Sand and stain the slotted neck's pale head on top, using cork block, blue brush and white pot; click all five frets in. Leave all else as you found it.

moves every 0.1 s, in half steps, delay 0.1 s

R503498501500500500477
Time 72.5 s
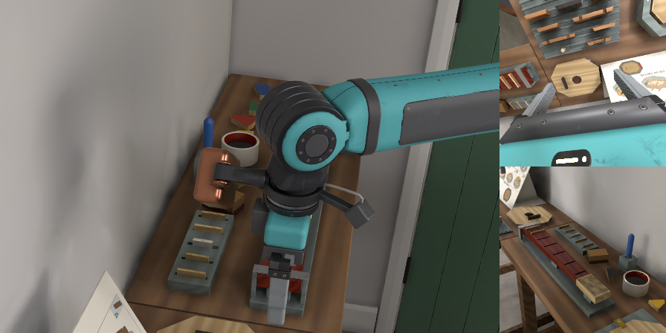C531 R522668456500600500483500402110

R500500512501498502500
R499506529500494504500
R494516560500484507500
R490526595500476512500
R486536623501468513500
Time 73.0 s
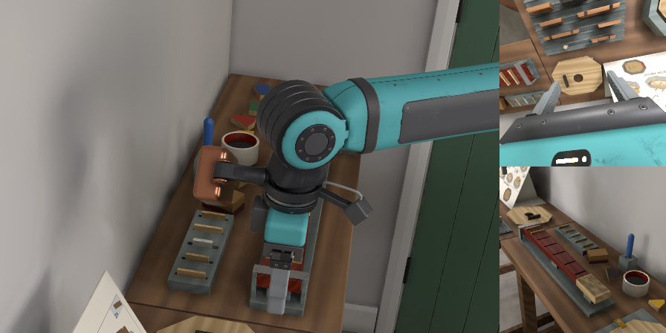C531 R522670461498600500487500401087

R484540639500466516500
R482542642502464518500
R483542644500464519500
R483542644500464519500
R483544644497464518500
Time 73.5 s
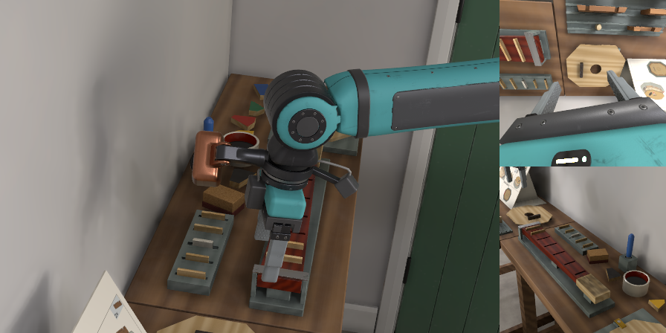C531 R518678487488599498511499401087

R483542644497464518500
R482544642497462518500
R483542641497462518500
R483544641496462516500
R483544641494464518500
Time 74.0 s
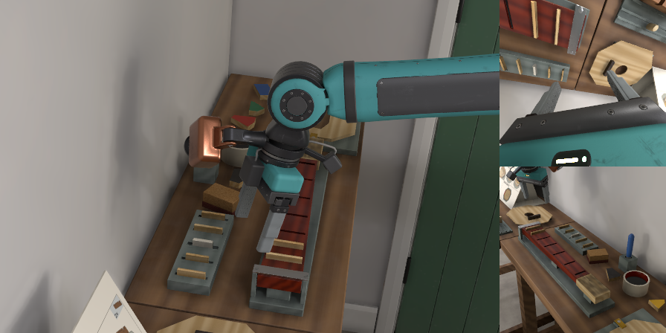C531 R514687516477597490537499407087

R483544641493464516500
R482542640493464516500
R485542640492464514500
R484542639491464515500
R486542638489464513500
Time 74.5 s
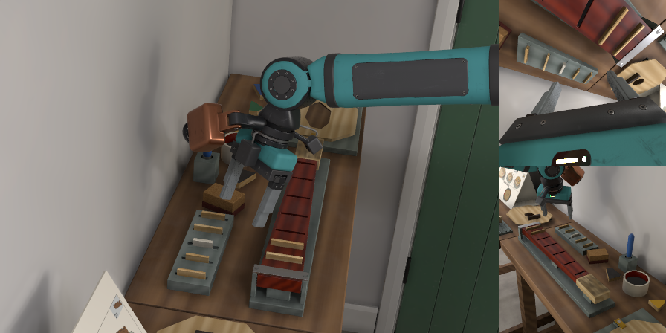C531 R510696544471593478559499419087

R486542638489464513500
R486542638488464512500
R487542637488464512500
R488540634488464512500
R489536617489468509500
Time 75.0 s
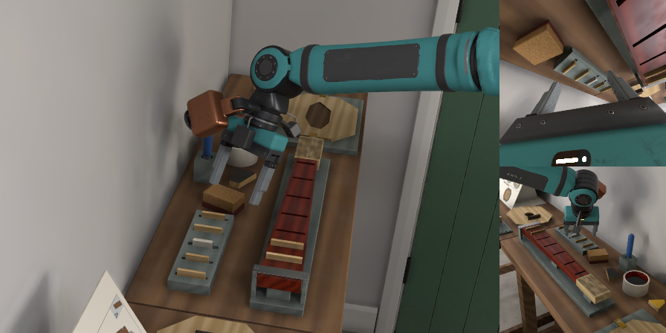C531 R507705571470588463577499436087

R493528591493474507500
R496518559495484503500
hold
hold
hold
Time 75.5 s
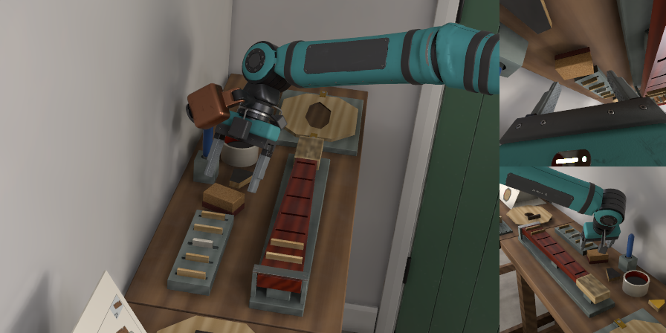C531 R506710587473585454585500448087

hold
hold
R501496497
R502494496
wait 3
R501498497
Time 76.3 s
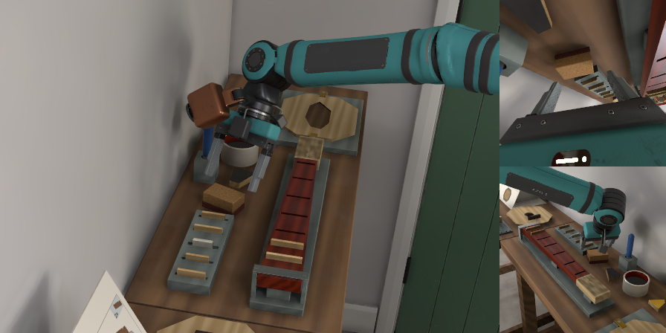C531 R506709587473585455585500448087

R496506498
R490516499
R486534499500498500500
R484550500
R488552500
R495544499
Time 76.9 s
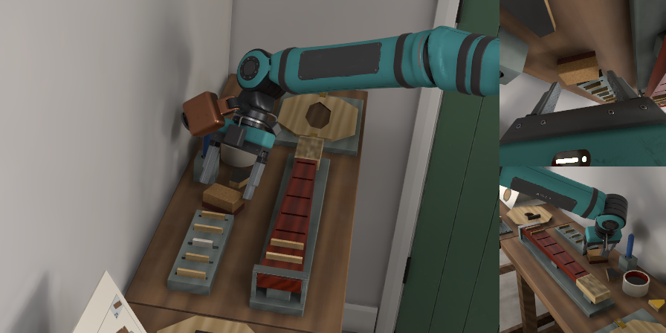C531 R504715587473585454586500449087

hold
R502510496
hold
R502498499501500502460
R502498499501500502460
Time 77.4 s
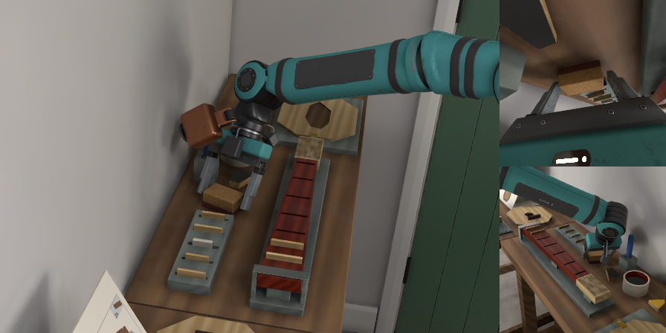C531 R503720587473585454586500449087

R502496499500500500460
R501496497500500500490
R501496497500500500490
R501498497500500500490
hold
R502498499
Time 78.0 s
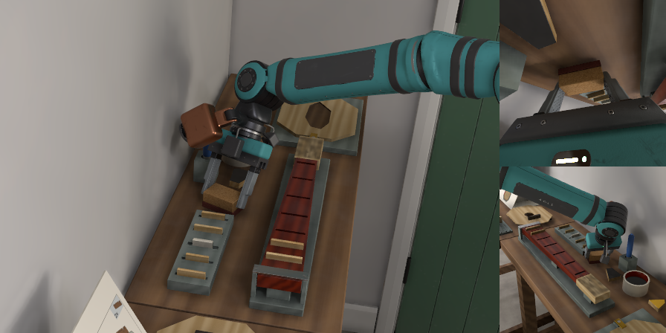C531 R503720587473585454586500449069

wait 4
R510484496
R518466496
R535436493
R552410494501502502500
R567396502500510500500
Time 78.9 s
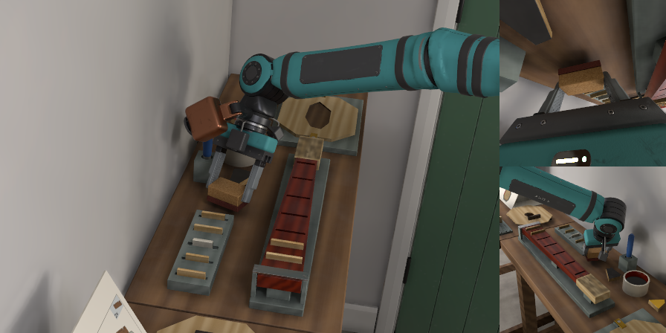C531 R506714586473585454586500449069

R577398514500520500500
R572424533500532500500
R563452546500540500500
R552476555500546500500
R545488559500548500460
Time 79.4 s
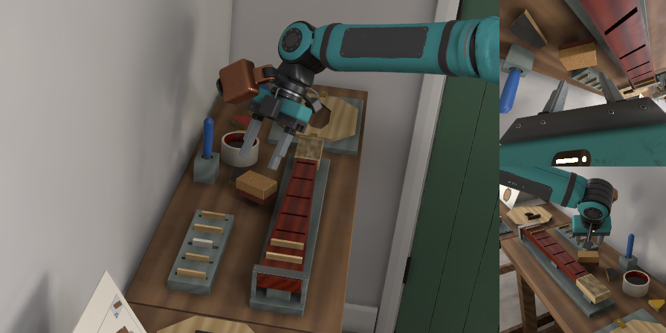C531 R519699591465585460575500434059

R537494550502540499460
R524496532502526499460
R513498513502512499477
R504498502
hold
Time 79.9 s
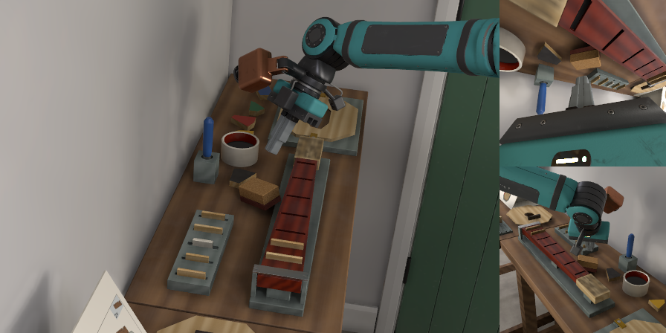C531 R525698599458585468560500420000

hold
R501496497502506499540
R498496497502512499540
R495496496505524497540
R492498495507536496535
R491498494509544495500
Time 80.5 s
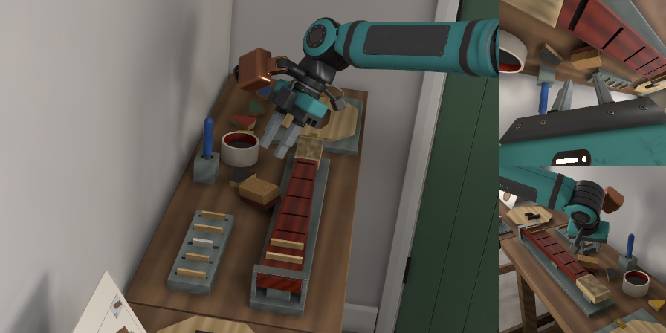C531 R525698599457585471555500417046

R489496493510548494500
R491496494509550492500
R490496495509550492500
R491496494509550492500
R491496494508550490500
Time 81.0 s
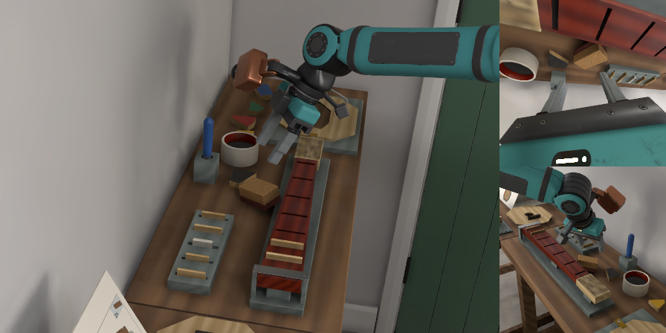C531 R522698598455589490526503403062

R492500491506550491500
R493504493505550490500
R495506491505548490500
R495508491505548490500
R495512491505548490500
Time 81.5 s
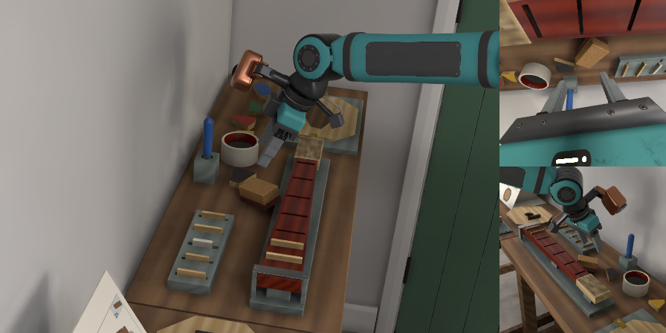C531 R521699597462592509492506401062

R494516490504550488500
R495518491503550489500
R495518489502550487500
R496518490500550488500
R495520489500548488500
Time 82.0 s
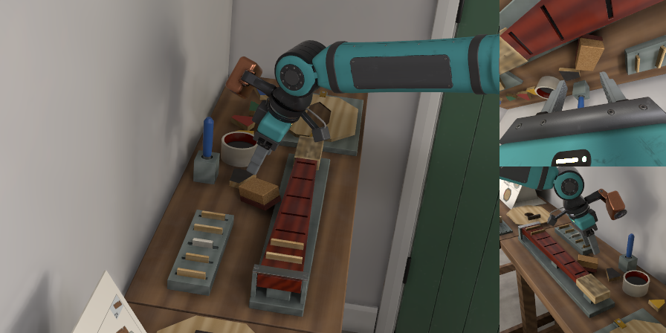C531 R519702596474594522460510409062

R495520489500548488500
R497518488500546488500
R498514489499538491500
R499510491499528494500
hold
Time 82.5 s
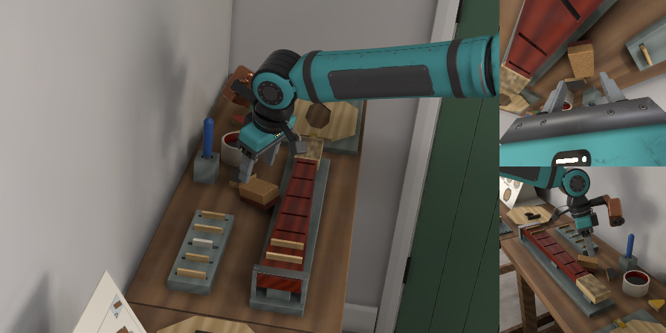C531 R518707594490596527434514426062

hold
hold
hold
R502508499499500498500
R505520497496500498500
R510538496493500497500
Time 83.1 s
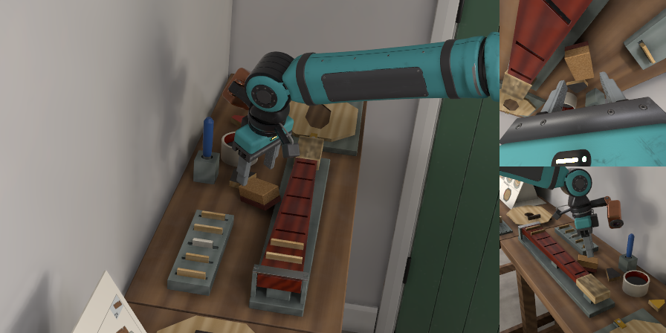C531 R518708593493596527429515431062

R514552496493500497500
R514550496
R512540497
R508522498
hold
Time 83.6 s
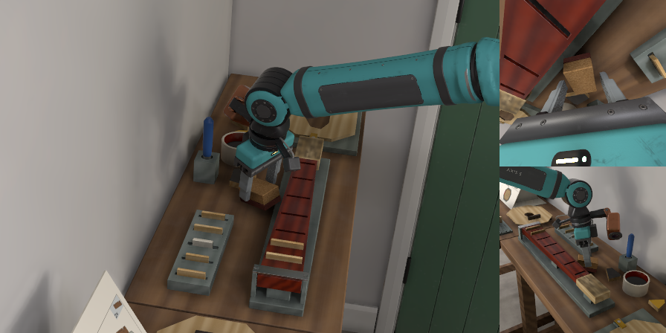C531 R520717593495597524429514430062

R503502498
R503500498500500500460
R503498498500500500460
R501498497500500500460
R501496497500500500460
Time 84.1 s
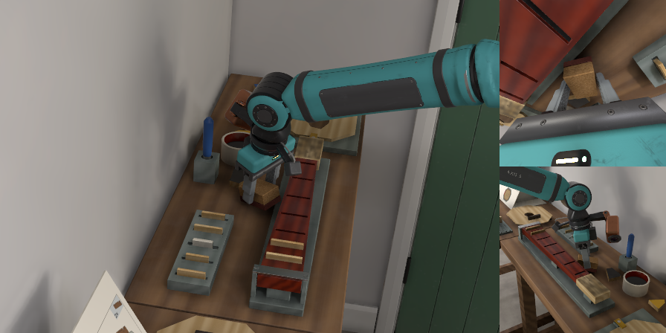C531 R521718593495597524429514430044

R501496497500500500490
R502496499500500500490
R502498499500500500490
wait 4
R497482499500498504500
R491462501502496511500
R482426504505492523500
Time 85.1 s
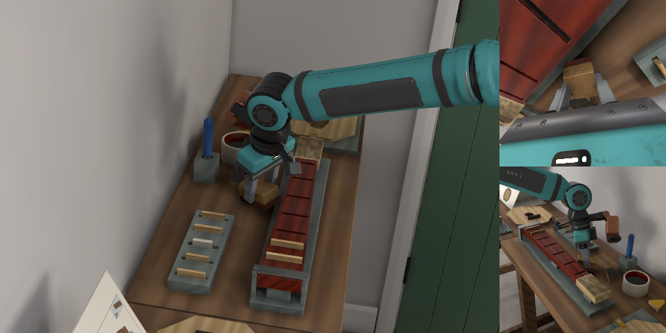C531 R520718593495597524430514430044

R477400509505486532500
R483390522507480535500
R500398538506474534500
R529430559503468524500
R555460579502464515500
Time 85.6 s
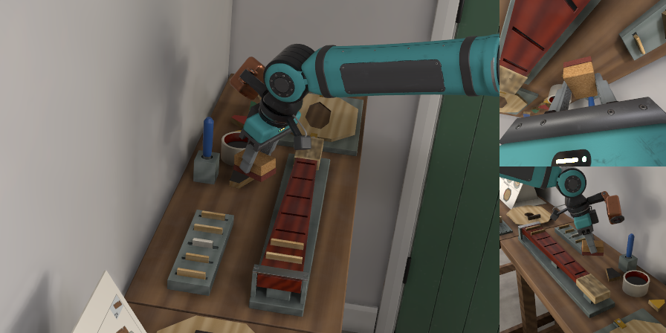C531 R517701596475593525435503424044

R575484592501462506500
R584496599501462502500
R590500602500460500500
R590502602500460500500
R590502602500460500500
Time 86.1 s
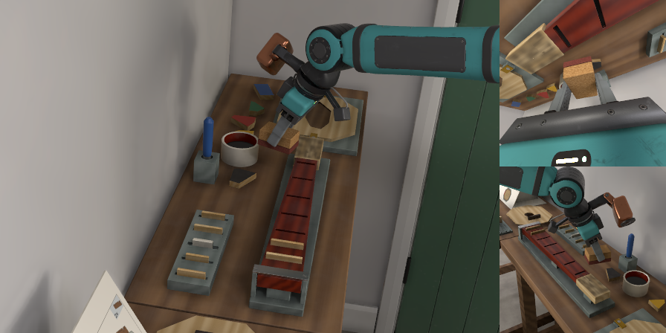C531 R530697614463591517457500410044

R584502596502462499500
R571502578502470499500
R553502557502478499500
R531498532
R516498514500494500500
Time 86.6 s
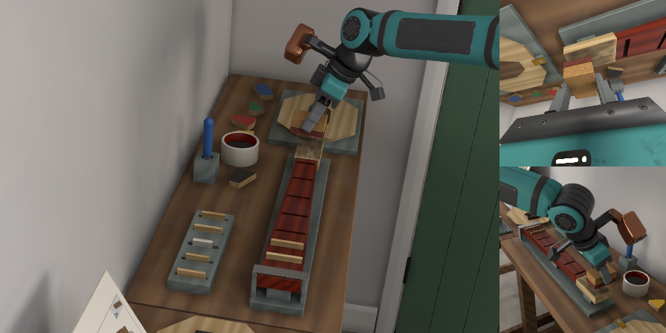C531 R546698632460591508480500402044

hold
hold
hold
R501512497
R501528497
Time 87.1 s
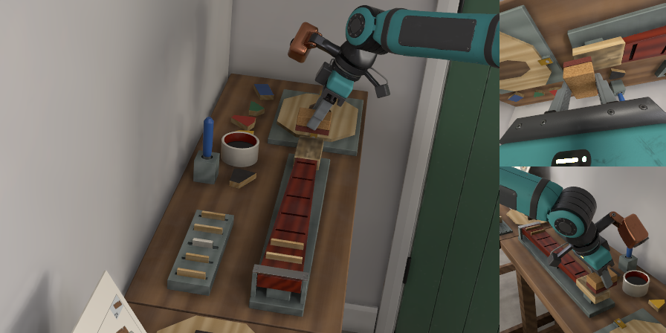C531 R548698634460591507482500402044

R501540497
R500540493
R495528461
R489518425
R484510393
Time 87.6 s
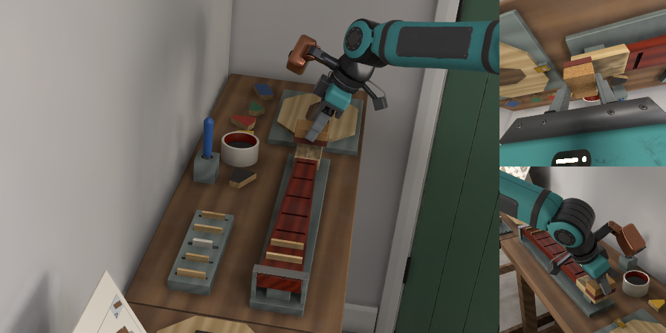C531 R547704632460591507482500402044

R481510392
R493510450
R504510521
R514510580
R518510599
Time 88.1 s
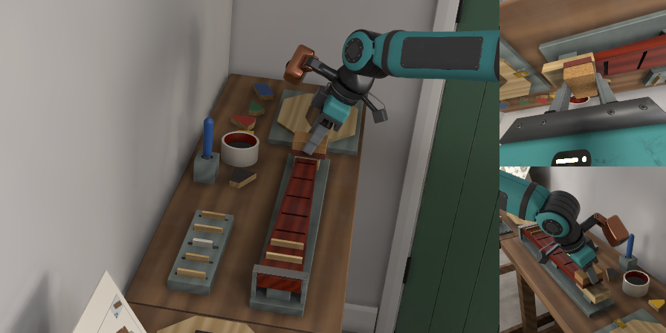C531 R545704621460591507482500402044

R509510546
R498510478502500499500
R486510415
R481510397
R492510449
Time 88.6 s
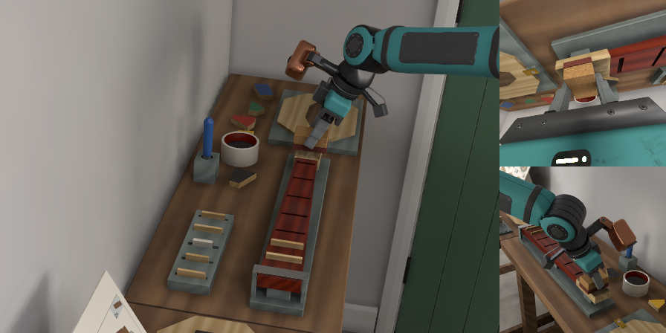C531 R546704623460591508482501402044

R504508521
R514508580
R518508599
R509508546
R497508476
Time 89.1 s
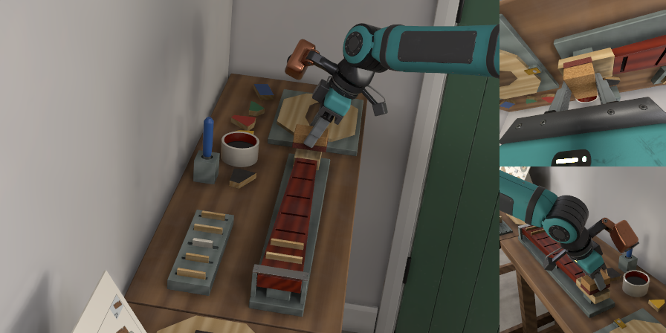C531 R547705629460591507483500402044

R486508415
R484508397
R493508450
R505508520
R514508580
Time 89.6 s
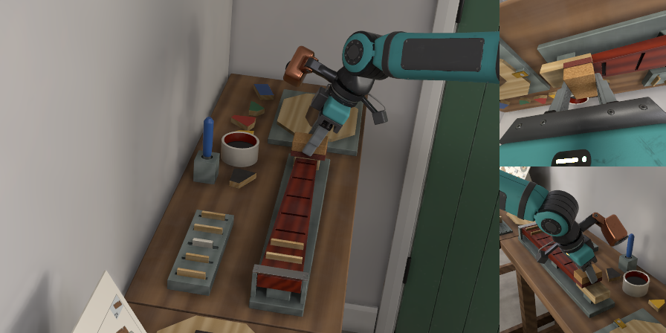C531 R545705618460591508482501402044

R518508599
R508508547
R497508476
R486508415
R484508397
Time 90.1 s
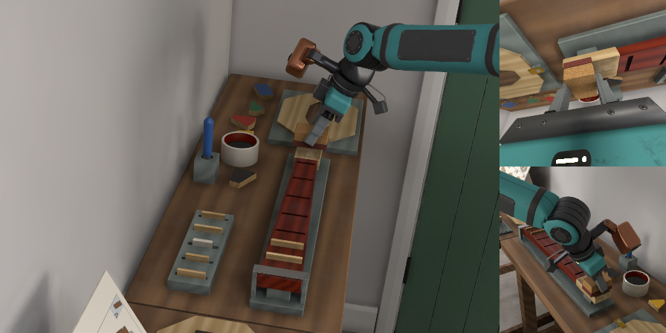C531 R547705627460591507482500402044

R493508450
R504508521
R514508580
R518508599
R509508546
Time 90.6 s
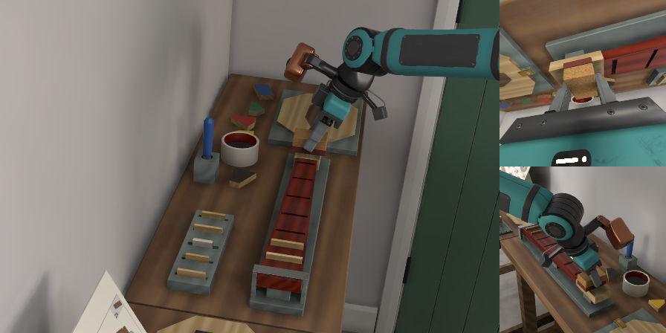C531 R546705625460591507483500402044

R497508476
R486508415
R482508398
R493508450
R504508521
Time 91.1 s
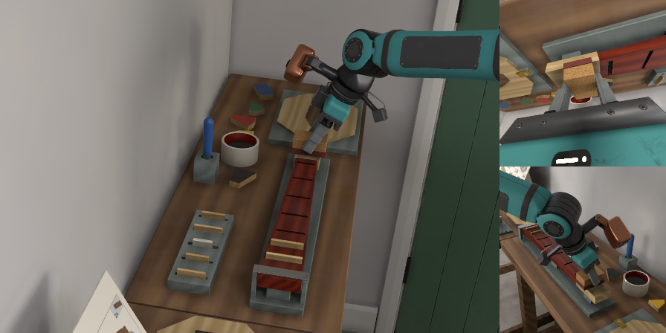C531 R545705619460591508482501402044

R514508580
R520508605
R516508584
hold
hold
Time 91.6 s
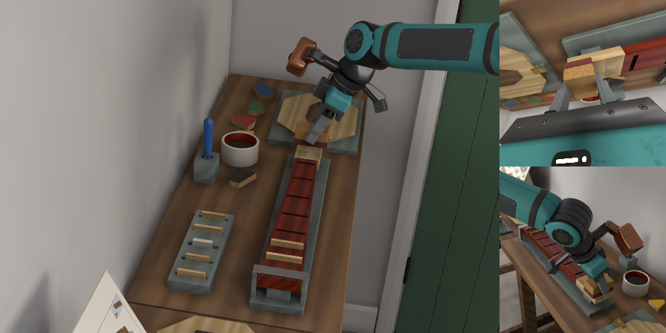C531 R547705632460591507483500402044

hold
hold
R495508465
R489508429
R482508394
R482508389
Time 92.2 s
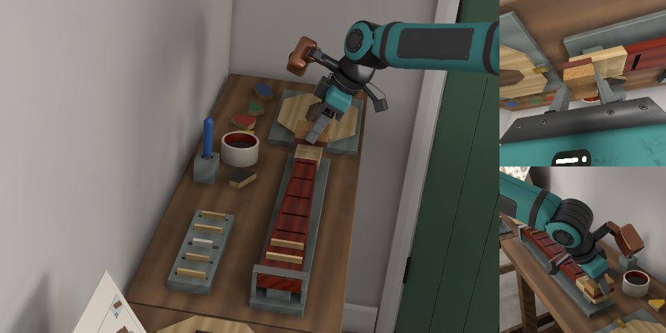C531 R547705630460591507482500402044

R492508449
R505508520
R514508580
R518508599
R509508546
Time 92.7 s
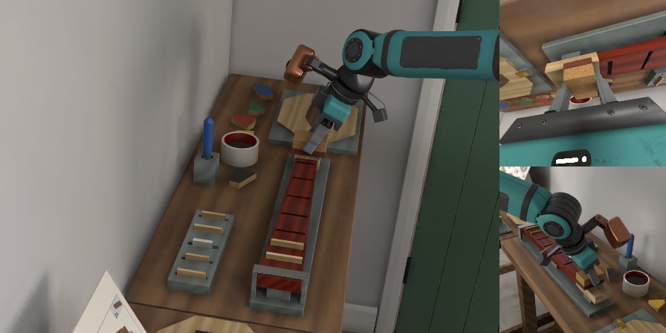C531 R546705623460591507483500402044

R497508476
R486508415
R481508397
R493508450
R504508521
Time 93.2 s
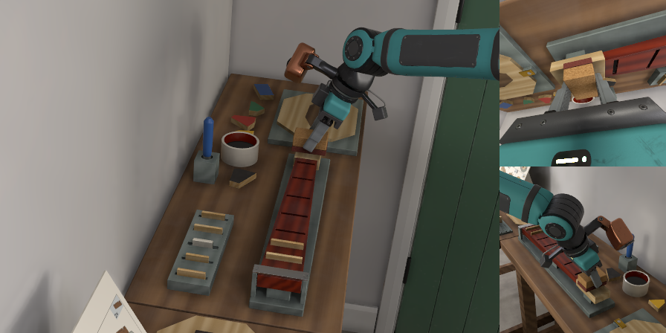C531 R546705621460591508482501402044

R515508582
R518508599
R509508546
R497508476
R486508415
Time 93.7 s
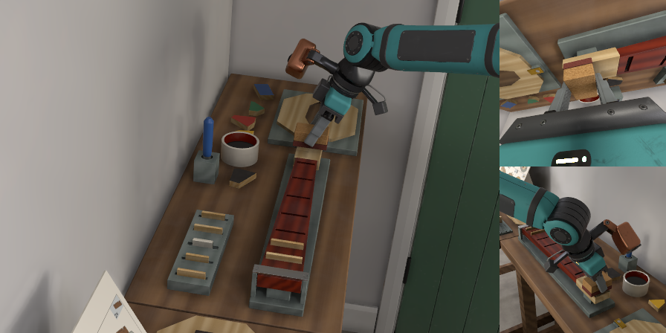C531 R547705630460591507483500402044

R483508396
R492508449
R505508520
R515508582
R518508599
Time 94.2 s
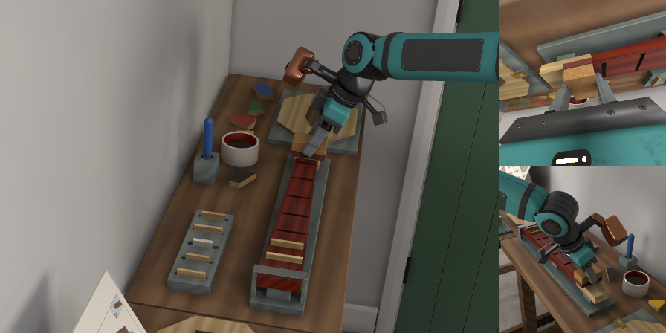C531 R545705619460591507482500402044

R509508549
R497508476
R486508415
R483508396
R492508449
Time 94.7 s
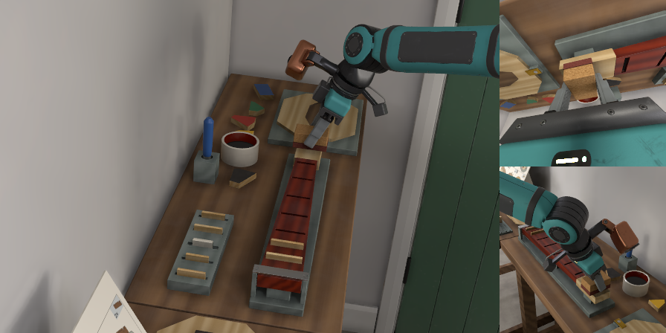C531 R546705626460591508482500402044

R504506521
R515508582
R518506599
R509506546
R497506476
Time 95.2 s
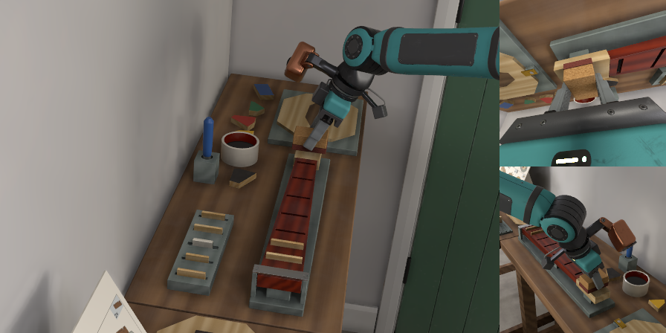C531 R546705627460591507483500402044

R486506415
R484506397
R493506450
R505506520
R515508582
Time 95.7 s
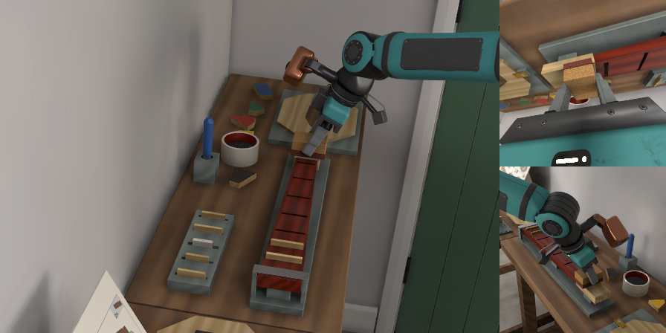C531 R545705618460591508482501402044

R520506605
R516496584
R509484549
R493468519
R476454507
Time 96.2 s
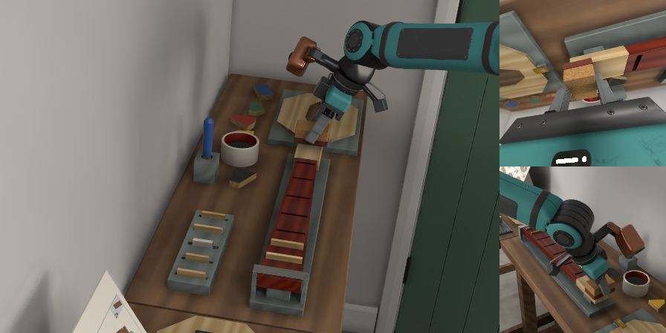C531 R547705633460591507483500402044

R456458505
R440470509
R440484509
R450490507
R472492503
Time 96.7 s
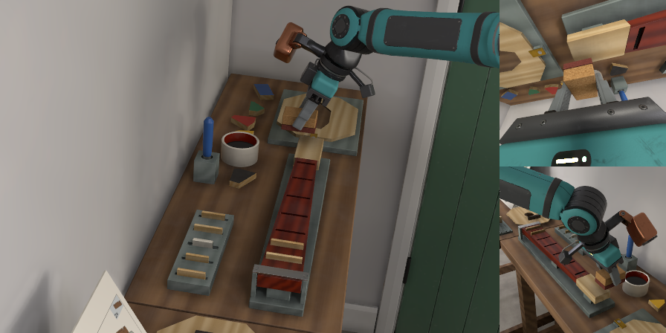C531 R539699635461592507482500402044

hold
hold
hold
hold
R495498484500504500500
R487498468500508500500
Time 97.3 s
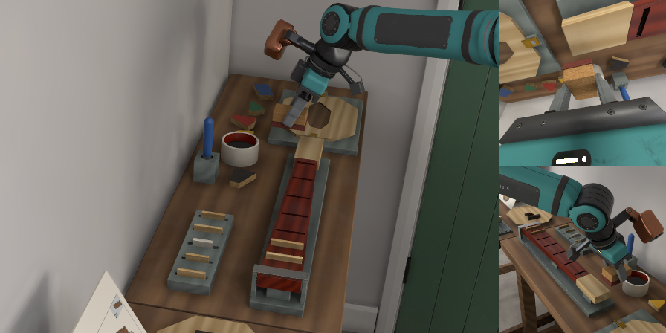C531 R535698636460591507482500402044

R471500438500516500500
R458500413500524500500
R449502393501530502500
R444502382501532502500
R442502378501534502500
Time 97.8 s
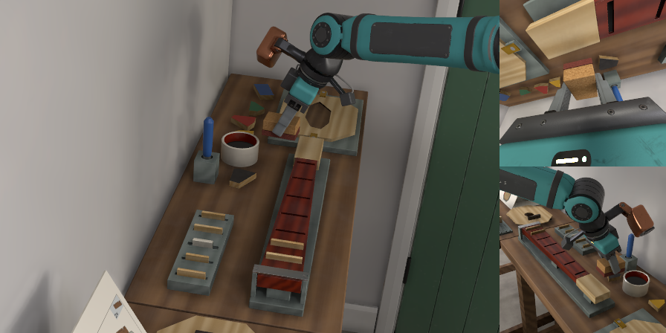C531 R529699624462592512471500404044

R441502377500534500500
R440508379498534501500
R440514382498532501500
R439538397498530501500
R440564417500524500500
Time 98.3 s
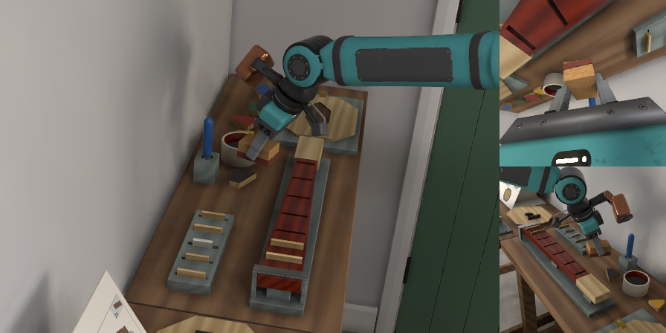C531 R517700601465591521449500414044

R443588448500516500500
R454598474
R469586491
R486564499
R496534498
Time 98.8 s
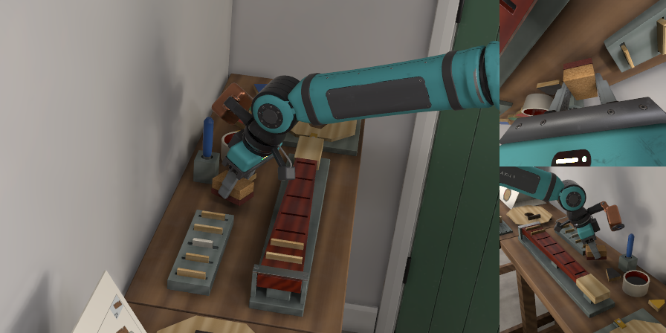C531 R507717590468592525440501420044

R502514499501500502516
hold
R502500499500500500500
hold
hold
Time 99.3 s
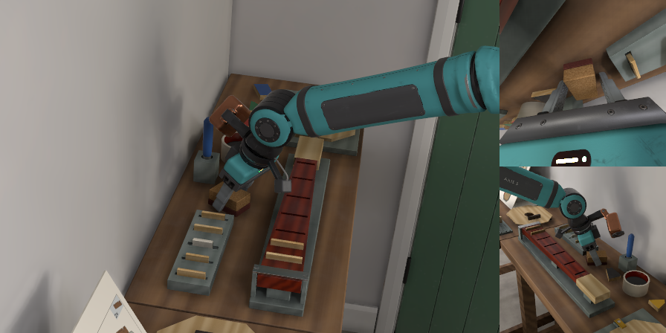C531 R506721590467591525440500420060

hold
hold
R502482496
R506464494
R510436494501498502500
R514418496502496503500
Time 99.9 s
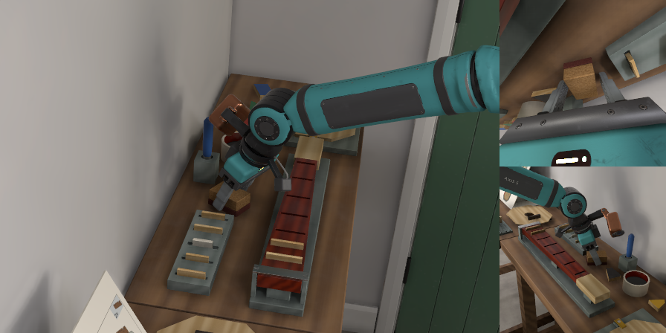C531 R506720590468591524440500420060

R509422515504488507500
R502438534507478512500
R494458555509470515500
R487470567511464519484
R487476574511462522500
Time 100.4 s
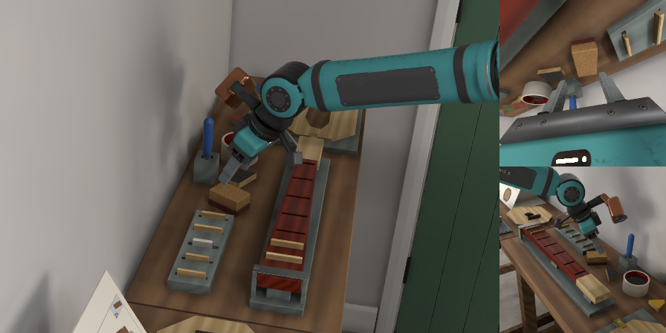C531 R507707594461589524448500414060

R487478574509460523500
R487480571509462523500
R487478567508464521500
R490482553507470519500
R493486539504478514500
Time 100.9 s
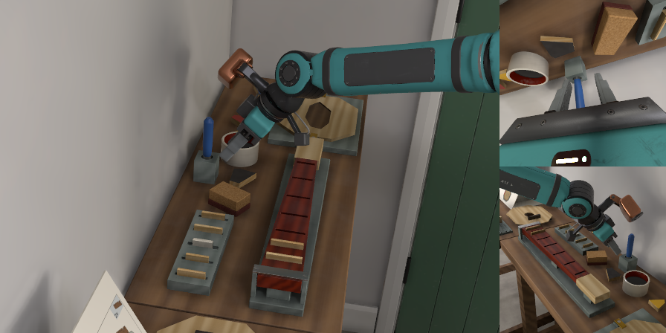C531 R504703608443581516472500404044

R496492521504486510500
R498492508
R501494502501498502500
hold
hold
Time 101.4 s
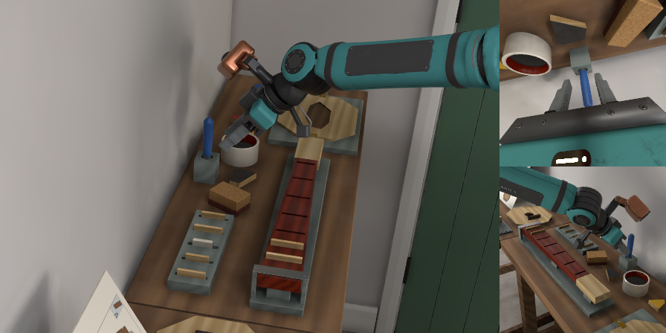C531 R503701613436576512483500402044

hold
R490498499
R479500501
R460504503
R446506507
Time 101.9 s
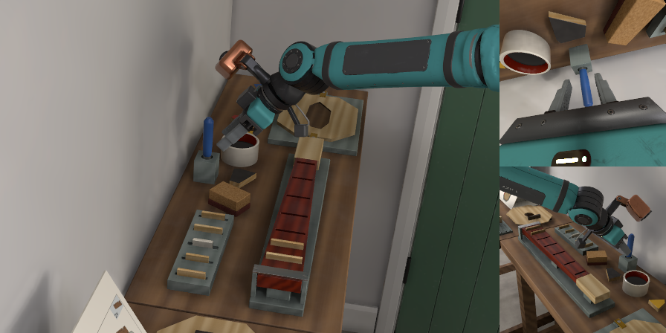C531 R501702614437577512482500402044

R446506507
R455504507
hold
R488498500
R497496499
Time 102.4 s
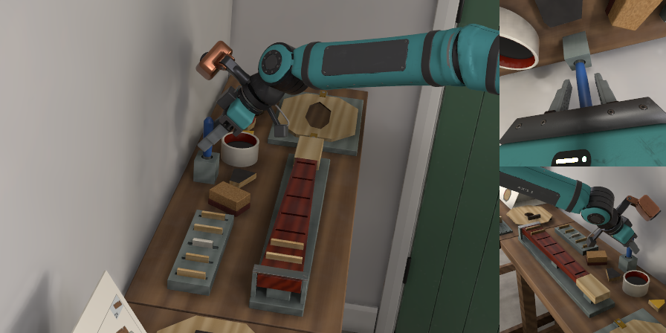C531 R492703615437577511482500402044

R501496497500500500460
R502498499500500500460
R502496499500500500460
R502496499500500500479
hold
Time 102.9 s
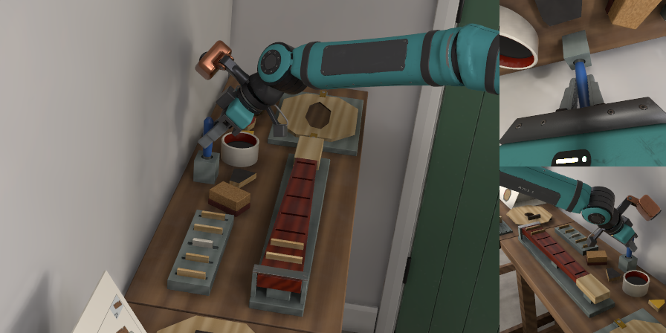C531 R492703615437577511482500402019

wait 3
R501482497
R501462497
R501430497
R504408500
R511408510
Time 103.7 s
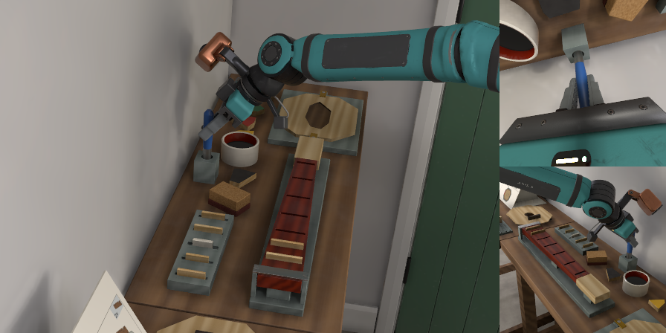C531 R492697615437577511482500402019

R521426522
R538458547
R557484571
R573498589
R579506595
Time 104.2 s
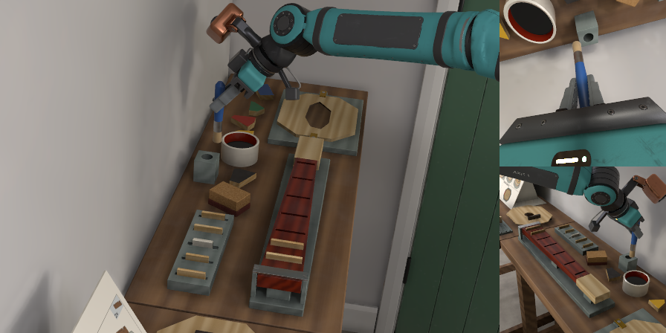C531 R498686623437577511482500402019

R568506580
R551504560
R530500533
hold
hold
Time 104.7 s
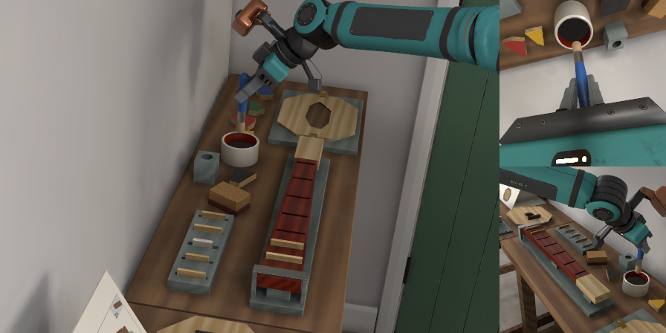C531 R509688637437577511483500402019

hold
R502496499
hold
R502504499
R501518497
R501538495
R501556495
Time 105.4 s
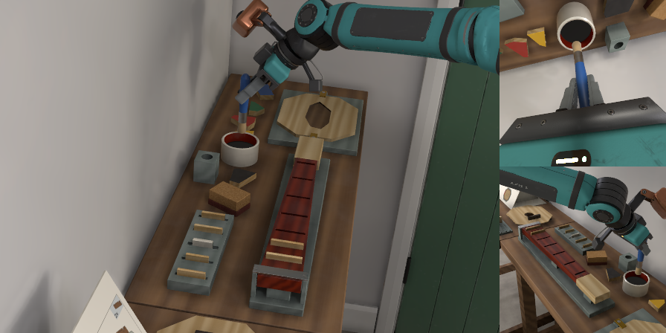C531 R509689638437577511482500402019

R501562495
R501558495
R502544496
R502524496
hold
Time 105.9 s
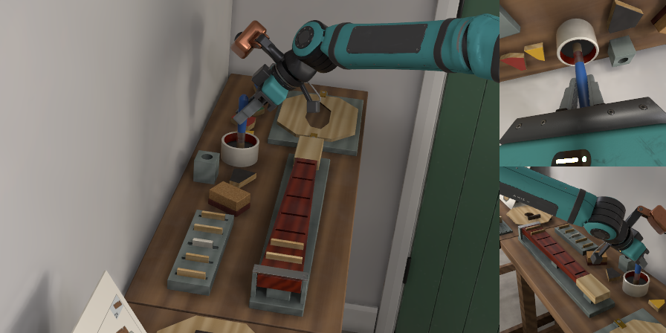C531 R509701637437577511482500402019

hold
hold
R501482497
R501470497
R501460497
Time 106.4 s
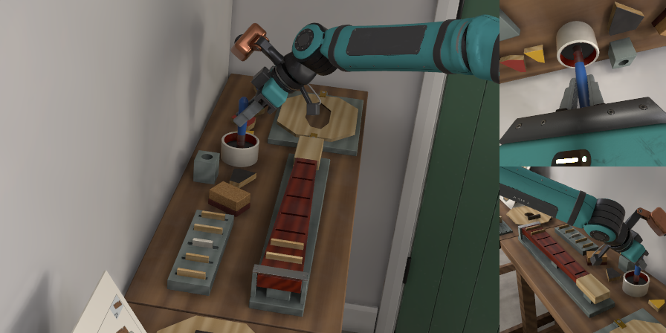C531 R509701637437577511482500402019

R502462499
R502466499
R502470499
R502470499
R501472497
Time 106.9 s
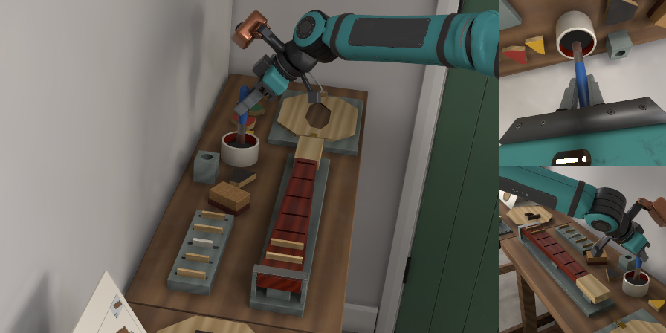C531 R509694637437577511482500402019

R501472497
R501474497
R502472499
R503472498
R505464497
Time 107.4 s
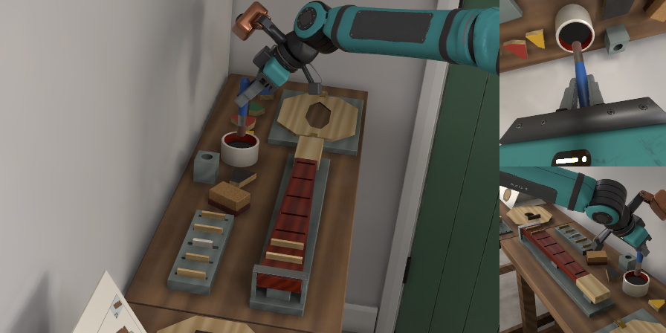C531 R509689637437577511482500402019

R512458497
R533460496
R562470497
R596482495
R621490494
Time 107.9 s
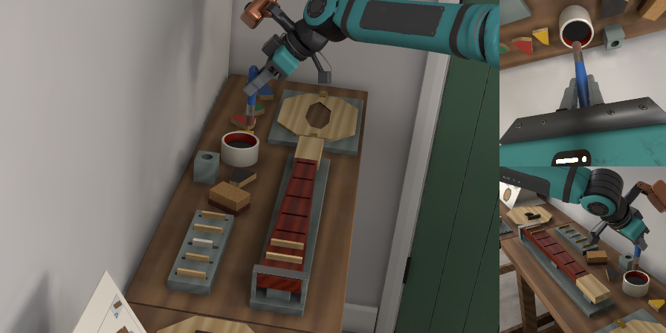C531 R515683637437577511482500402019

R634494493
R633500491
R611512493
R583524494
R549536496
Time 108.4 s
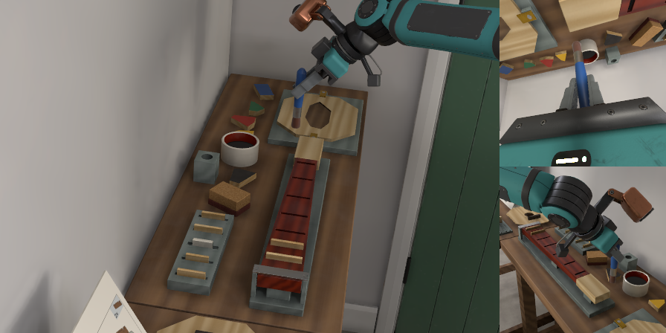C531 R539683636436576511482500402019

R525536494
R506526475
R495512449
R489502420
R483502403
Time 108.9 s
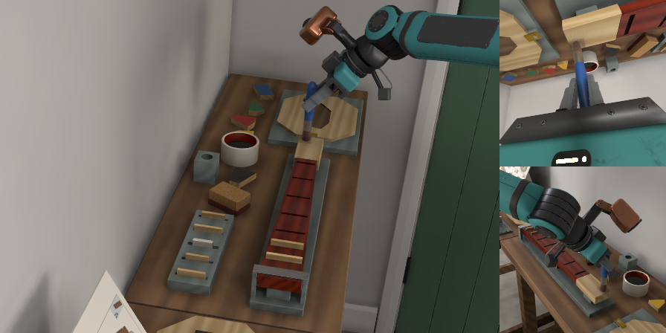C531 R543689632437577512482500402019

R484502402
R486502415
R495502461
R503502512
R511502561
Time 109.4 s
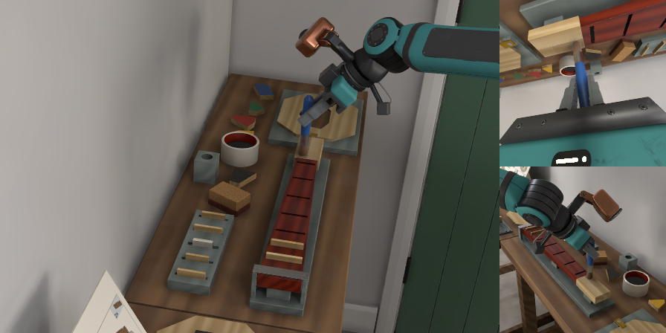C531 R540689617437577512482501402019

R516502591
R519502596
R515502582
R507502535
R498502485
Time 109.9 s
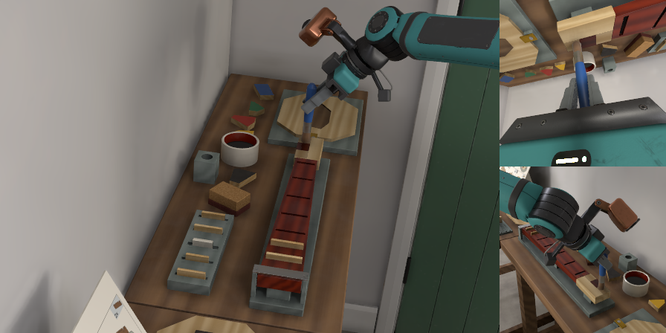C531 R543689632436576511483499402019

R489502436
R485502406
R484502402
R486502415
R493502462
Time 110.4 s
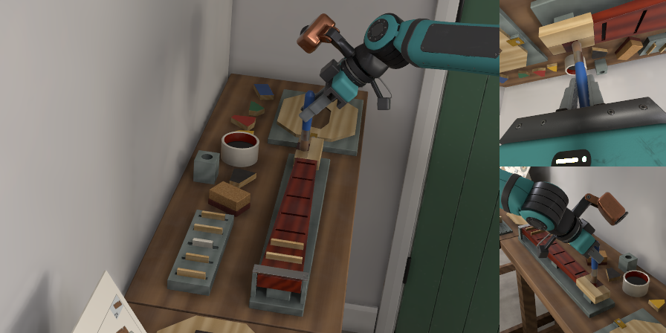C531 R541689620437577512482501402019

R503502512
R511502561
R516500591
R519502596
R515502587
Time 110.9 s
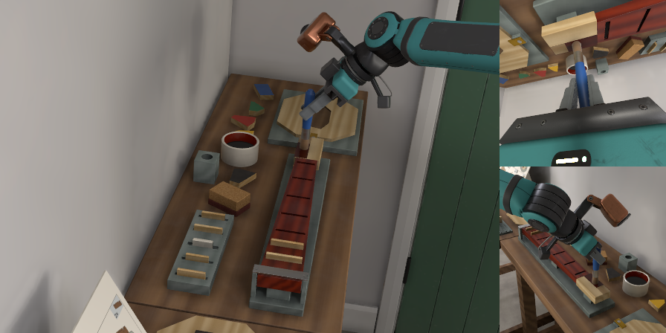C531 R542689626437577511483500402019

R511502557
R507502531
hold
hold
hold
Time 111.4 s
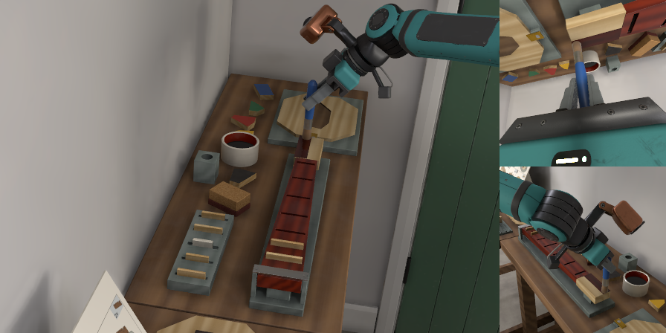C531 R544689635436576511482499402019

R497488502
R489476502
R463474501
R438480498
R404494500
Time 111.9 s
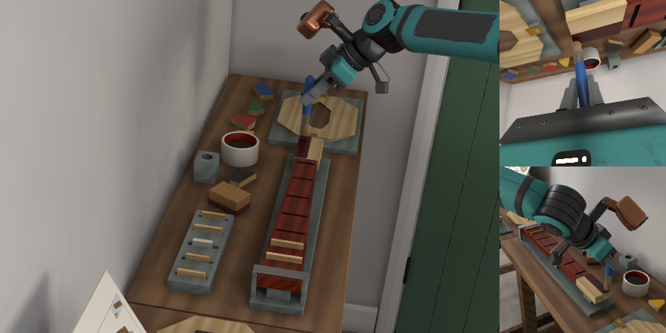C531 R541686636437577511482500402019

R383502504
R368504503
R370504502
R392502500
R423500500
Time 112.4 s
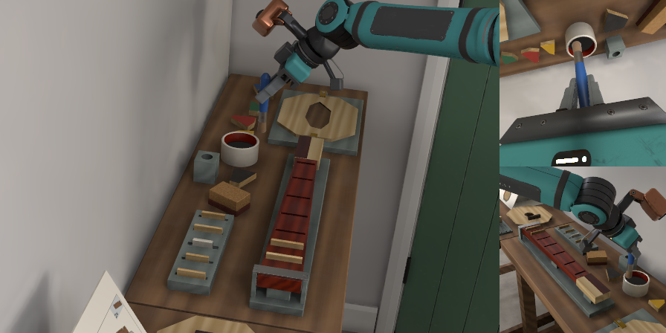C531 R517687637437577511482500402019

R457498498
hold
R495498499
hold
hold
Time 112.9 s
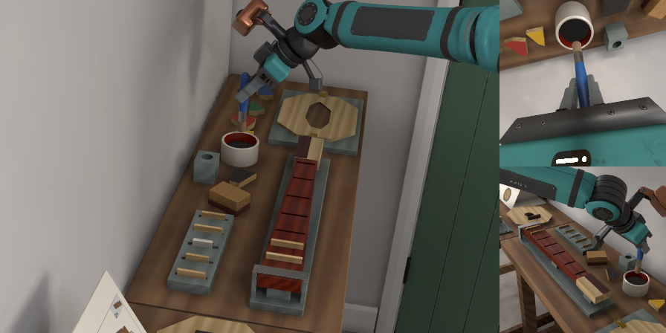C531 R509688637437577511482500402019

hold
R501510497
R502526496
R501548497
R503562498
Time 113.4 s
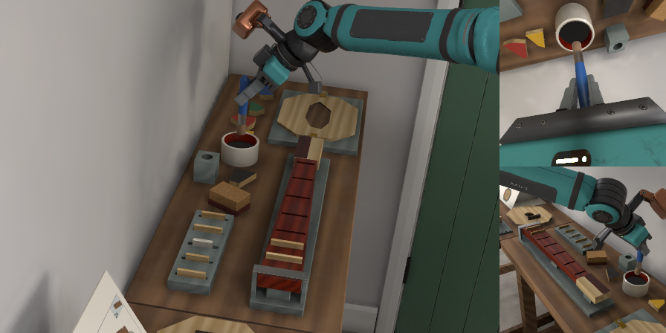C531 R509690637437577511482500402019

R502562499
R502554499
R501534497
hold
hold
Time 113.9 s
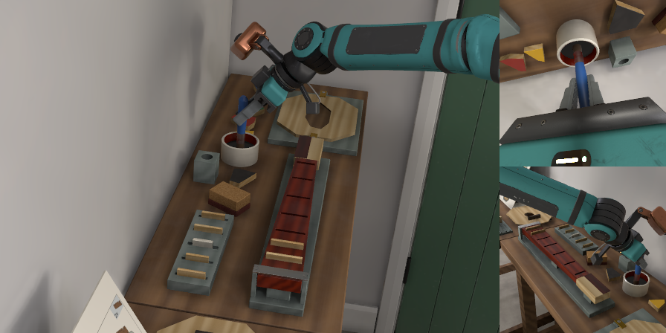C531 R509701637437577511482500402019

hold
hold
R502480499
R502466499
R503458498
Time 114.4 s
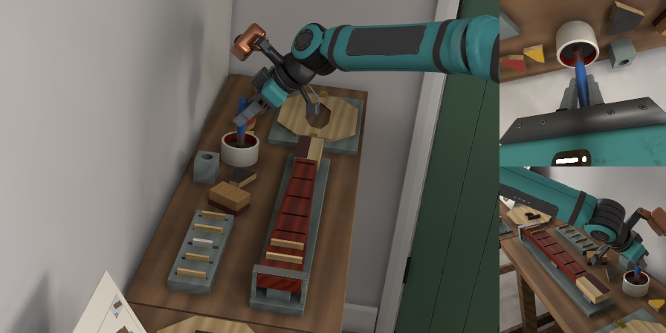C531 R509701637437577511482500402019

R503460498
R502466499
R502470499
R501472497
R501472497
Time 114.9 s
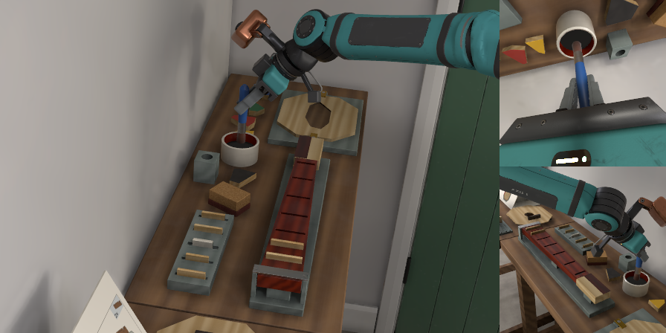C531 R509694637437577511482500402019

R501470497
R501470497
R501470497
R503470498
R512462497
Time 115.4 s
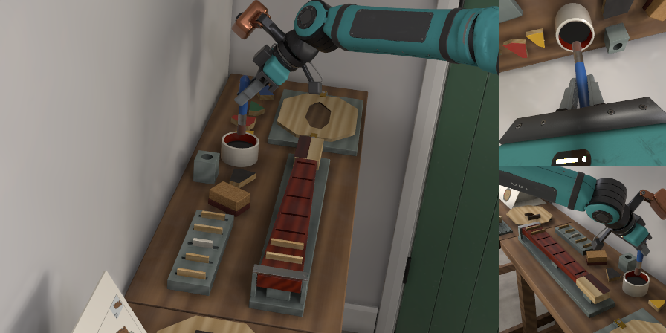C531 R509689637437577511482500402019

R527456498
R558460495
R589474492
R618488489
R636496489
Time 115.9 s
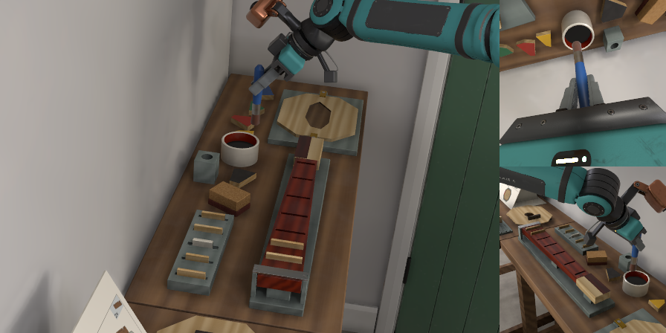C531 R518683636437577511482500402019

R643498488
R641500489
R620510490
R594522492
R558534495
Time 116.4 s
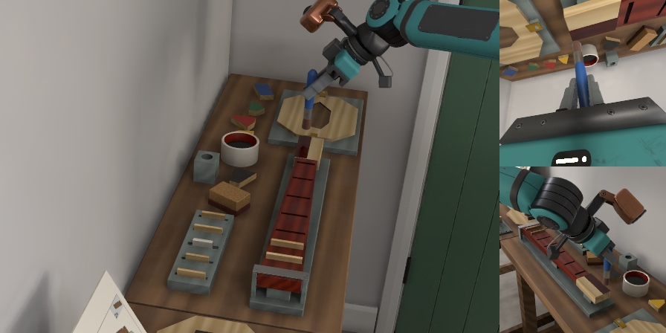C531 R545683635436576511482500402019

R529536494
R506528475
R496514451
R487502421
R484500402
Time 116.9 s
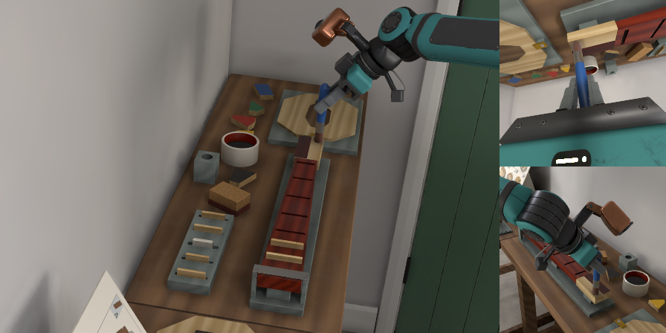C531 R549689631437577512482500402019

R484500402
R487500417
R494500464
R504500514
R513500563
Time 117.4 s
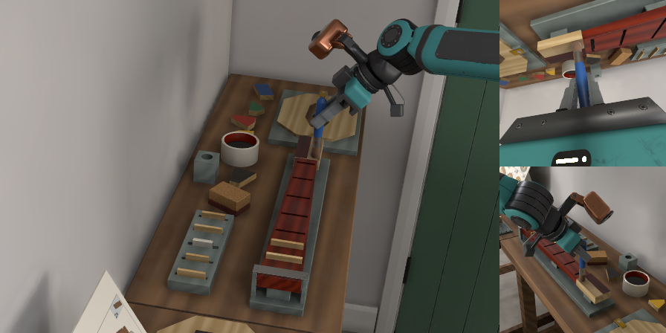C531 R547689616437577512482500402019

R518500590
R518500595
R515500582
R507500535
R498500485
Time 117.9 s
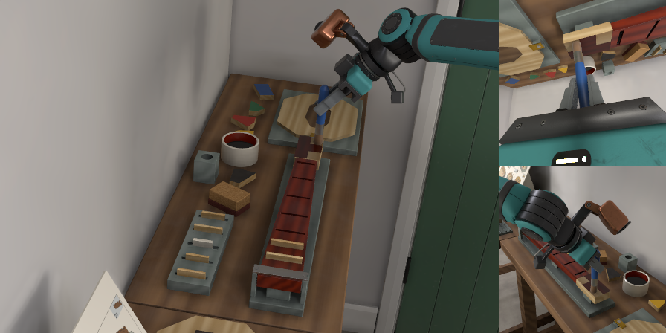C531 R549689631437577511483499402019

R489500436
R485500406
R484500402
R487500417
R494500464
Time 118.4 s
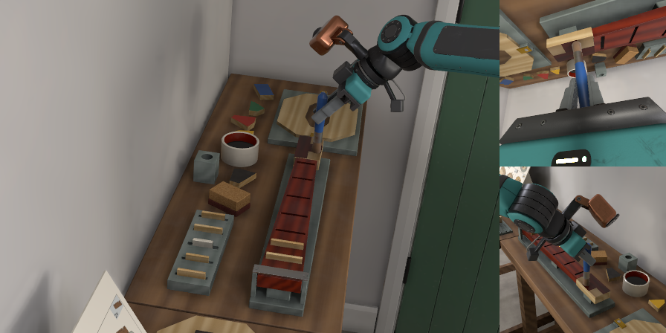C531 R547689619437577512482501402019

R504500514
R513500563
R517500593
R519500596
R515500587
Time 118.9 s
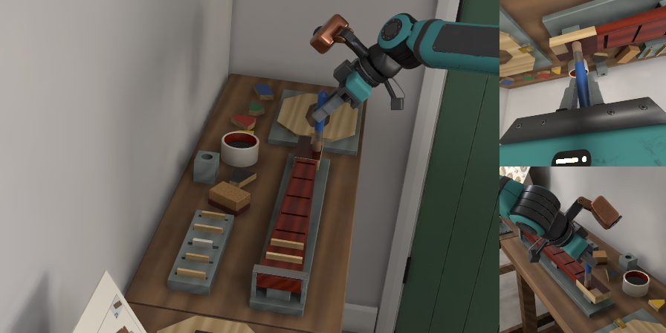C531 R548689625437577511483500402019

R512500558
hold
hold
hold
hold
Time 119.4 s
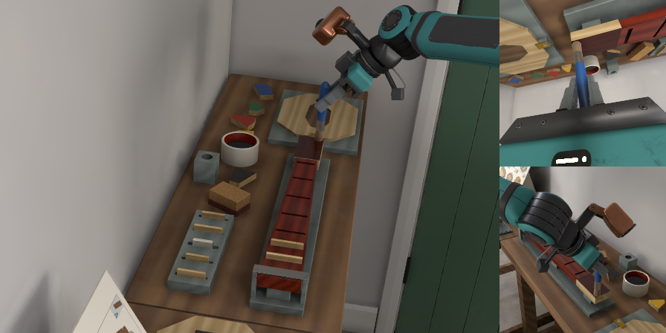C531 R550689634437577511483499402019

R498484501
R492470498
R468464489
R439470476
R404482465
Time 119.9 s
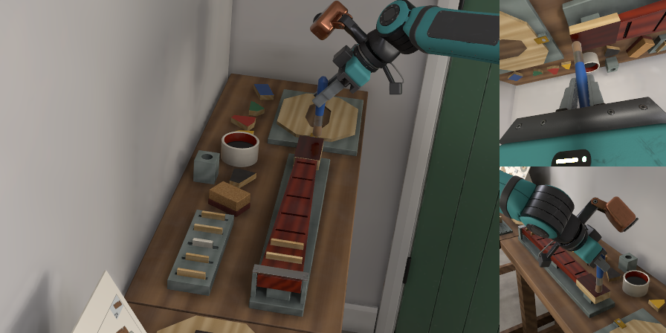C531 R547685634437577511482500402019

R381492458
R366498453
R359500450
R359502450
R359500450
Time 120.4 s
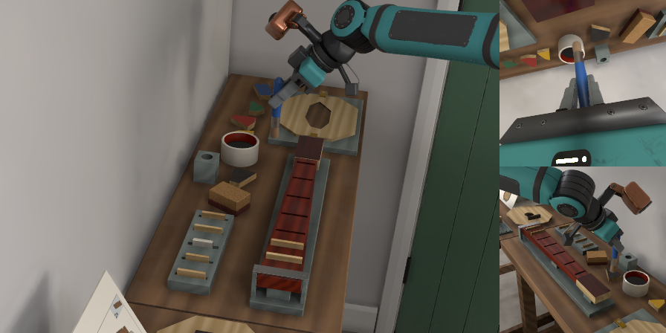C531 R523685626437577511482500402019

R361500449
R365500451
R389500460
R418498470
R454498482
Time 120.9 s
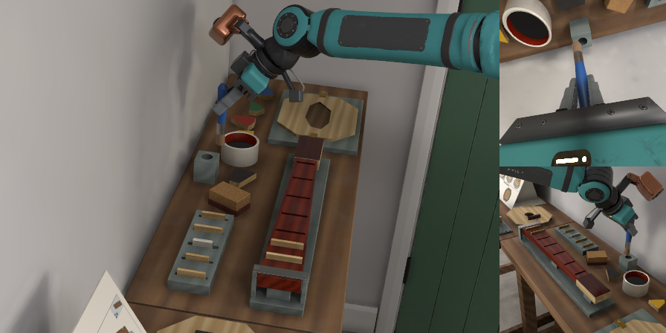C531 R496685617437577511482500402019

hold
hold
hold
hold
R502508499
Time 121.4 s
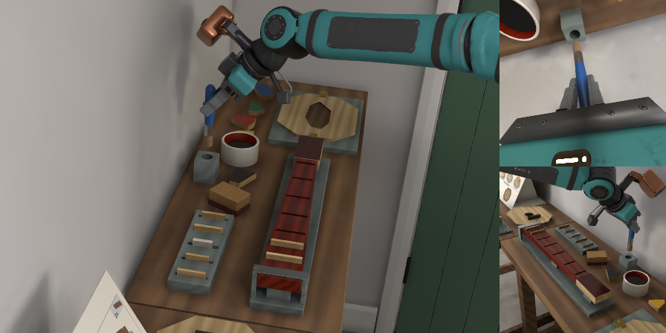C531 R492685615437577511482500402019

R503522498
R503540498
R502552499
R502562499501500502500
R501568497
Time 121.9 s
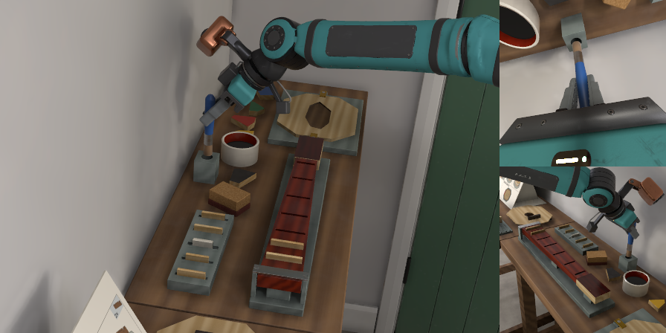C531 R492692615437577511482500402019

R502560496
R502548496
R503528498
R502512499500500500525
hold
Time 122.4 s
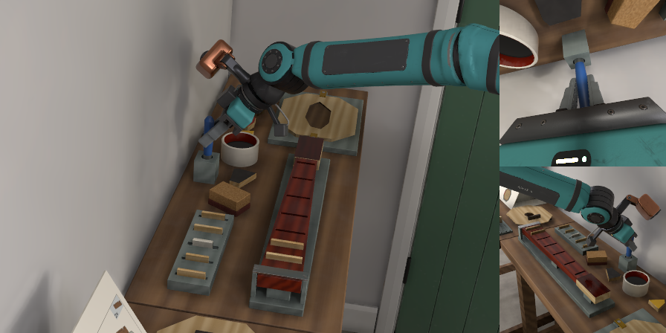C531 R492703615436576511482500402019

hold
hold
hold
hold
R517496494
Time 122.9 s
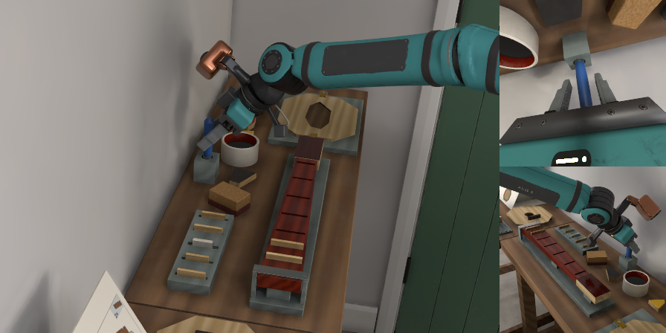C531 R492703615436576511482500402044

R534494491
R556490477500500496500
R565486460498500492500
R552488431497498483500
R532488403496498474478
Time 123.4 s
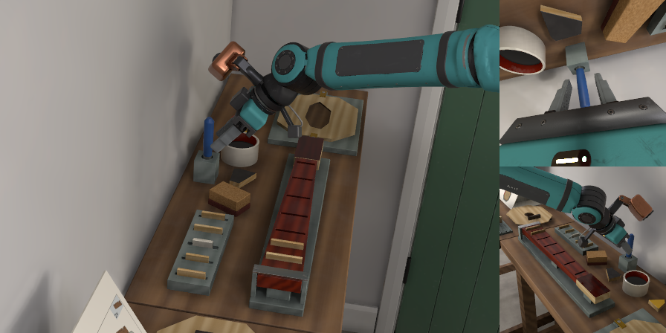C531 R500702612438578511482500402044

R511496381495498465500
R503502367494500459500
R499514360493500458500
R499522360493500458500
R497532373493498462500
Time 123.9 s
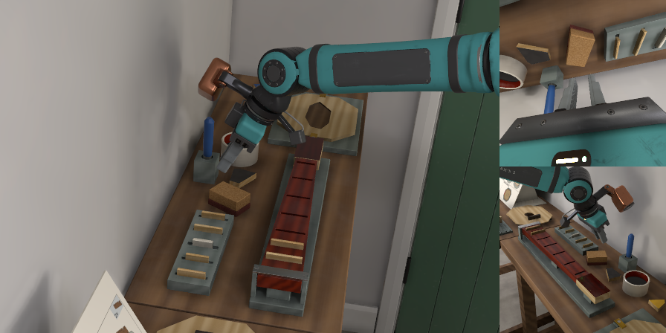C531 R502703588458591507483500401022

R494540394495498468500
R489544429495498477500
R488544461
R491530485
R494516494
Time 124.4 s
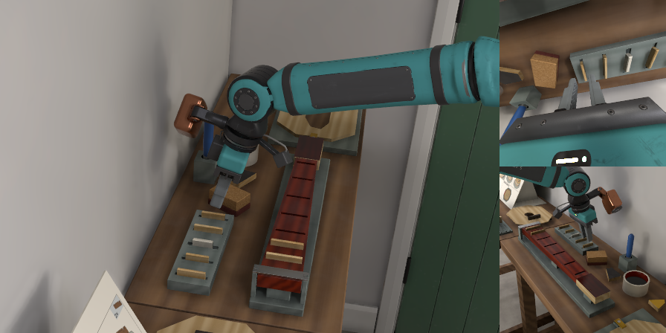C531 R500711571476597504484500401022

hold
hold
hold
hold
R502508499500502500500
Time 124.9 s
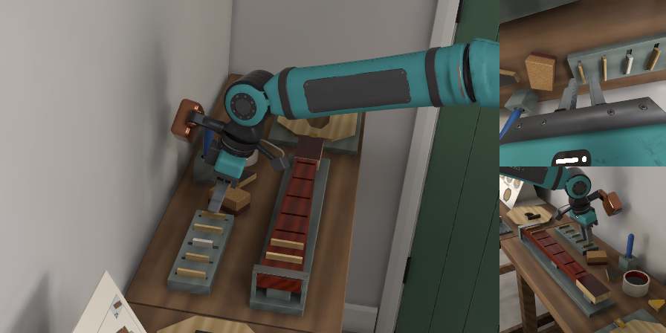C531 R500712571476597504484500401022

R502518499
R502526499
R500526500
hold
R502508499
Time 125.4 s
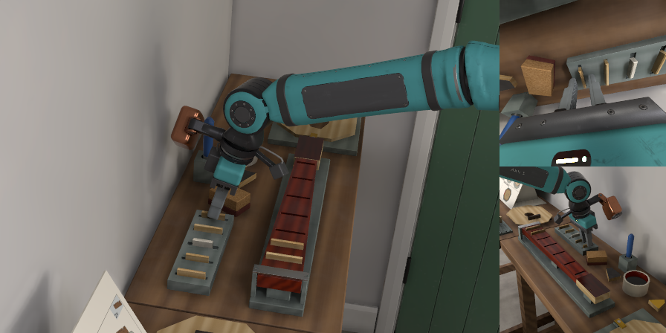C531 R499716571476597504483500401022

hold
R502498499500500500478
R502498499
hold
hold
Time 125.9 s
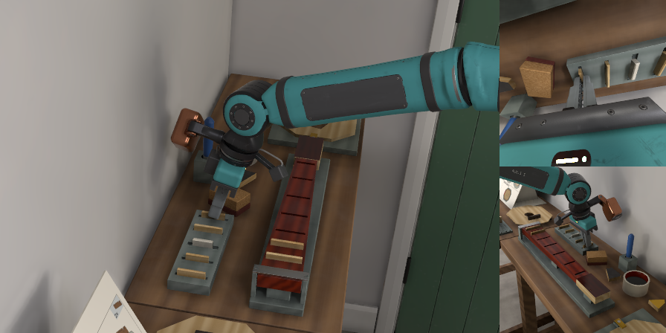C531 R499717571476597504483500401004

hold
hold
R502482499
R506464499
R524436502
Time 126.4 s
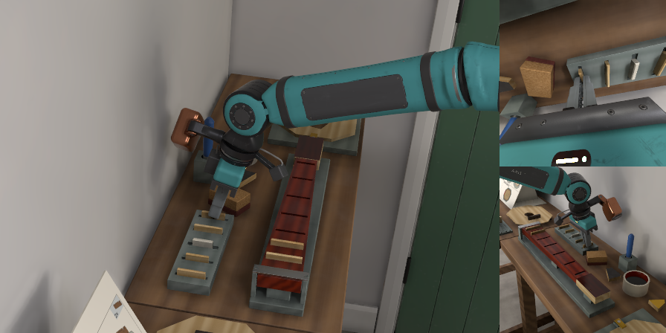C531 R500716571476597504483500401004

R550420505
R583420510
R609432513
R629458515
R636478515
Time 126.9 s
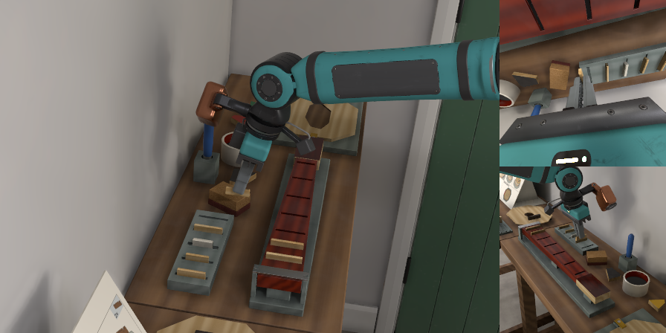C531 R512703573476597504483500401004

R633492515
R623498514
R592506509
R562512506
R532512502
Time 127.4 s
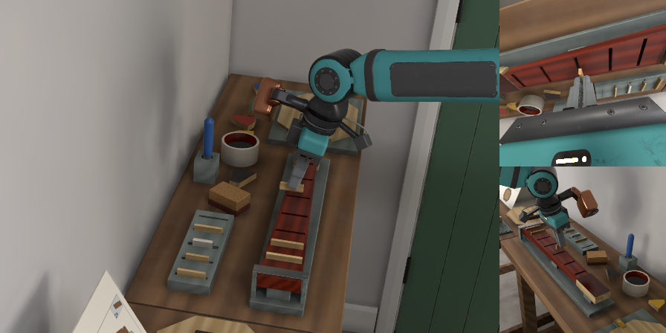C531 R536702575475597504483500401004

hold
R504502500500502500500
hold
hold
R502496499
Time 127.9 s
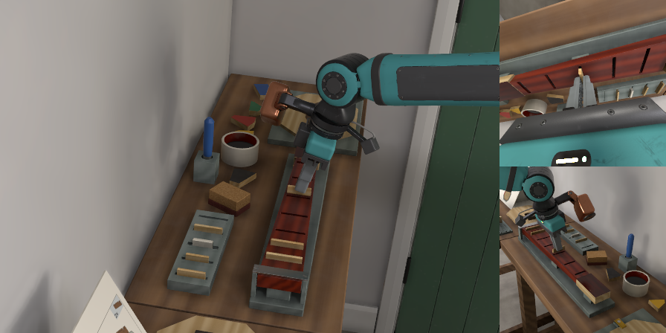C531 R539704576476597504482500402004

R502498499
R502502499
R500508500
R500512500
R502514499
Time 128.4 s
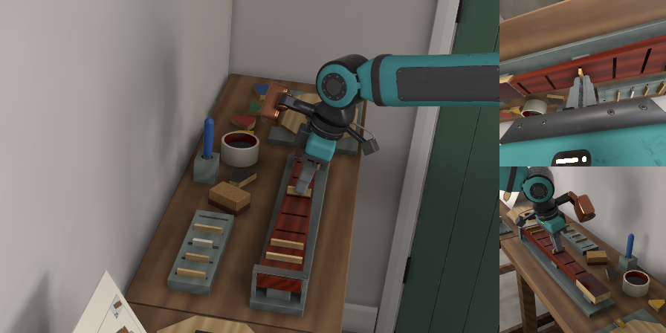C531 R539704576476597504482500402004

R502514499
R502512499
hold
hold
hold
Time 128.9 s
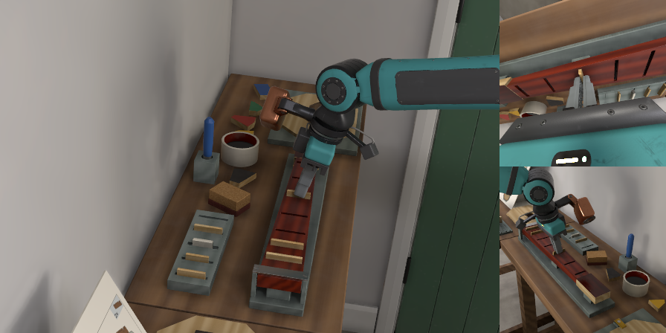C531 R539706576476597504482500402004

R502512499
R502516499
R502518499
R502516499
R502504499
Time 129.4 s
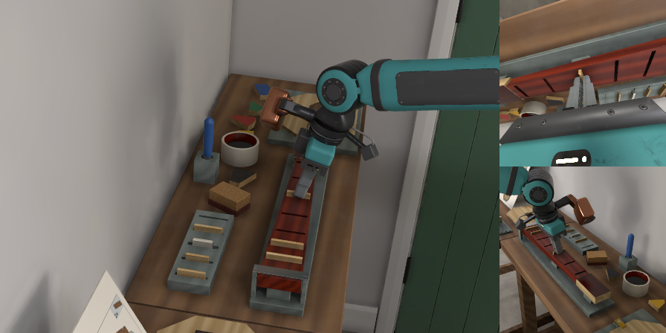C531 R538706576475597504482500402004

R502494499
R502492499
hold
hold
hold
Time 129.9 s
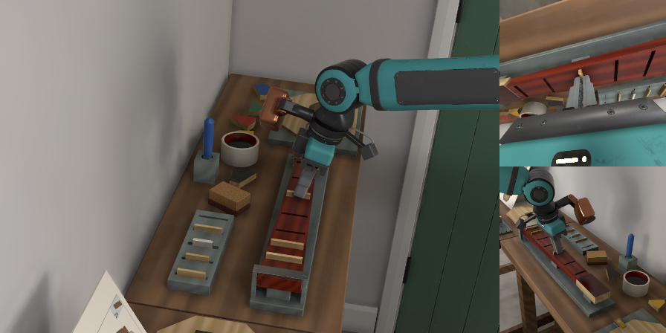C531 R538706576476597504482500402004

R503492501502500499518
hold
hold
R502498499500500500500
R501492497
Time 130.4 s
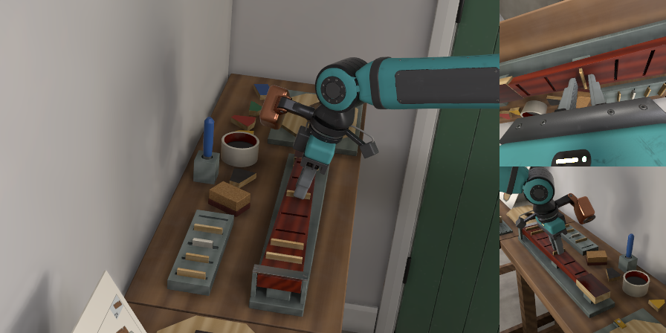C531 R539706576476597505482500402022

R500478496
R489470486
R472474470
R447484448
R426494428
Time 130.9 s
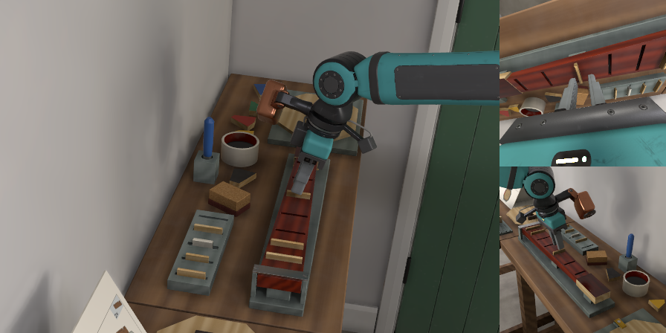C531 R536702574476597504482500402022

R412498413
R405500406
R401502403
R401502403
R401504403
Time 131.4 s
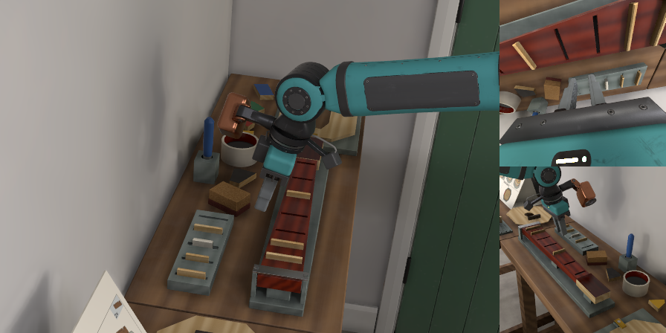C531 R518702557477597505482501402022

R402502405
R406514412
R412532429
R428548451
R449552475
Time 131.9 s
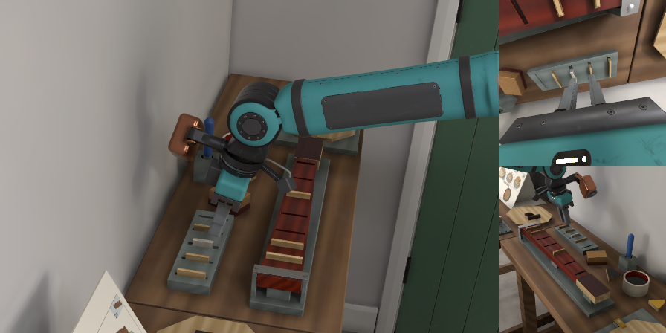C531 R499706540477597505482501402022

R472540489
R489522497
hold
hold
hold
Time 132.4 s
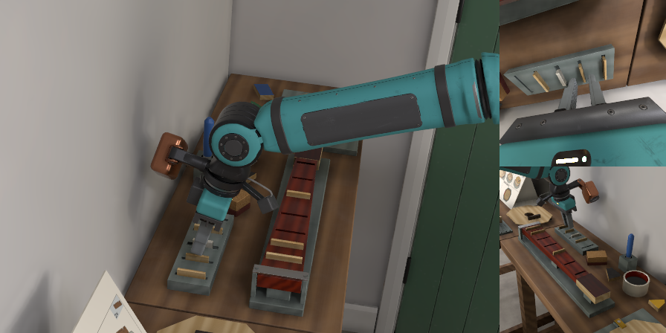C531 R494712538476597504482500402022

hold
hold
hold
R503498501
hold
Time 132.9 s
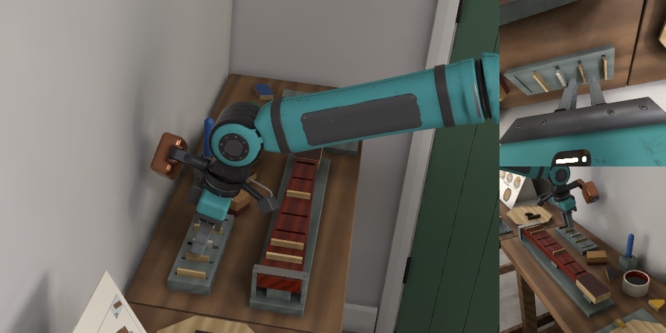C531 R494712538476597504482500402022

hold
R501508502
R500518500
R500526500
R500526500
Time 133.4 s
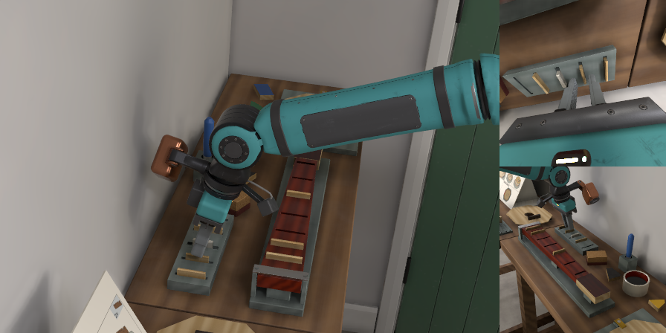C531 R494714538476597504482500402022

R502518499
hold
hold
hold
R503498501500500500478
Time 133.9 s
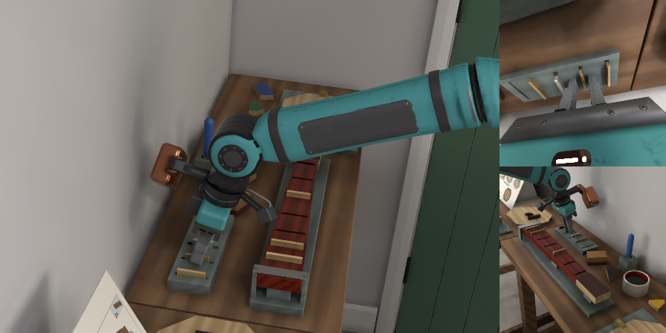C531 R494717538476597504482500402022

hold
hold
hold
hold
hold
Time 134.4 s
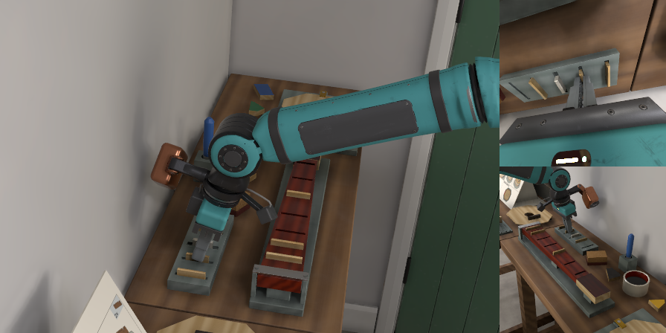C531 R494717538476597504482500402004

R503482501
R505466504
R519442519
R535430537
R555424563
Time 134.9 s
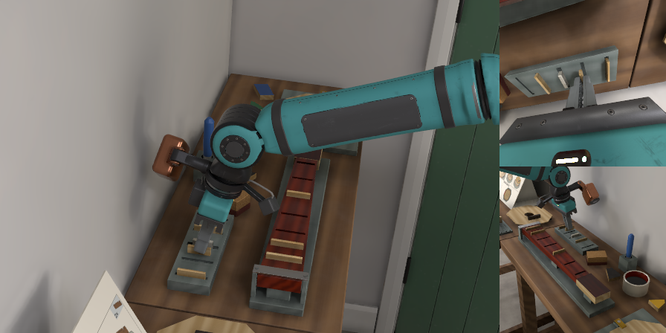C531 R495712539476597504482500402004

R571426581
R582444593
R591462599
R594480604
R596490608
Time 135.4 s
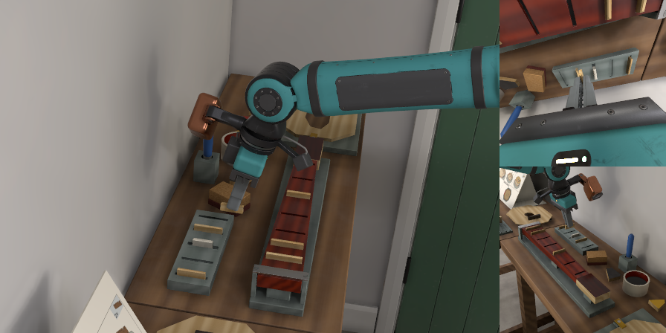C531 R509701556476597504483500402004

R596496608
R597498609
R597498609
R596498608
R589500600
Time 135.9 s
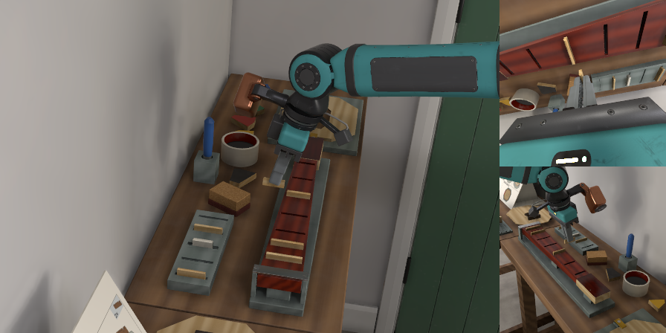C531 R528700578476597504483499402004

R581502586
R559514562
R538522540
R519522519
hold
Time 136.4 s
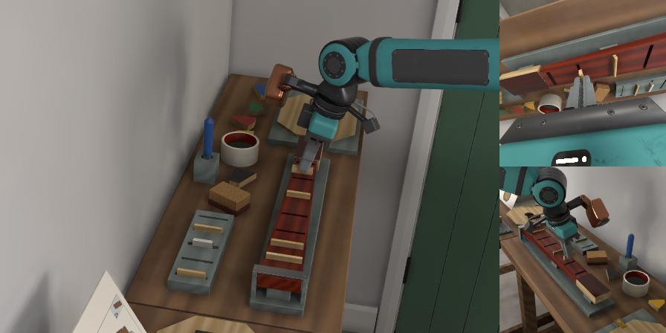C531 R541702592476597504482500402004

hold
R502498499
hold
hold
R501502497
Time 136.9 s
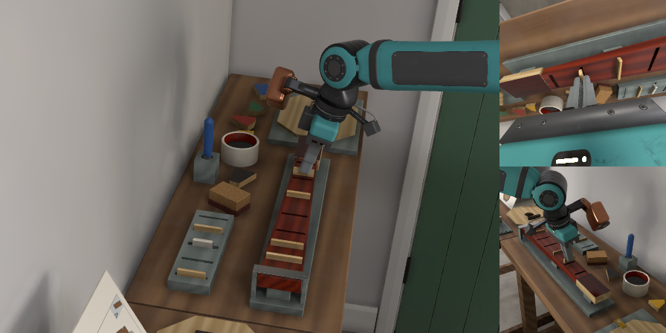C531 R542704593476597504482500402004

R501506497
R501510497
R501512497
R502512499
R502514499
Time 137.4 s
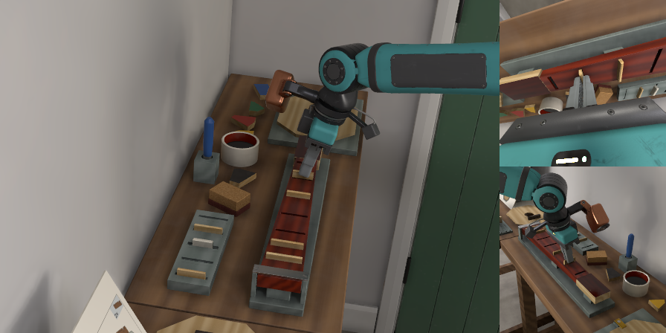C531 R542706593476597504482500402004

R502510499
hold
hold
R502512499
R502516499
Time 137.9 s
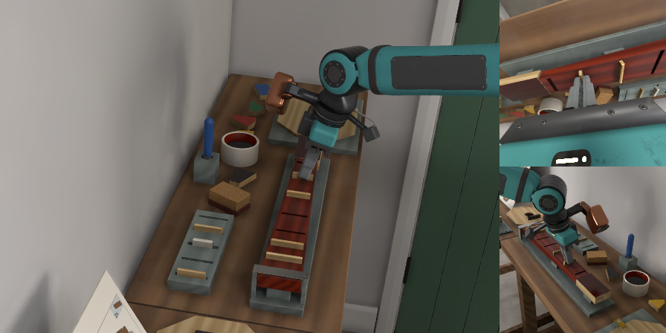C531 R542706593476597504482500402004

R502518499
R503514501
R503504501
R503494501
R503492501
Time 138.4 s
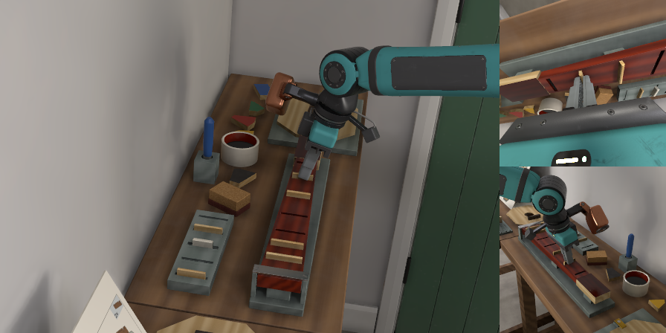C531 R541707593475597504483500402004

hold
hold
hold
R503492501500500500518
hold
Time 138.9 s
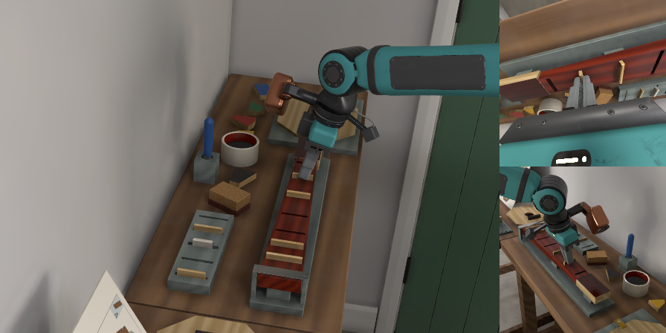C531 R541707593476597504483500402004

hold
hold
R500490496
R497476495
R485468483
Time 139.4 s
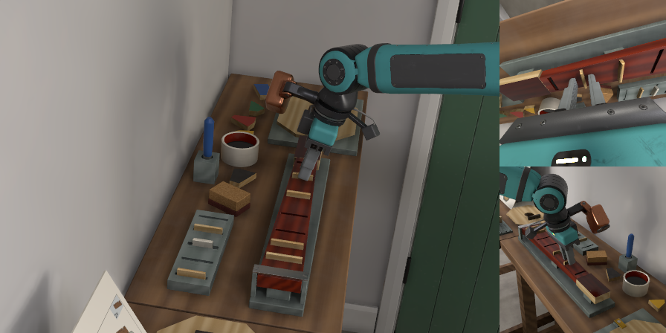C531 R542705593476597504483500402022

R462474465
R435486444
R411496423
R396500411
R388502402
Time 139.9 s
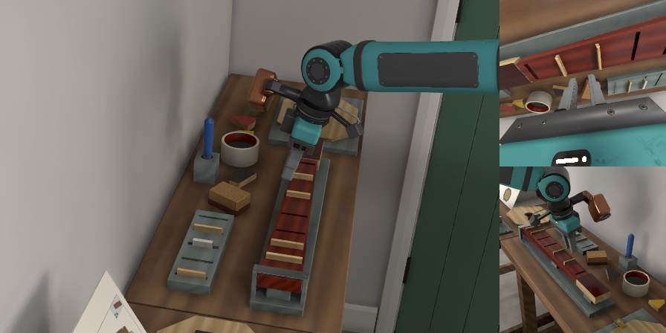C531 R531702584476597504483500402022

R386502401
R386502401
R390512408
R396530423
R413546443
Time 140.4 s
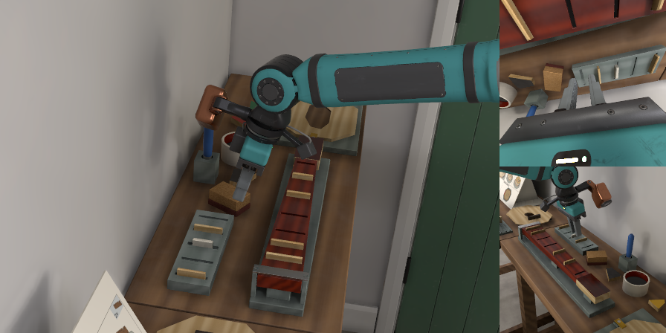C531 R508703565477597504483500402022

R438552468
R464544487
hold
hold
hold
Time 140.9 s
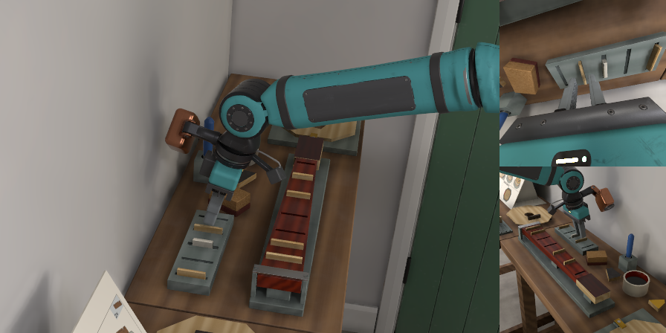C531 R498712560476597504483500402022

R502498499
hold
R502500499
R500508500
R500518500
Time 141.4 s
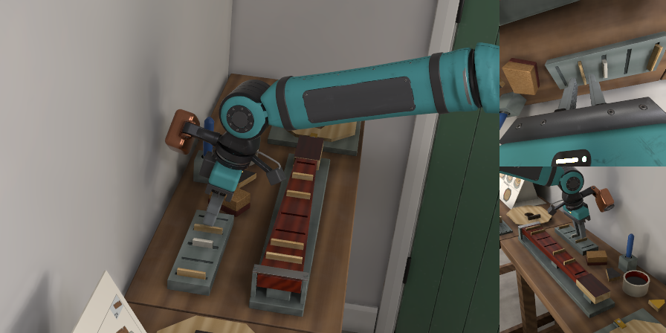C531 R498712560476597504483500402022

R499526498
R501526497
R502518499
hold
hold
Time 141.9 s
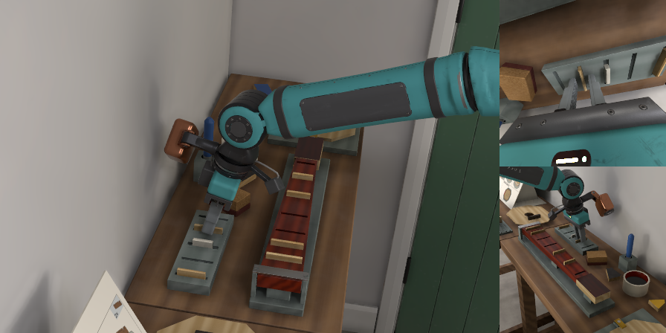C531 R498717560476597504483500402022

R502498499
R502498499501500502478
hold
hold
hold
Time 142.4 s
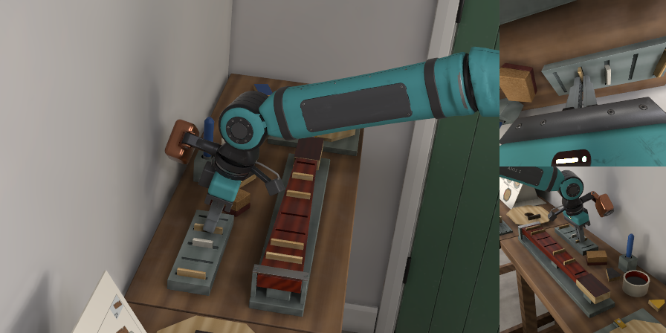C531 R498717560476597504483500402004

hold
hold
R502482499
R505464497
R523438491
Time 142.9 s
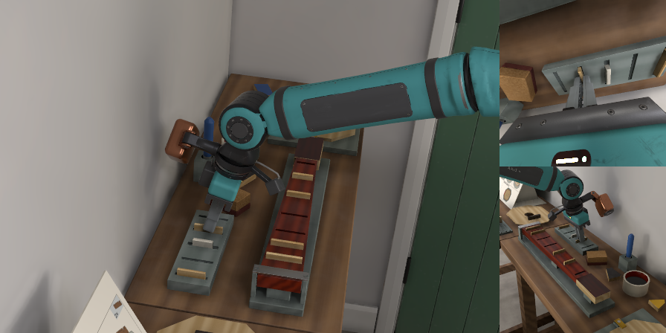C531 R498717560476597504483500402004

R546422484
R577422472
R600434465
R618458459
R626478456
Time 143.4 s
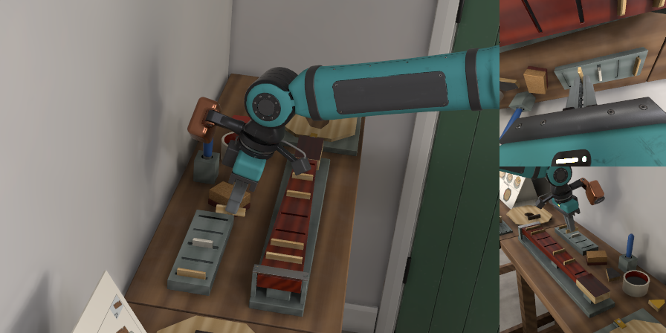C531 R509703556475597504483500402004

R623492455
R613498459
R586506468501500497500
R556512480
R529514489
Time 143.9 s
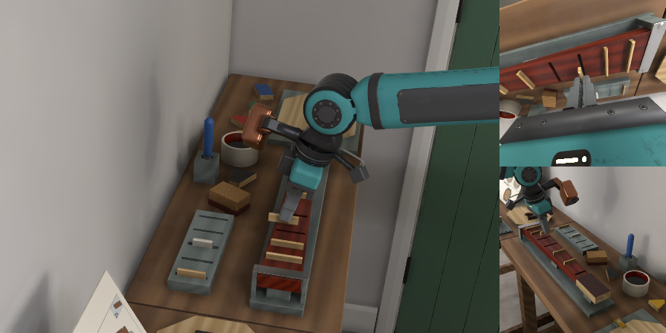C531 R531702548475597505483500402004

hold
R506502499
hold
hold
R502500499
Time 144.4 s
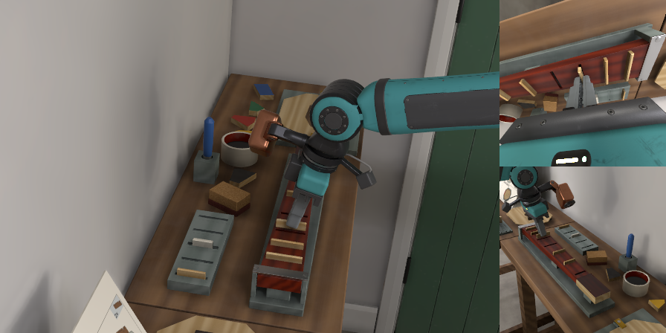C531 R533704547476597505483500402004

R502506499
R502510499498500501500
R500512500
R500514500
R502514499
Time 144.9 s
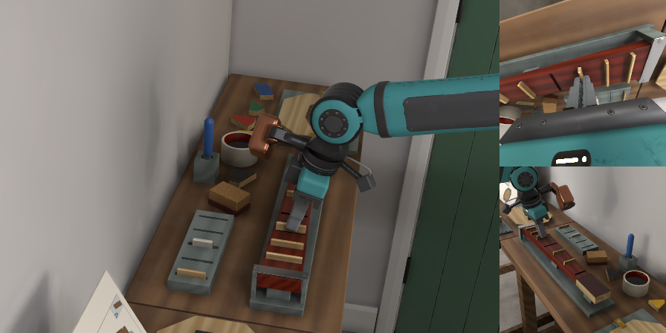C531 R533706547476597504483500402004

R502510499
hold
hold
R502512499
R503518501
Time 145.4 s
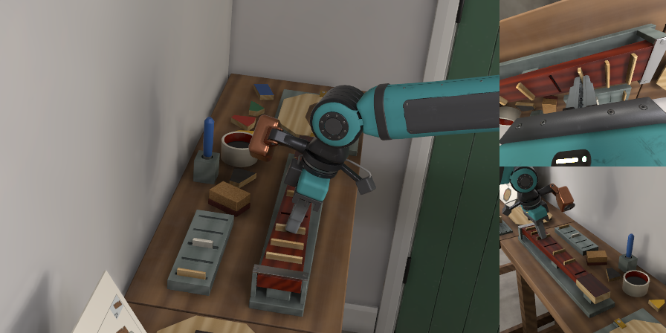C531 R533706547475597504483500402004

hold
R503516501
R503504501
R503496501
R503492501
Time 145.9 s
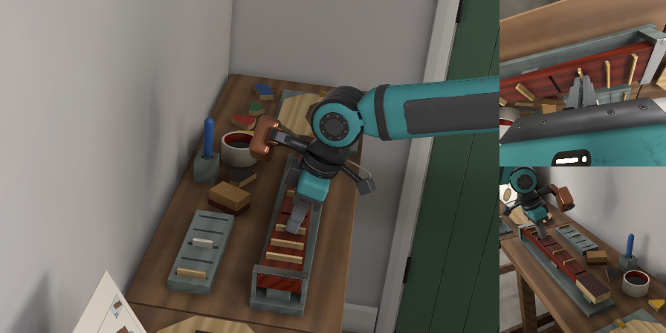C531 R533707547475597504483499402004

hold
hold
hold
R503492501502500499518
hold
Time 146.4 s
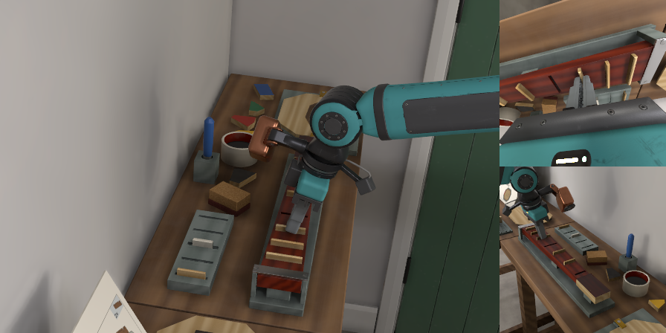C531 R533707547476597504483499402004

hold
hold
R499492498
R499480498
R488472491
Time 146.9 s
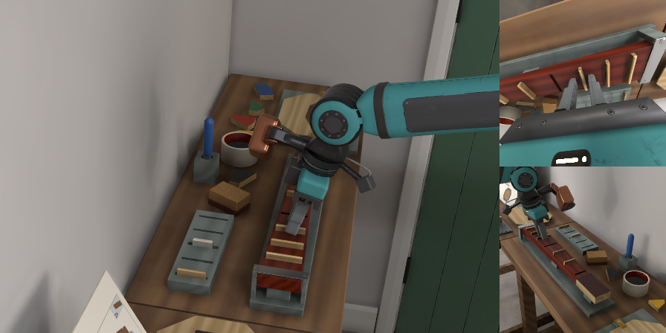C531 R533706547476597504483500402022

R470472481
R442482467
R417492452
R398498440
R388502435
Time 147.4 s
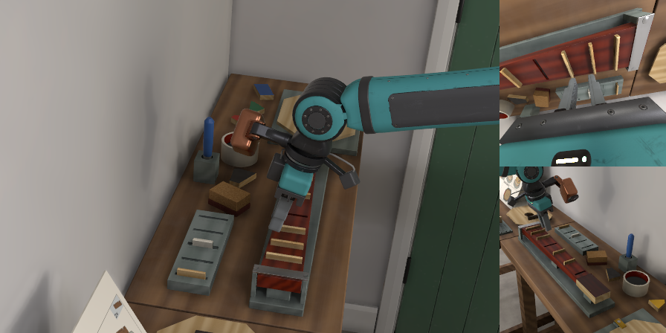C531 R524702542476597505483500402022

R385504434
R385506434
R391516440
R403536452
R422548468
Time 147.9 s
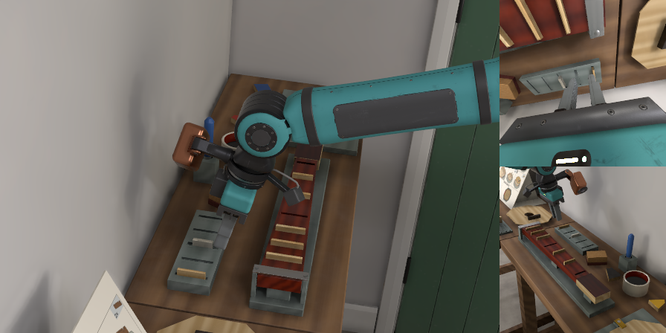C531 R501704529477597505483501402022

R446550484
R471538494
R488522500
hold
hold
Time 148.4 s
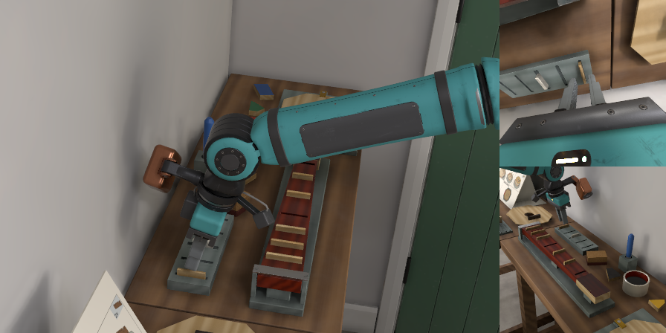C531 R492712527476597504483500402022

hold
hold
R500508500
R500518500
R500526500
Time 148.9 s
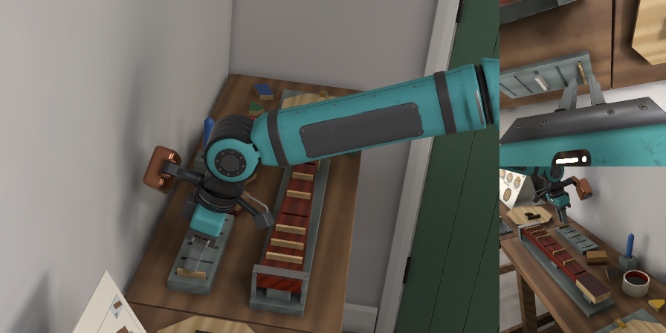C531 R492713527476597504483500402022

R502526499
R502518499
hold
hold
hold
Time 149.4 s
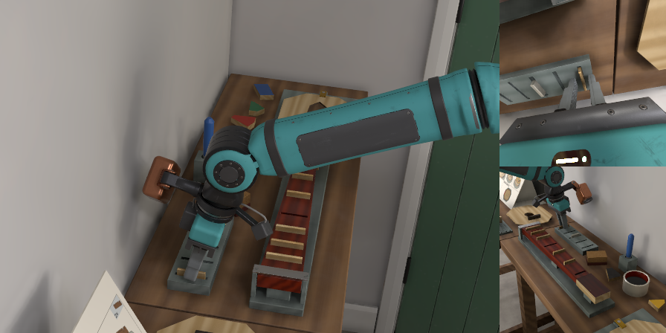C531 R492717527476597504483500402022

R503498501500500500478
hold
hold
hold
hold
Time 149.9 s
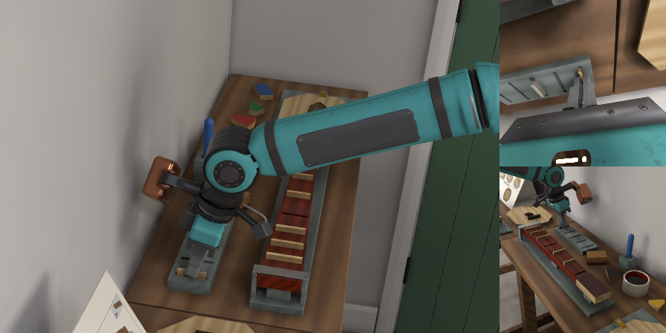C531 R492717527476597504483500402004

hold
R502484499
R504468502
R517444513
R535428526
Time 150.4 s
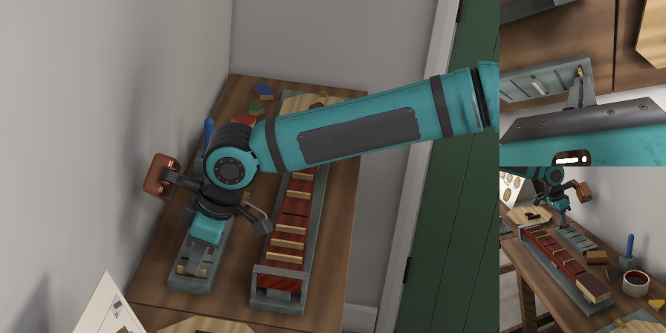C531 R492715527476597504483500402004

R557420543
R577424556
R591442569
R602464576
R606482581
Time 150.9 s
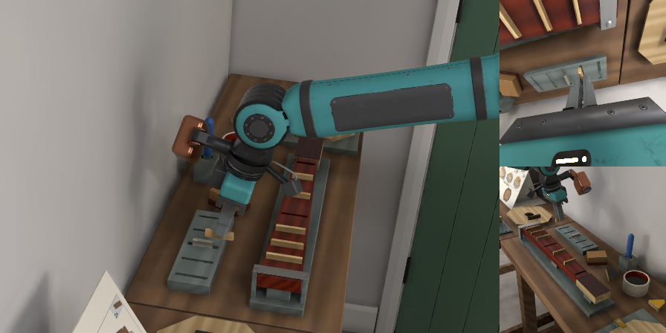C531 R504701536476597504483500402004

R608492581
R608496581
R608498581
R600500575
R586504564
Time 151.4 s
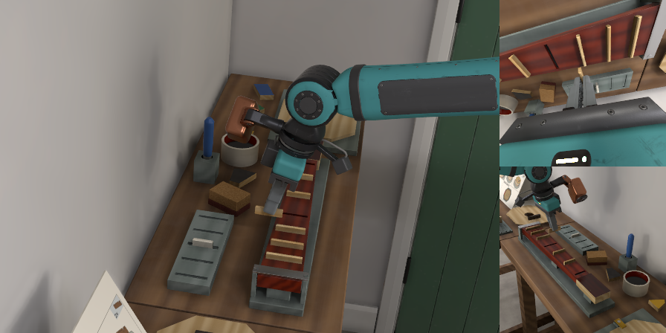C531 R526700553476597504483500402004

R563512546
R539522530
R520520514
hold
hold
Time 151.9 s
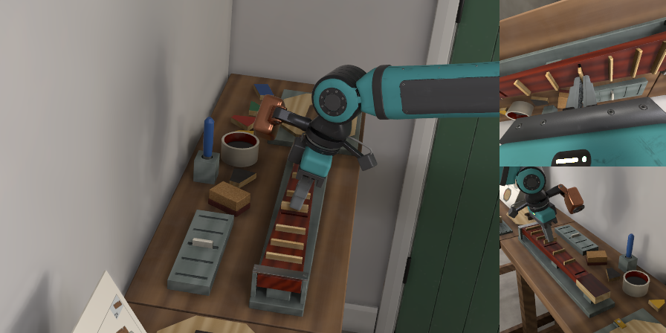C531 R536704561476597504483500402004

hold
hold
R502502499
R500506500
R500510500
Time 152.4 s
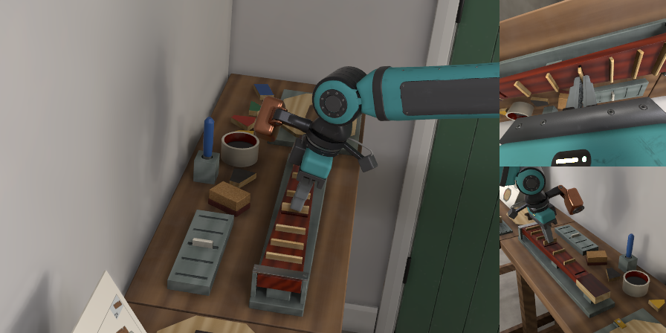C531 R536704561476597504483500402004

R500512500
R502514499
R502514499
R502510499
hold
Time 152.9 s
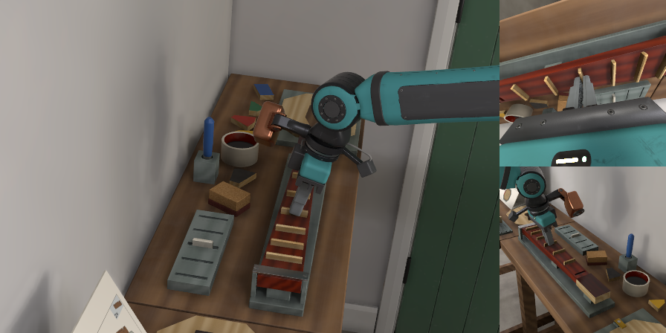C531 R536706561476597504483500402004

hold
R502512499
R502518499
hold
R502514499
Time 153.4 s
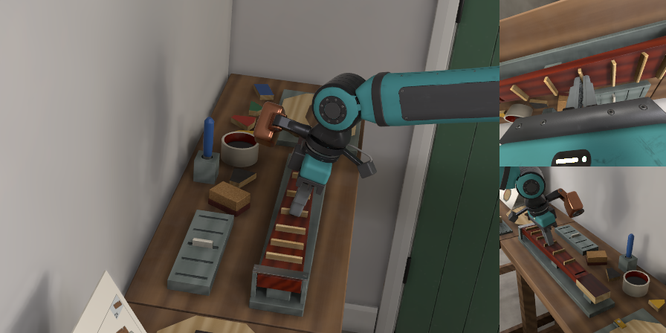C531 R536707561476597505483500402004

R502504499
R502496499
R502494499
hold
hold
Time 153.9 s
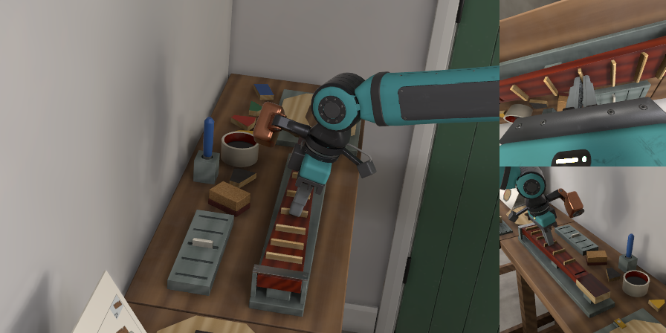C531 R536707561476597504483500402004

hold
R503492501500502500518
hold
hold
R502498499
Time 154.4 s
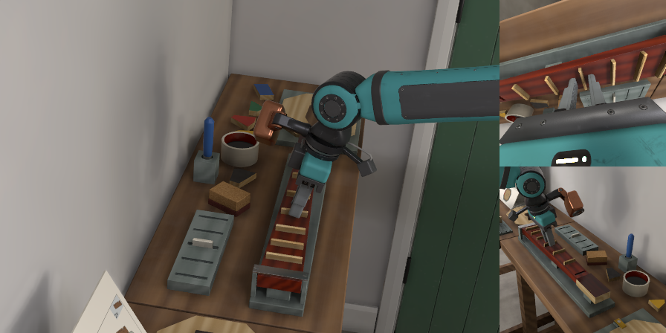C531 R536706561476597504482500402022

R499492498
R496478498
R481470493
R457472484
R427484472
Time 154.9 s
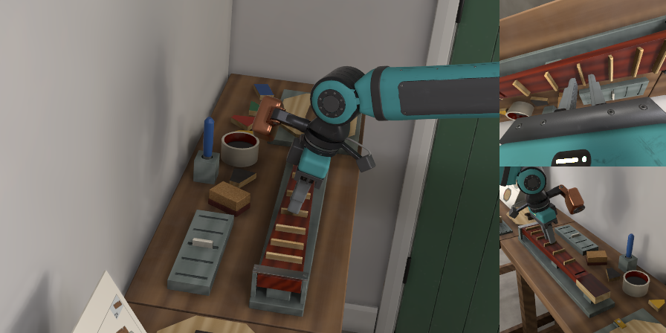C531 R534703560476597505482500402022

R396496460
R376502454
R365506451
R370516455
R378532462
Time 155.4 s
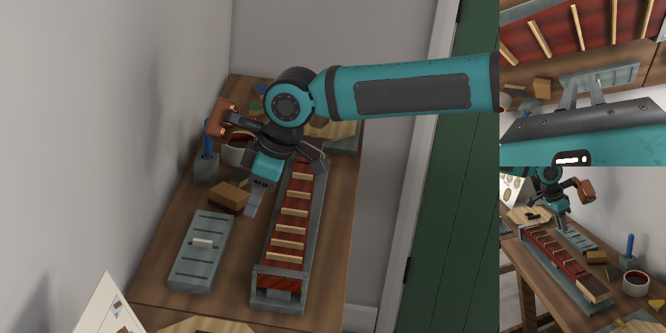C531 R512703553477597505482500402022

R402546473
R432552485
R464542494
R486524499
hold
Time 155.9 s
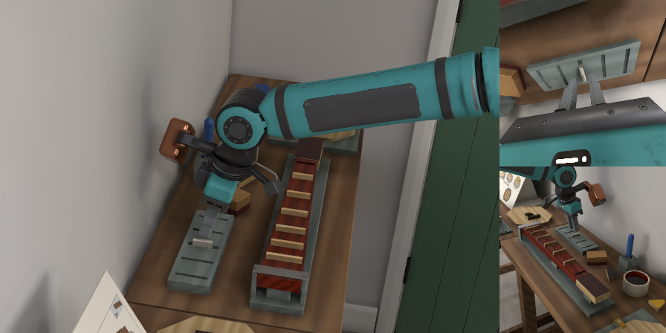C531 R496711549477597505482500402022

R500502500
hold
hold
R502508499498498501500
R502518499
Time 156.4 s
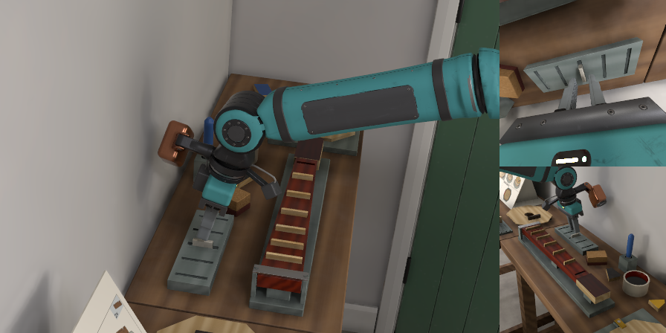C531 R496712549476597505482500402022

R502526499
R500526500
R502518499
hold
hold
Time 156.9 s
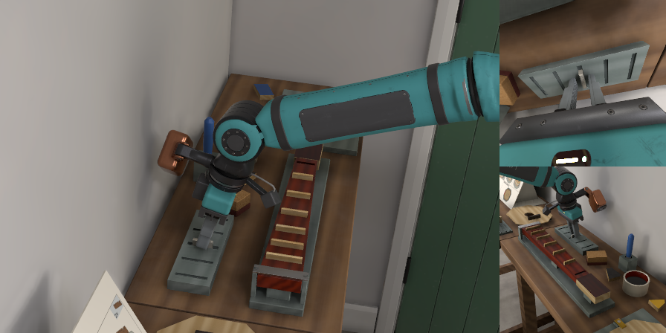C531 R496717549476597504483499402022

hold
R502498499500500500478
hold
hold
hold
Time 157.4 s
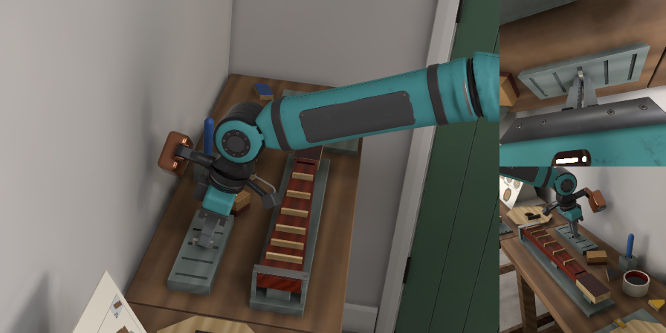C531 R496717549476597504483499402006

hold
hold
R501480502
R506462506
R519440524
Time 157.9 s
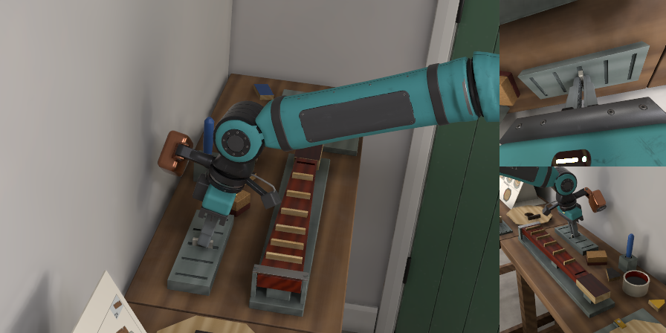C531 R496716549476597503483499402006

R538430543
R558426568
R573430584
R585444601
R592464608
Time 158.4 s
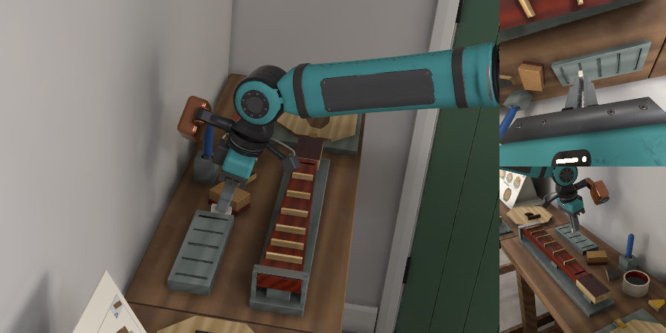C531 R505703560476597503483499402006

R595480613
R596492615
R596496615
R598498614
R598498614
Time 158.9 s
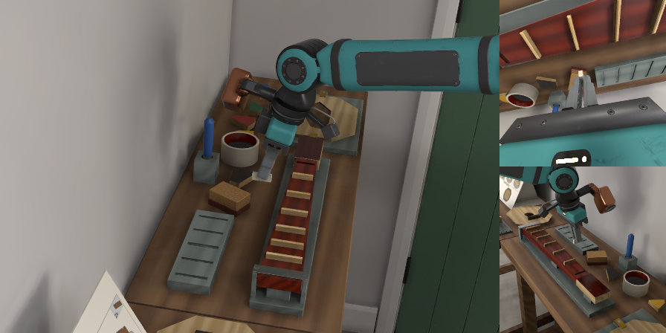C531 R523700582476597503483499402006

R597500612
R591500606
R582502595
R560512571
R540522546
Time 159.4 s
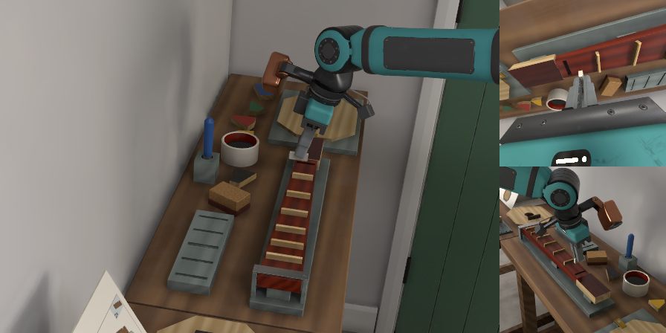C531 R541700604475597503483499402006

R520522521
hold
R503504501
hold
hold
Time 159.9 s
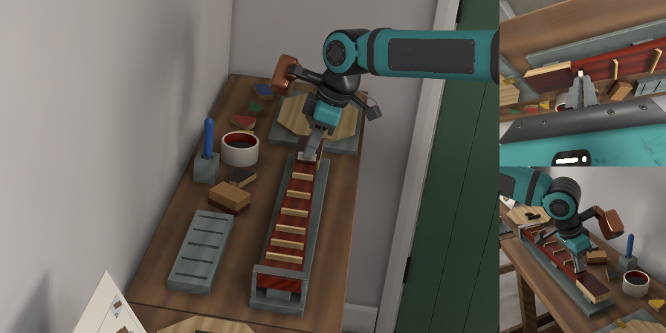C531 R544704608476597503483499402006

hold
hold
R501496495
hold
hold
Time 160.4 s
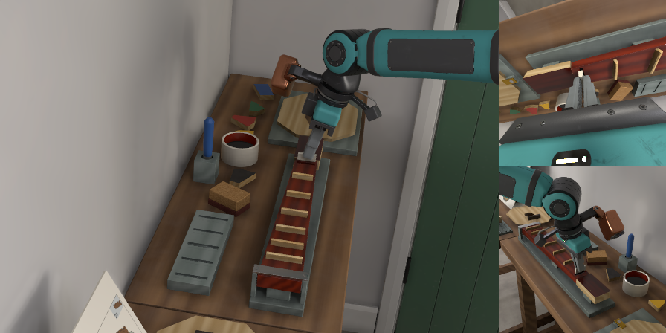C531 R544704608476597503483499402006

hold
hold
R502502499
R499506498503500501500
R499510498
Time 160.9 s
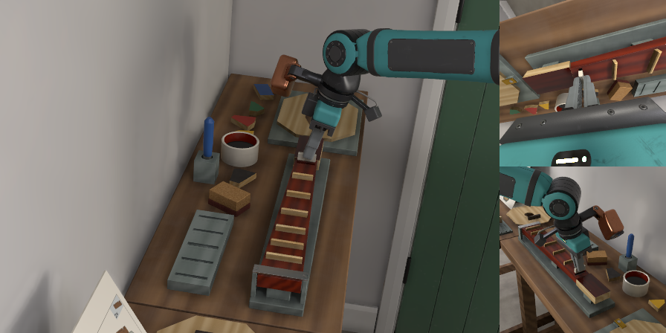C531 R544704608476597503483499402006

R501512497
R502512499
R502514499
hold
hold
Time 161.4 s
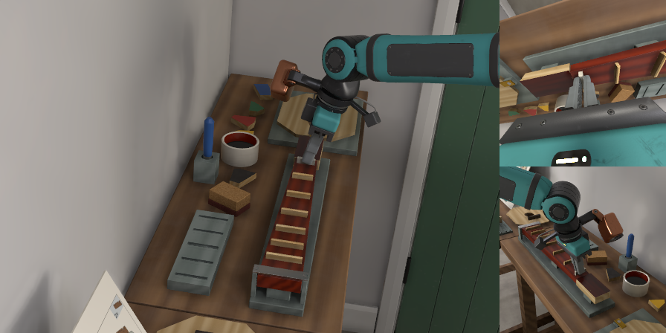C531 R544707608476597504483500402006

hold
R501512497
R501518497
hold
hold
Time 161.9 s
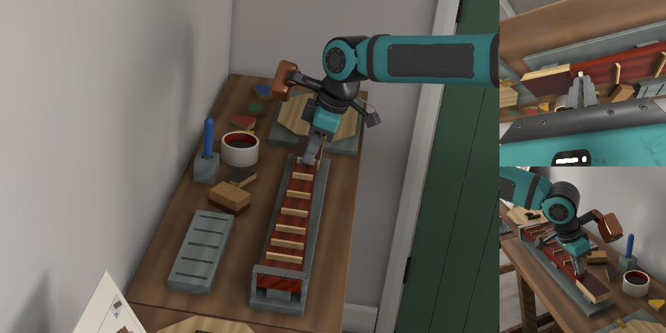C531 R544707608475597505483501402006

R501508497
R501498497
R501496497
hold
hold
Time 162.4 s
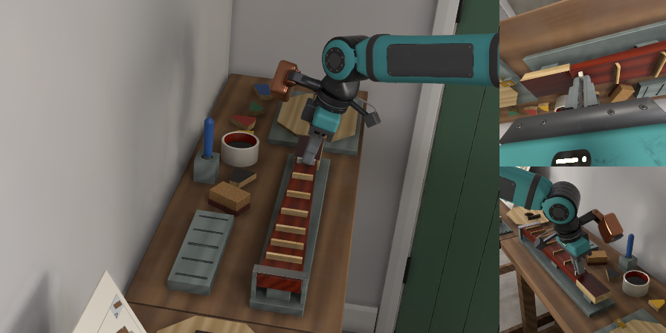C531 R544707608476597504483500402006

hold
R502496496500500500516
hold
hold
R502496499
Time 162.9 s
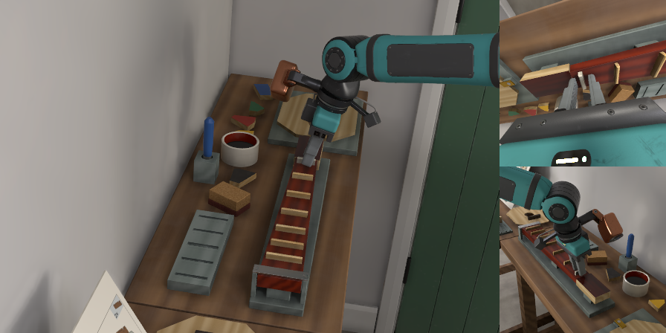C531 R544706608476597504483500402022

R502488499
R502472499
R499444498
R495410499
R491384501
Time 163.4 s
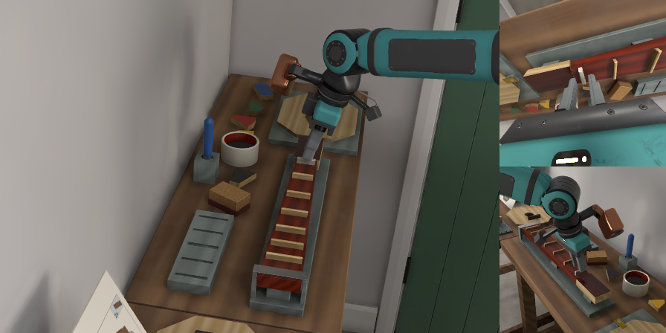C531 R544702608476597504483500402022

R488368500
R491378501500500500540
R493402500500500500540
R495436499500500500540
R497464499500500500537
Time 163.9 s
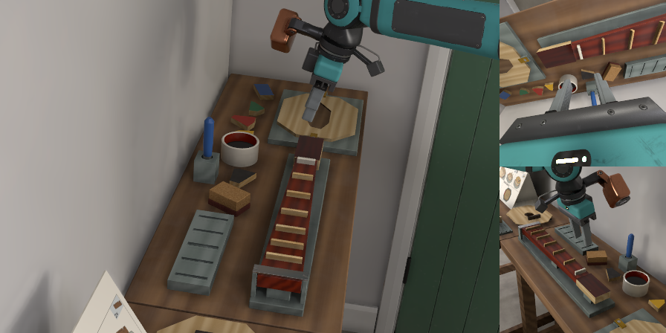C531 R542679608476597504483500402053

R499484498
hold
hold
hold
hold
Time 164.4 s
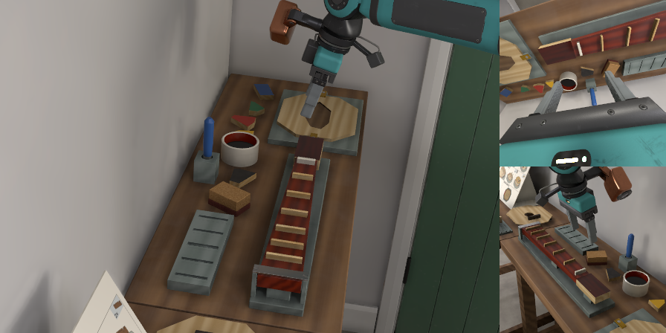C531 R542677608476597504483500402080

hold
hold
hold
hold
hold
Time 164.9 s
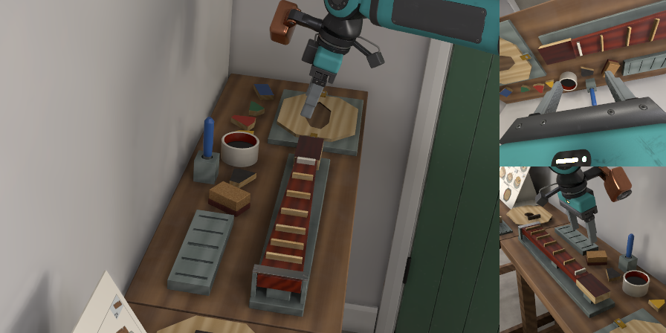C531 R542677608476597504483500402080

hold
hold
hold
hold
hold
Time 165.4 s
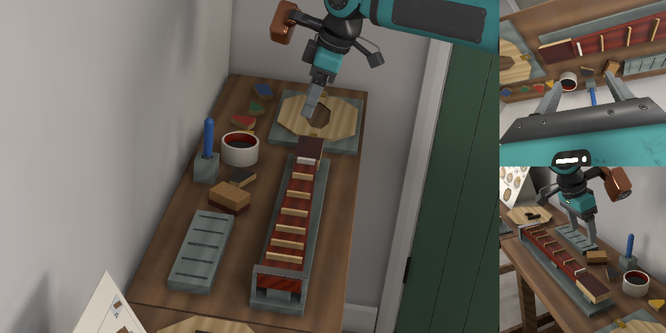C531 R542677608476597504483500402080

hold
hold
hold
hold
hold
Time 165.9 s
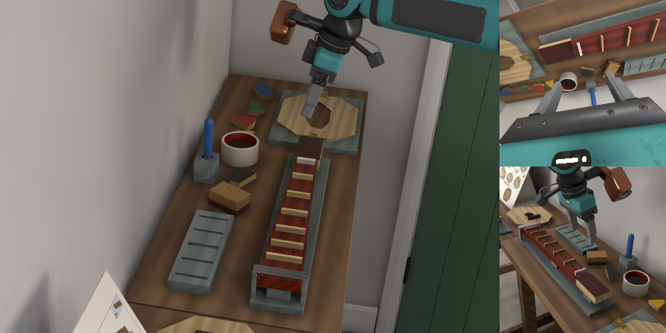C531 R542677608476597504483500402080

done
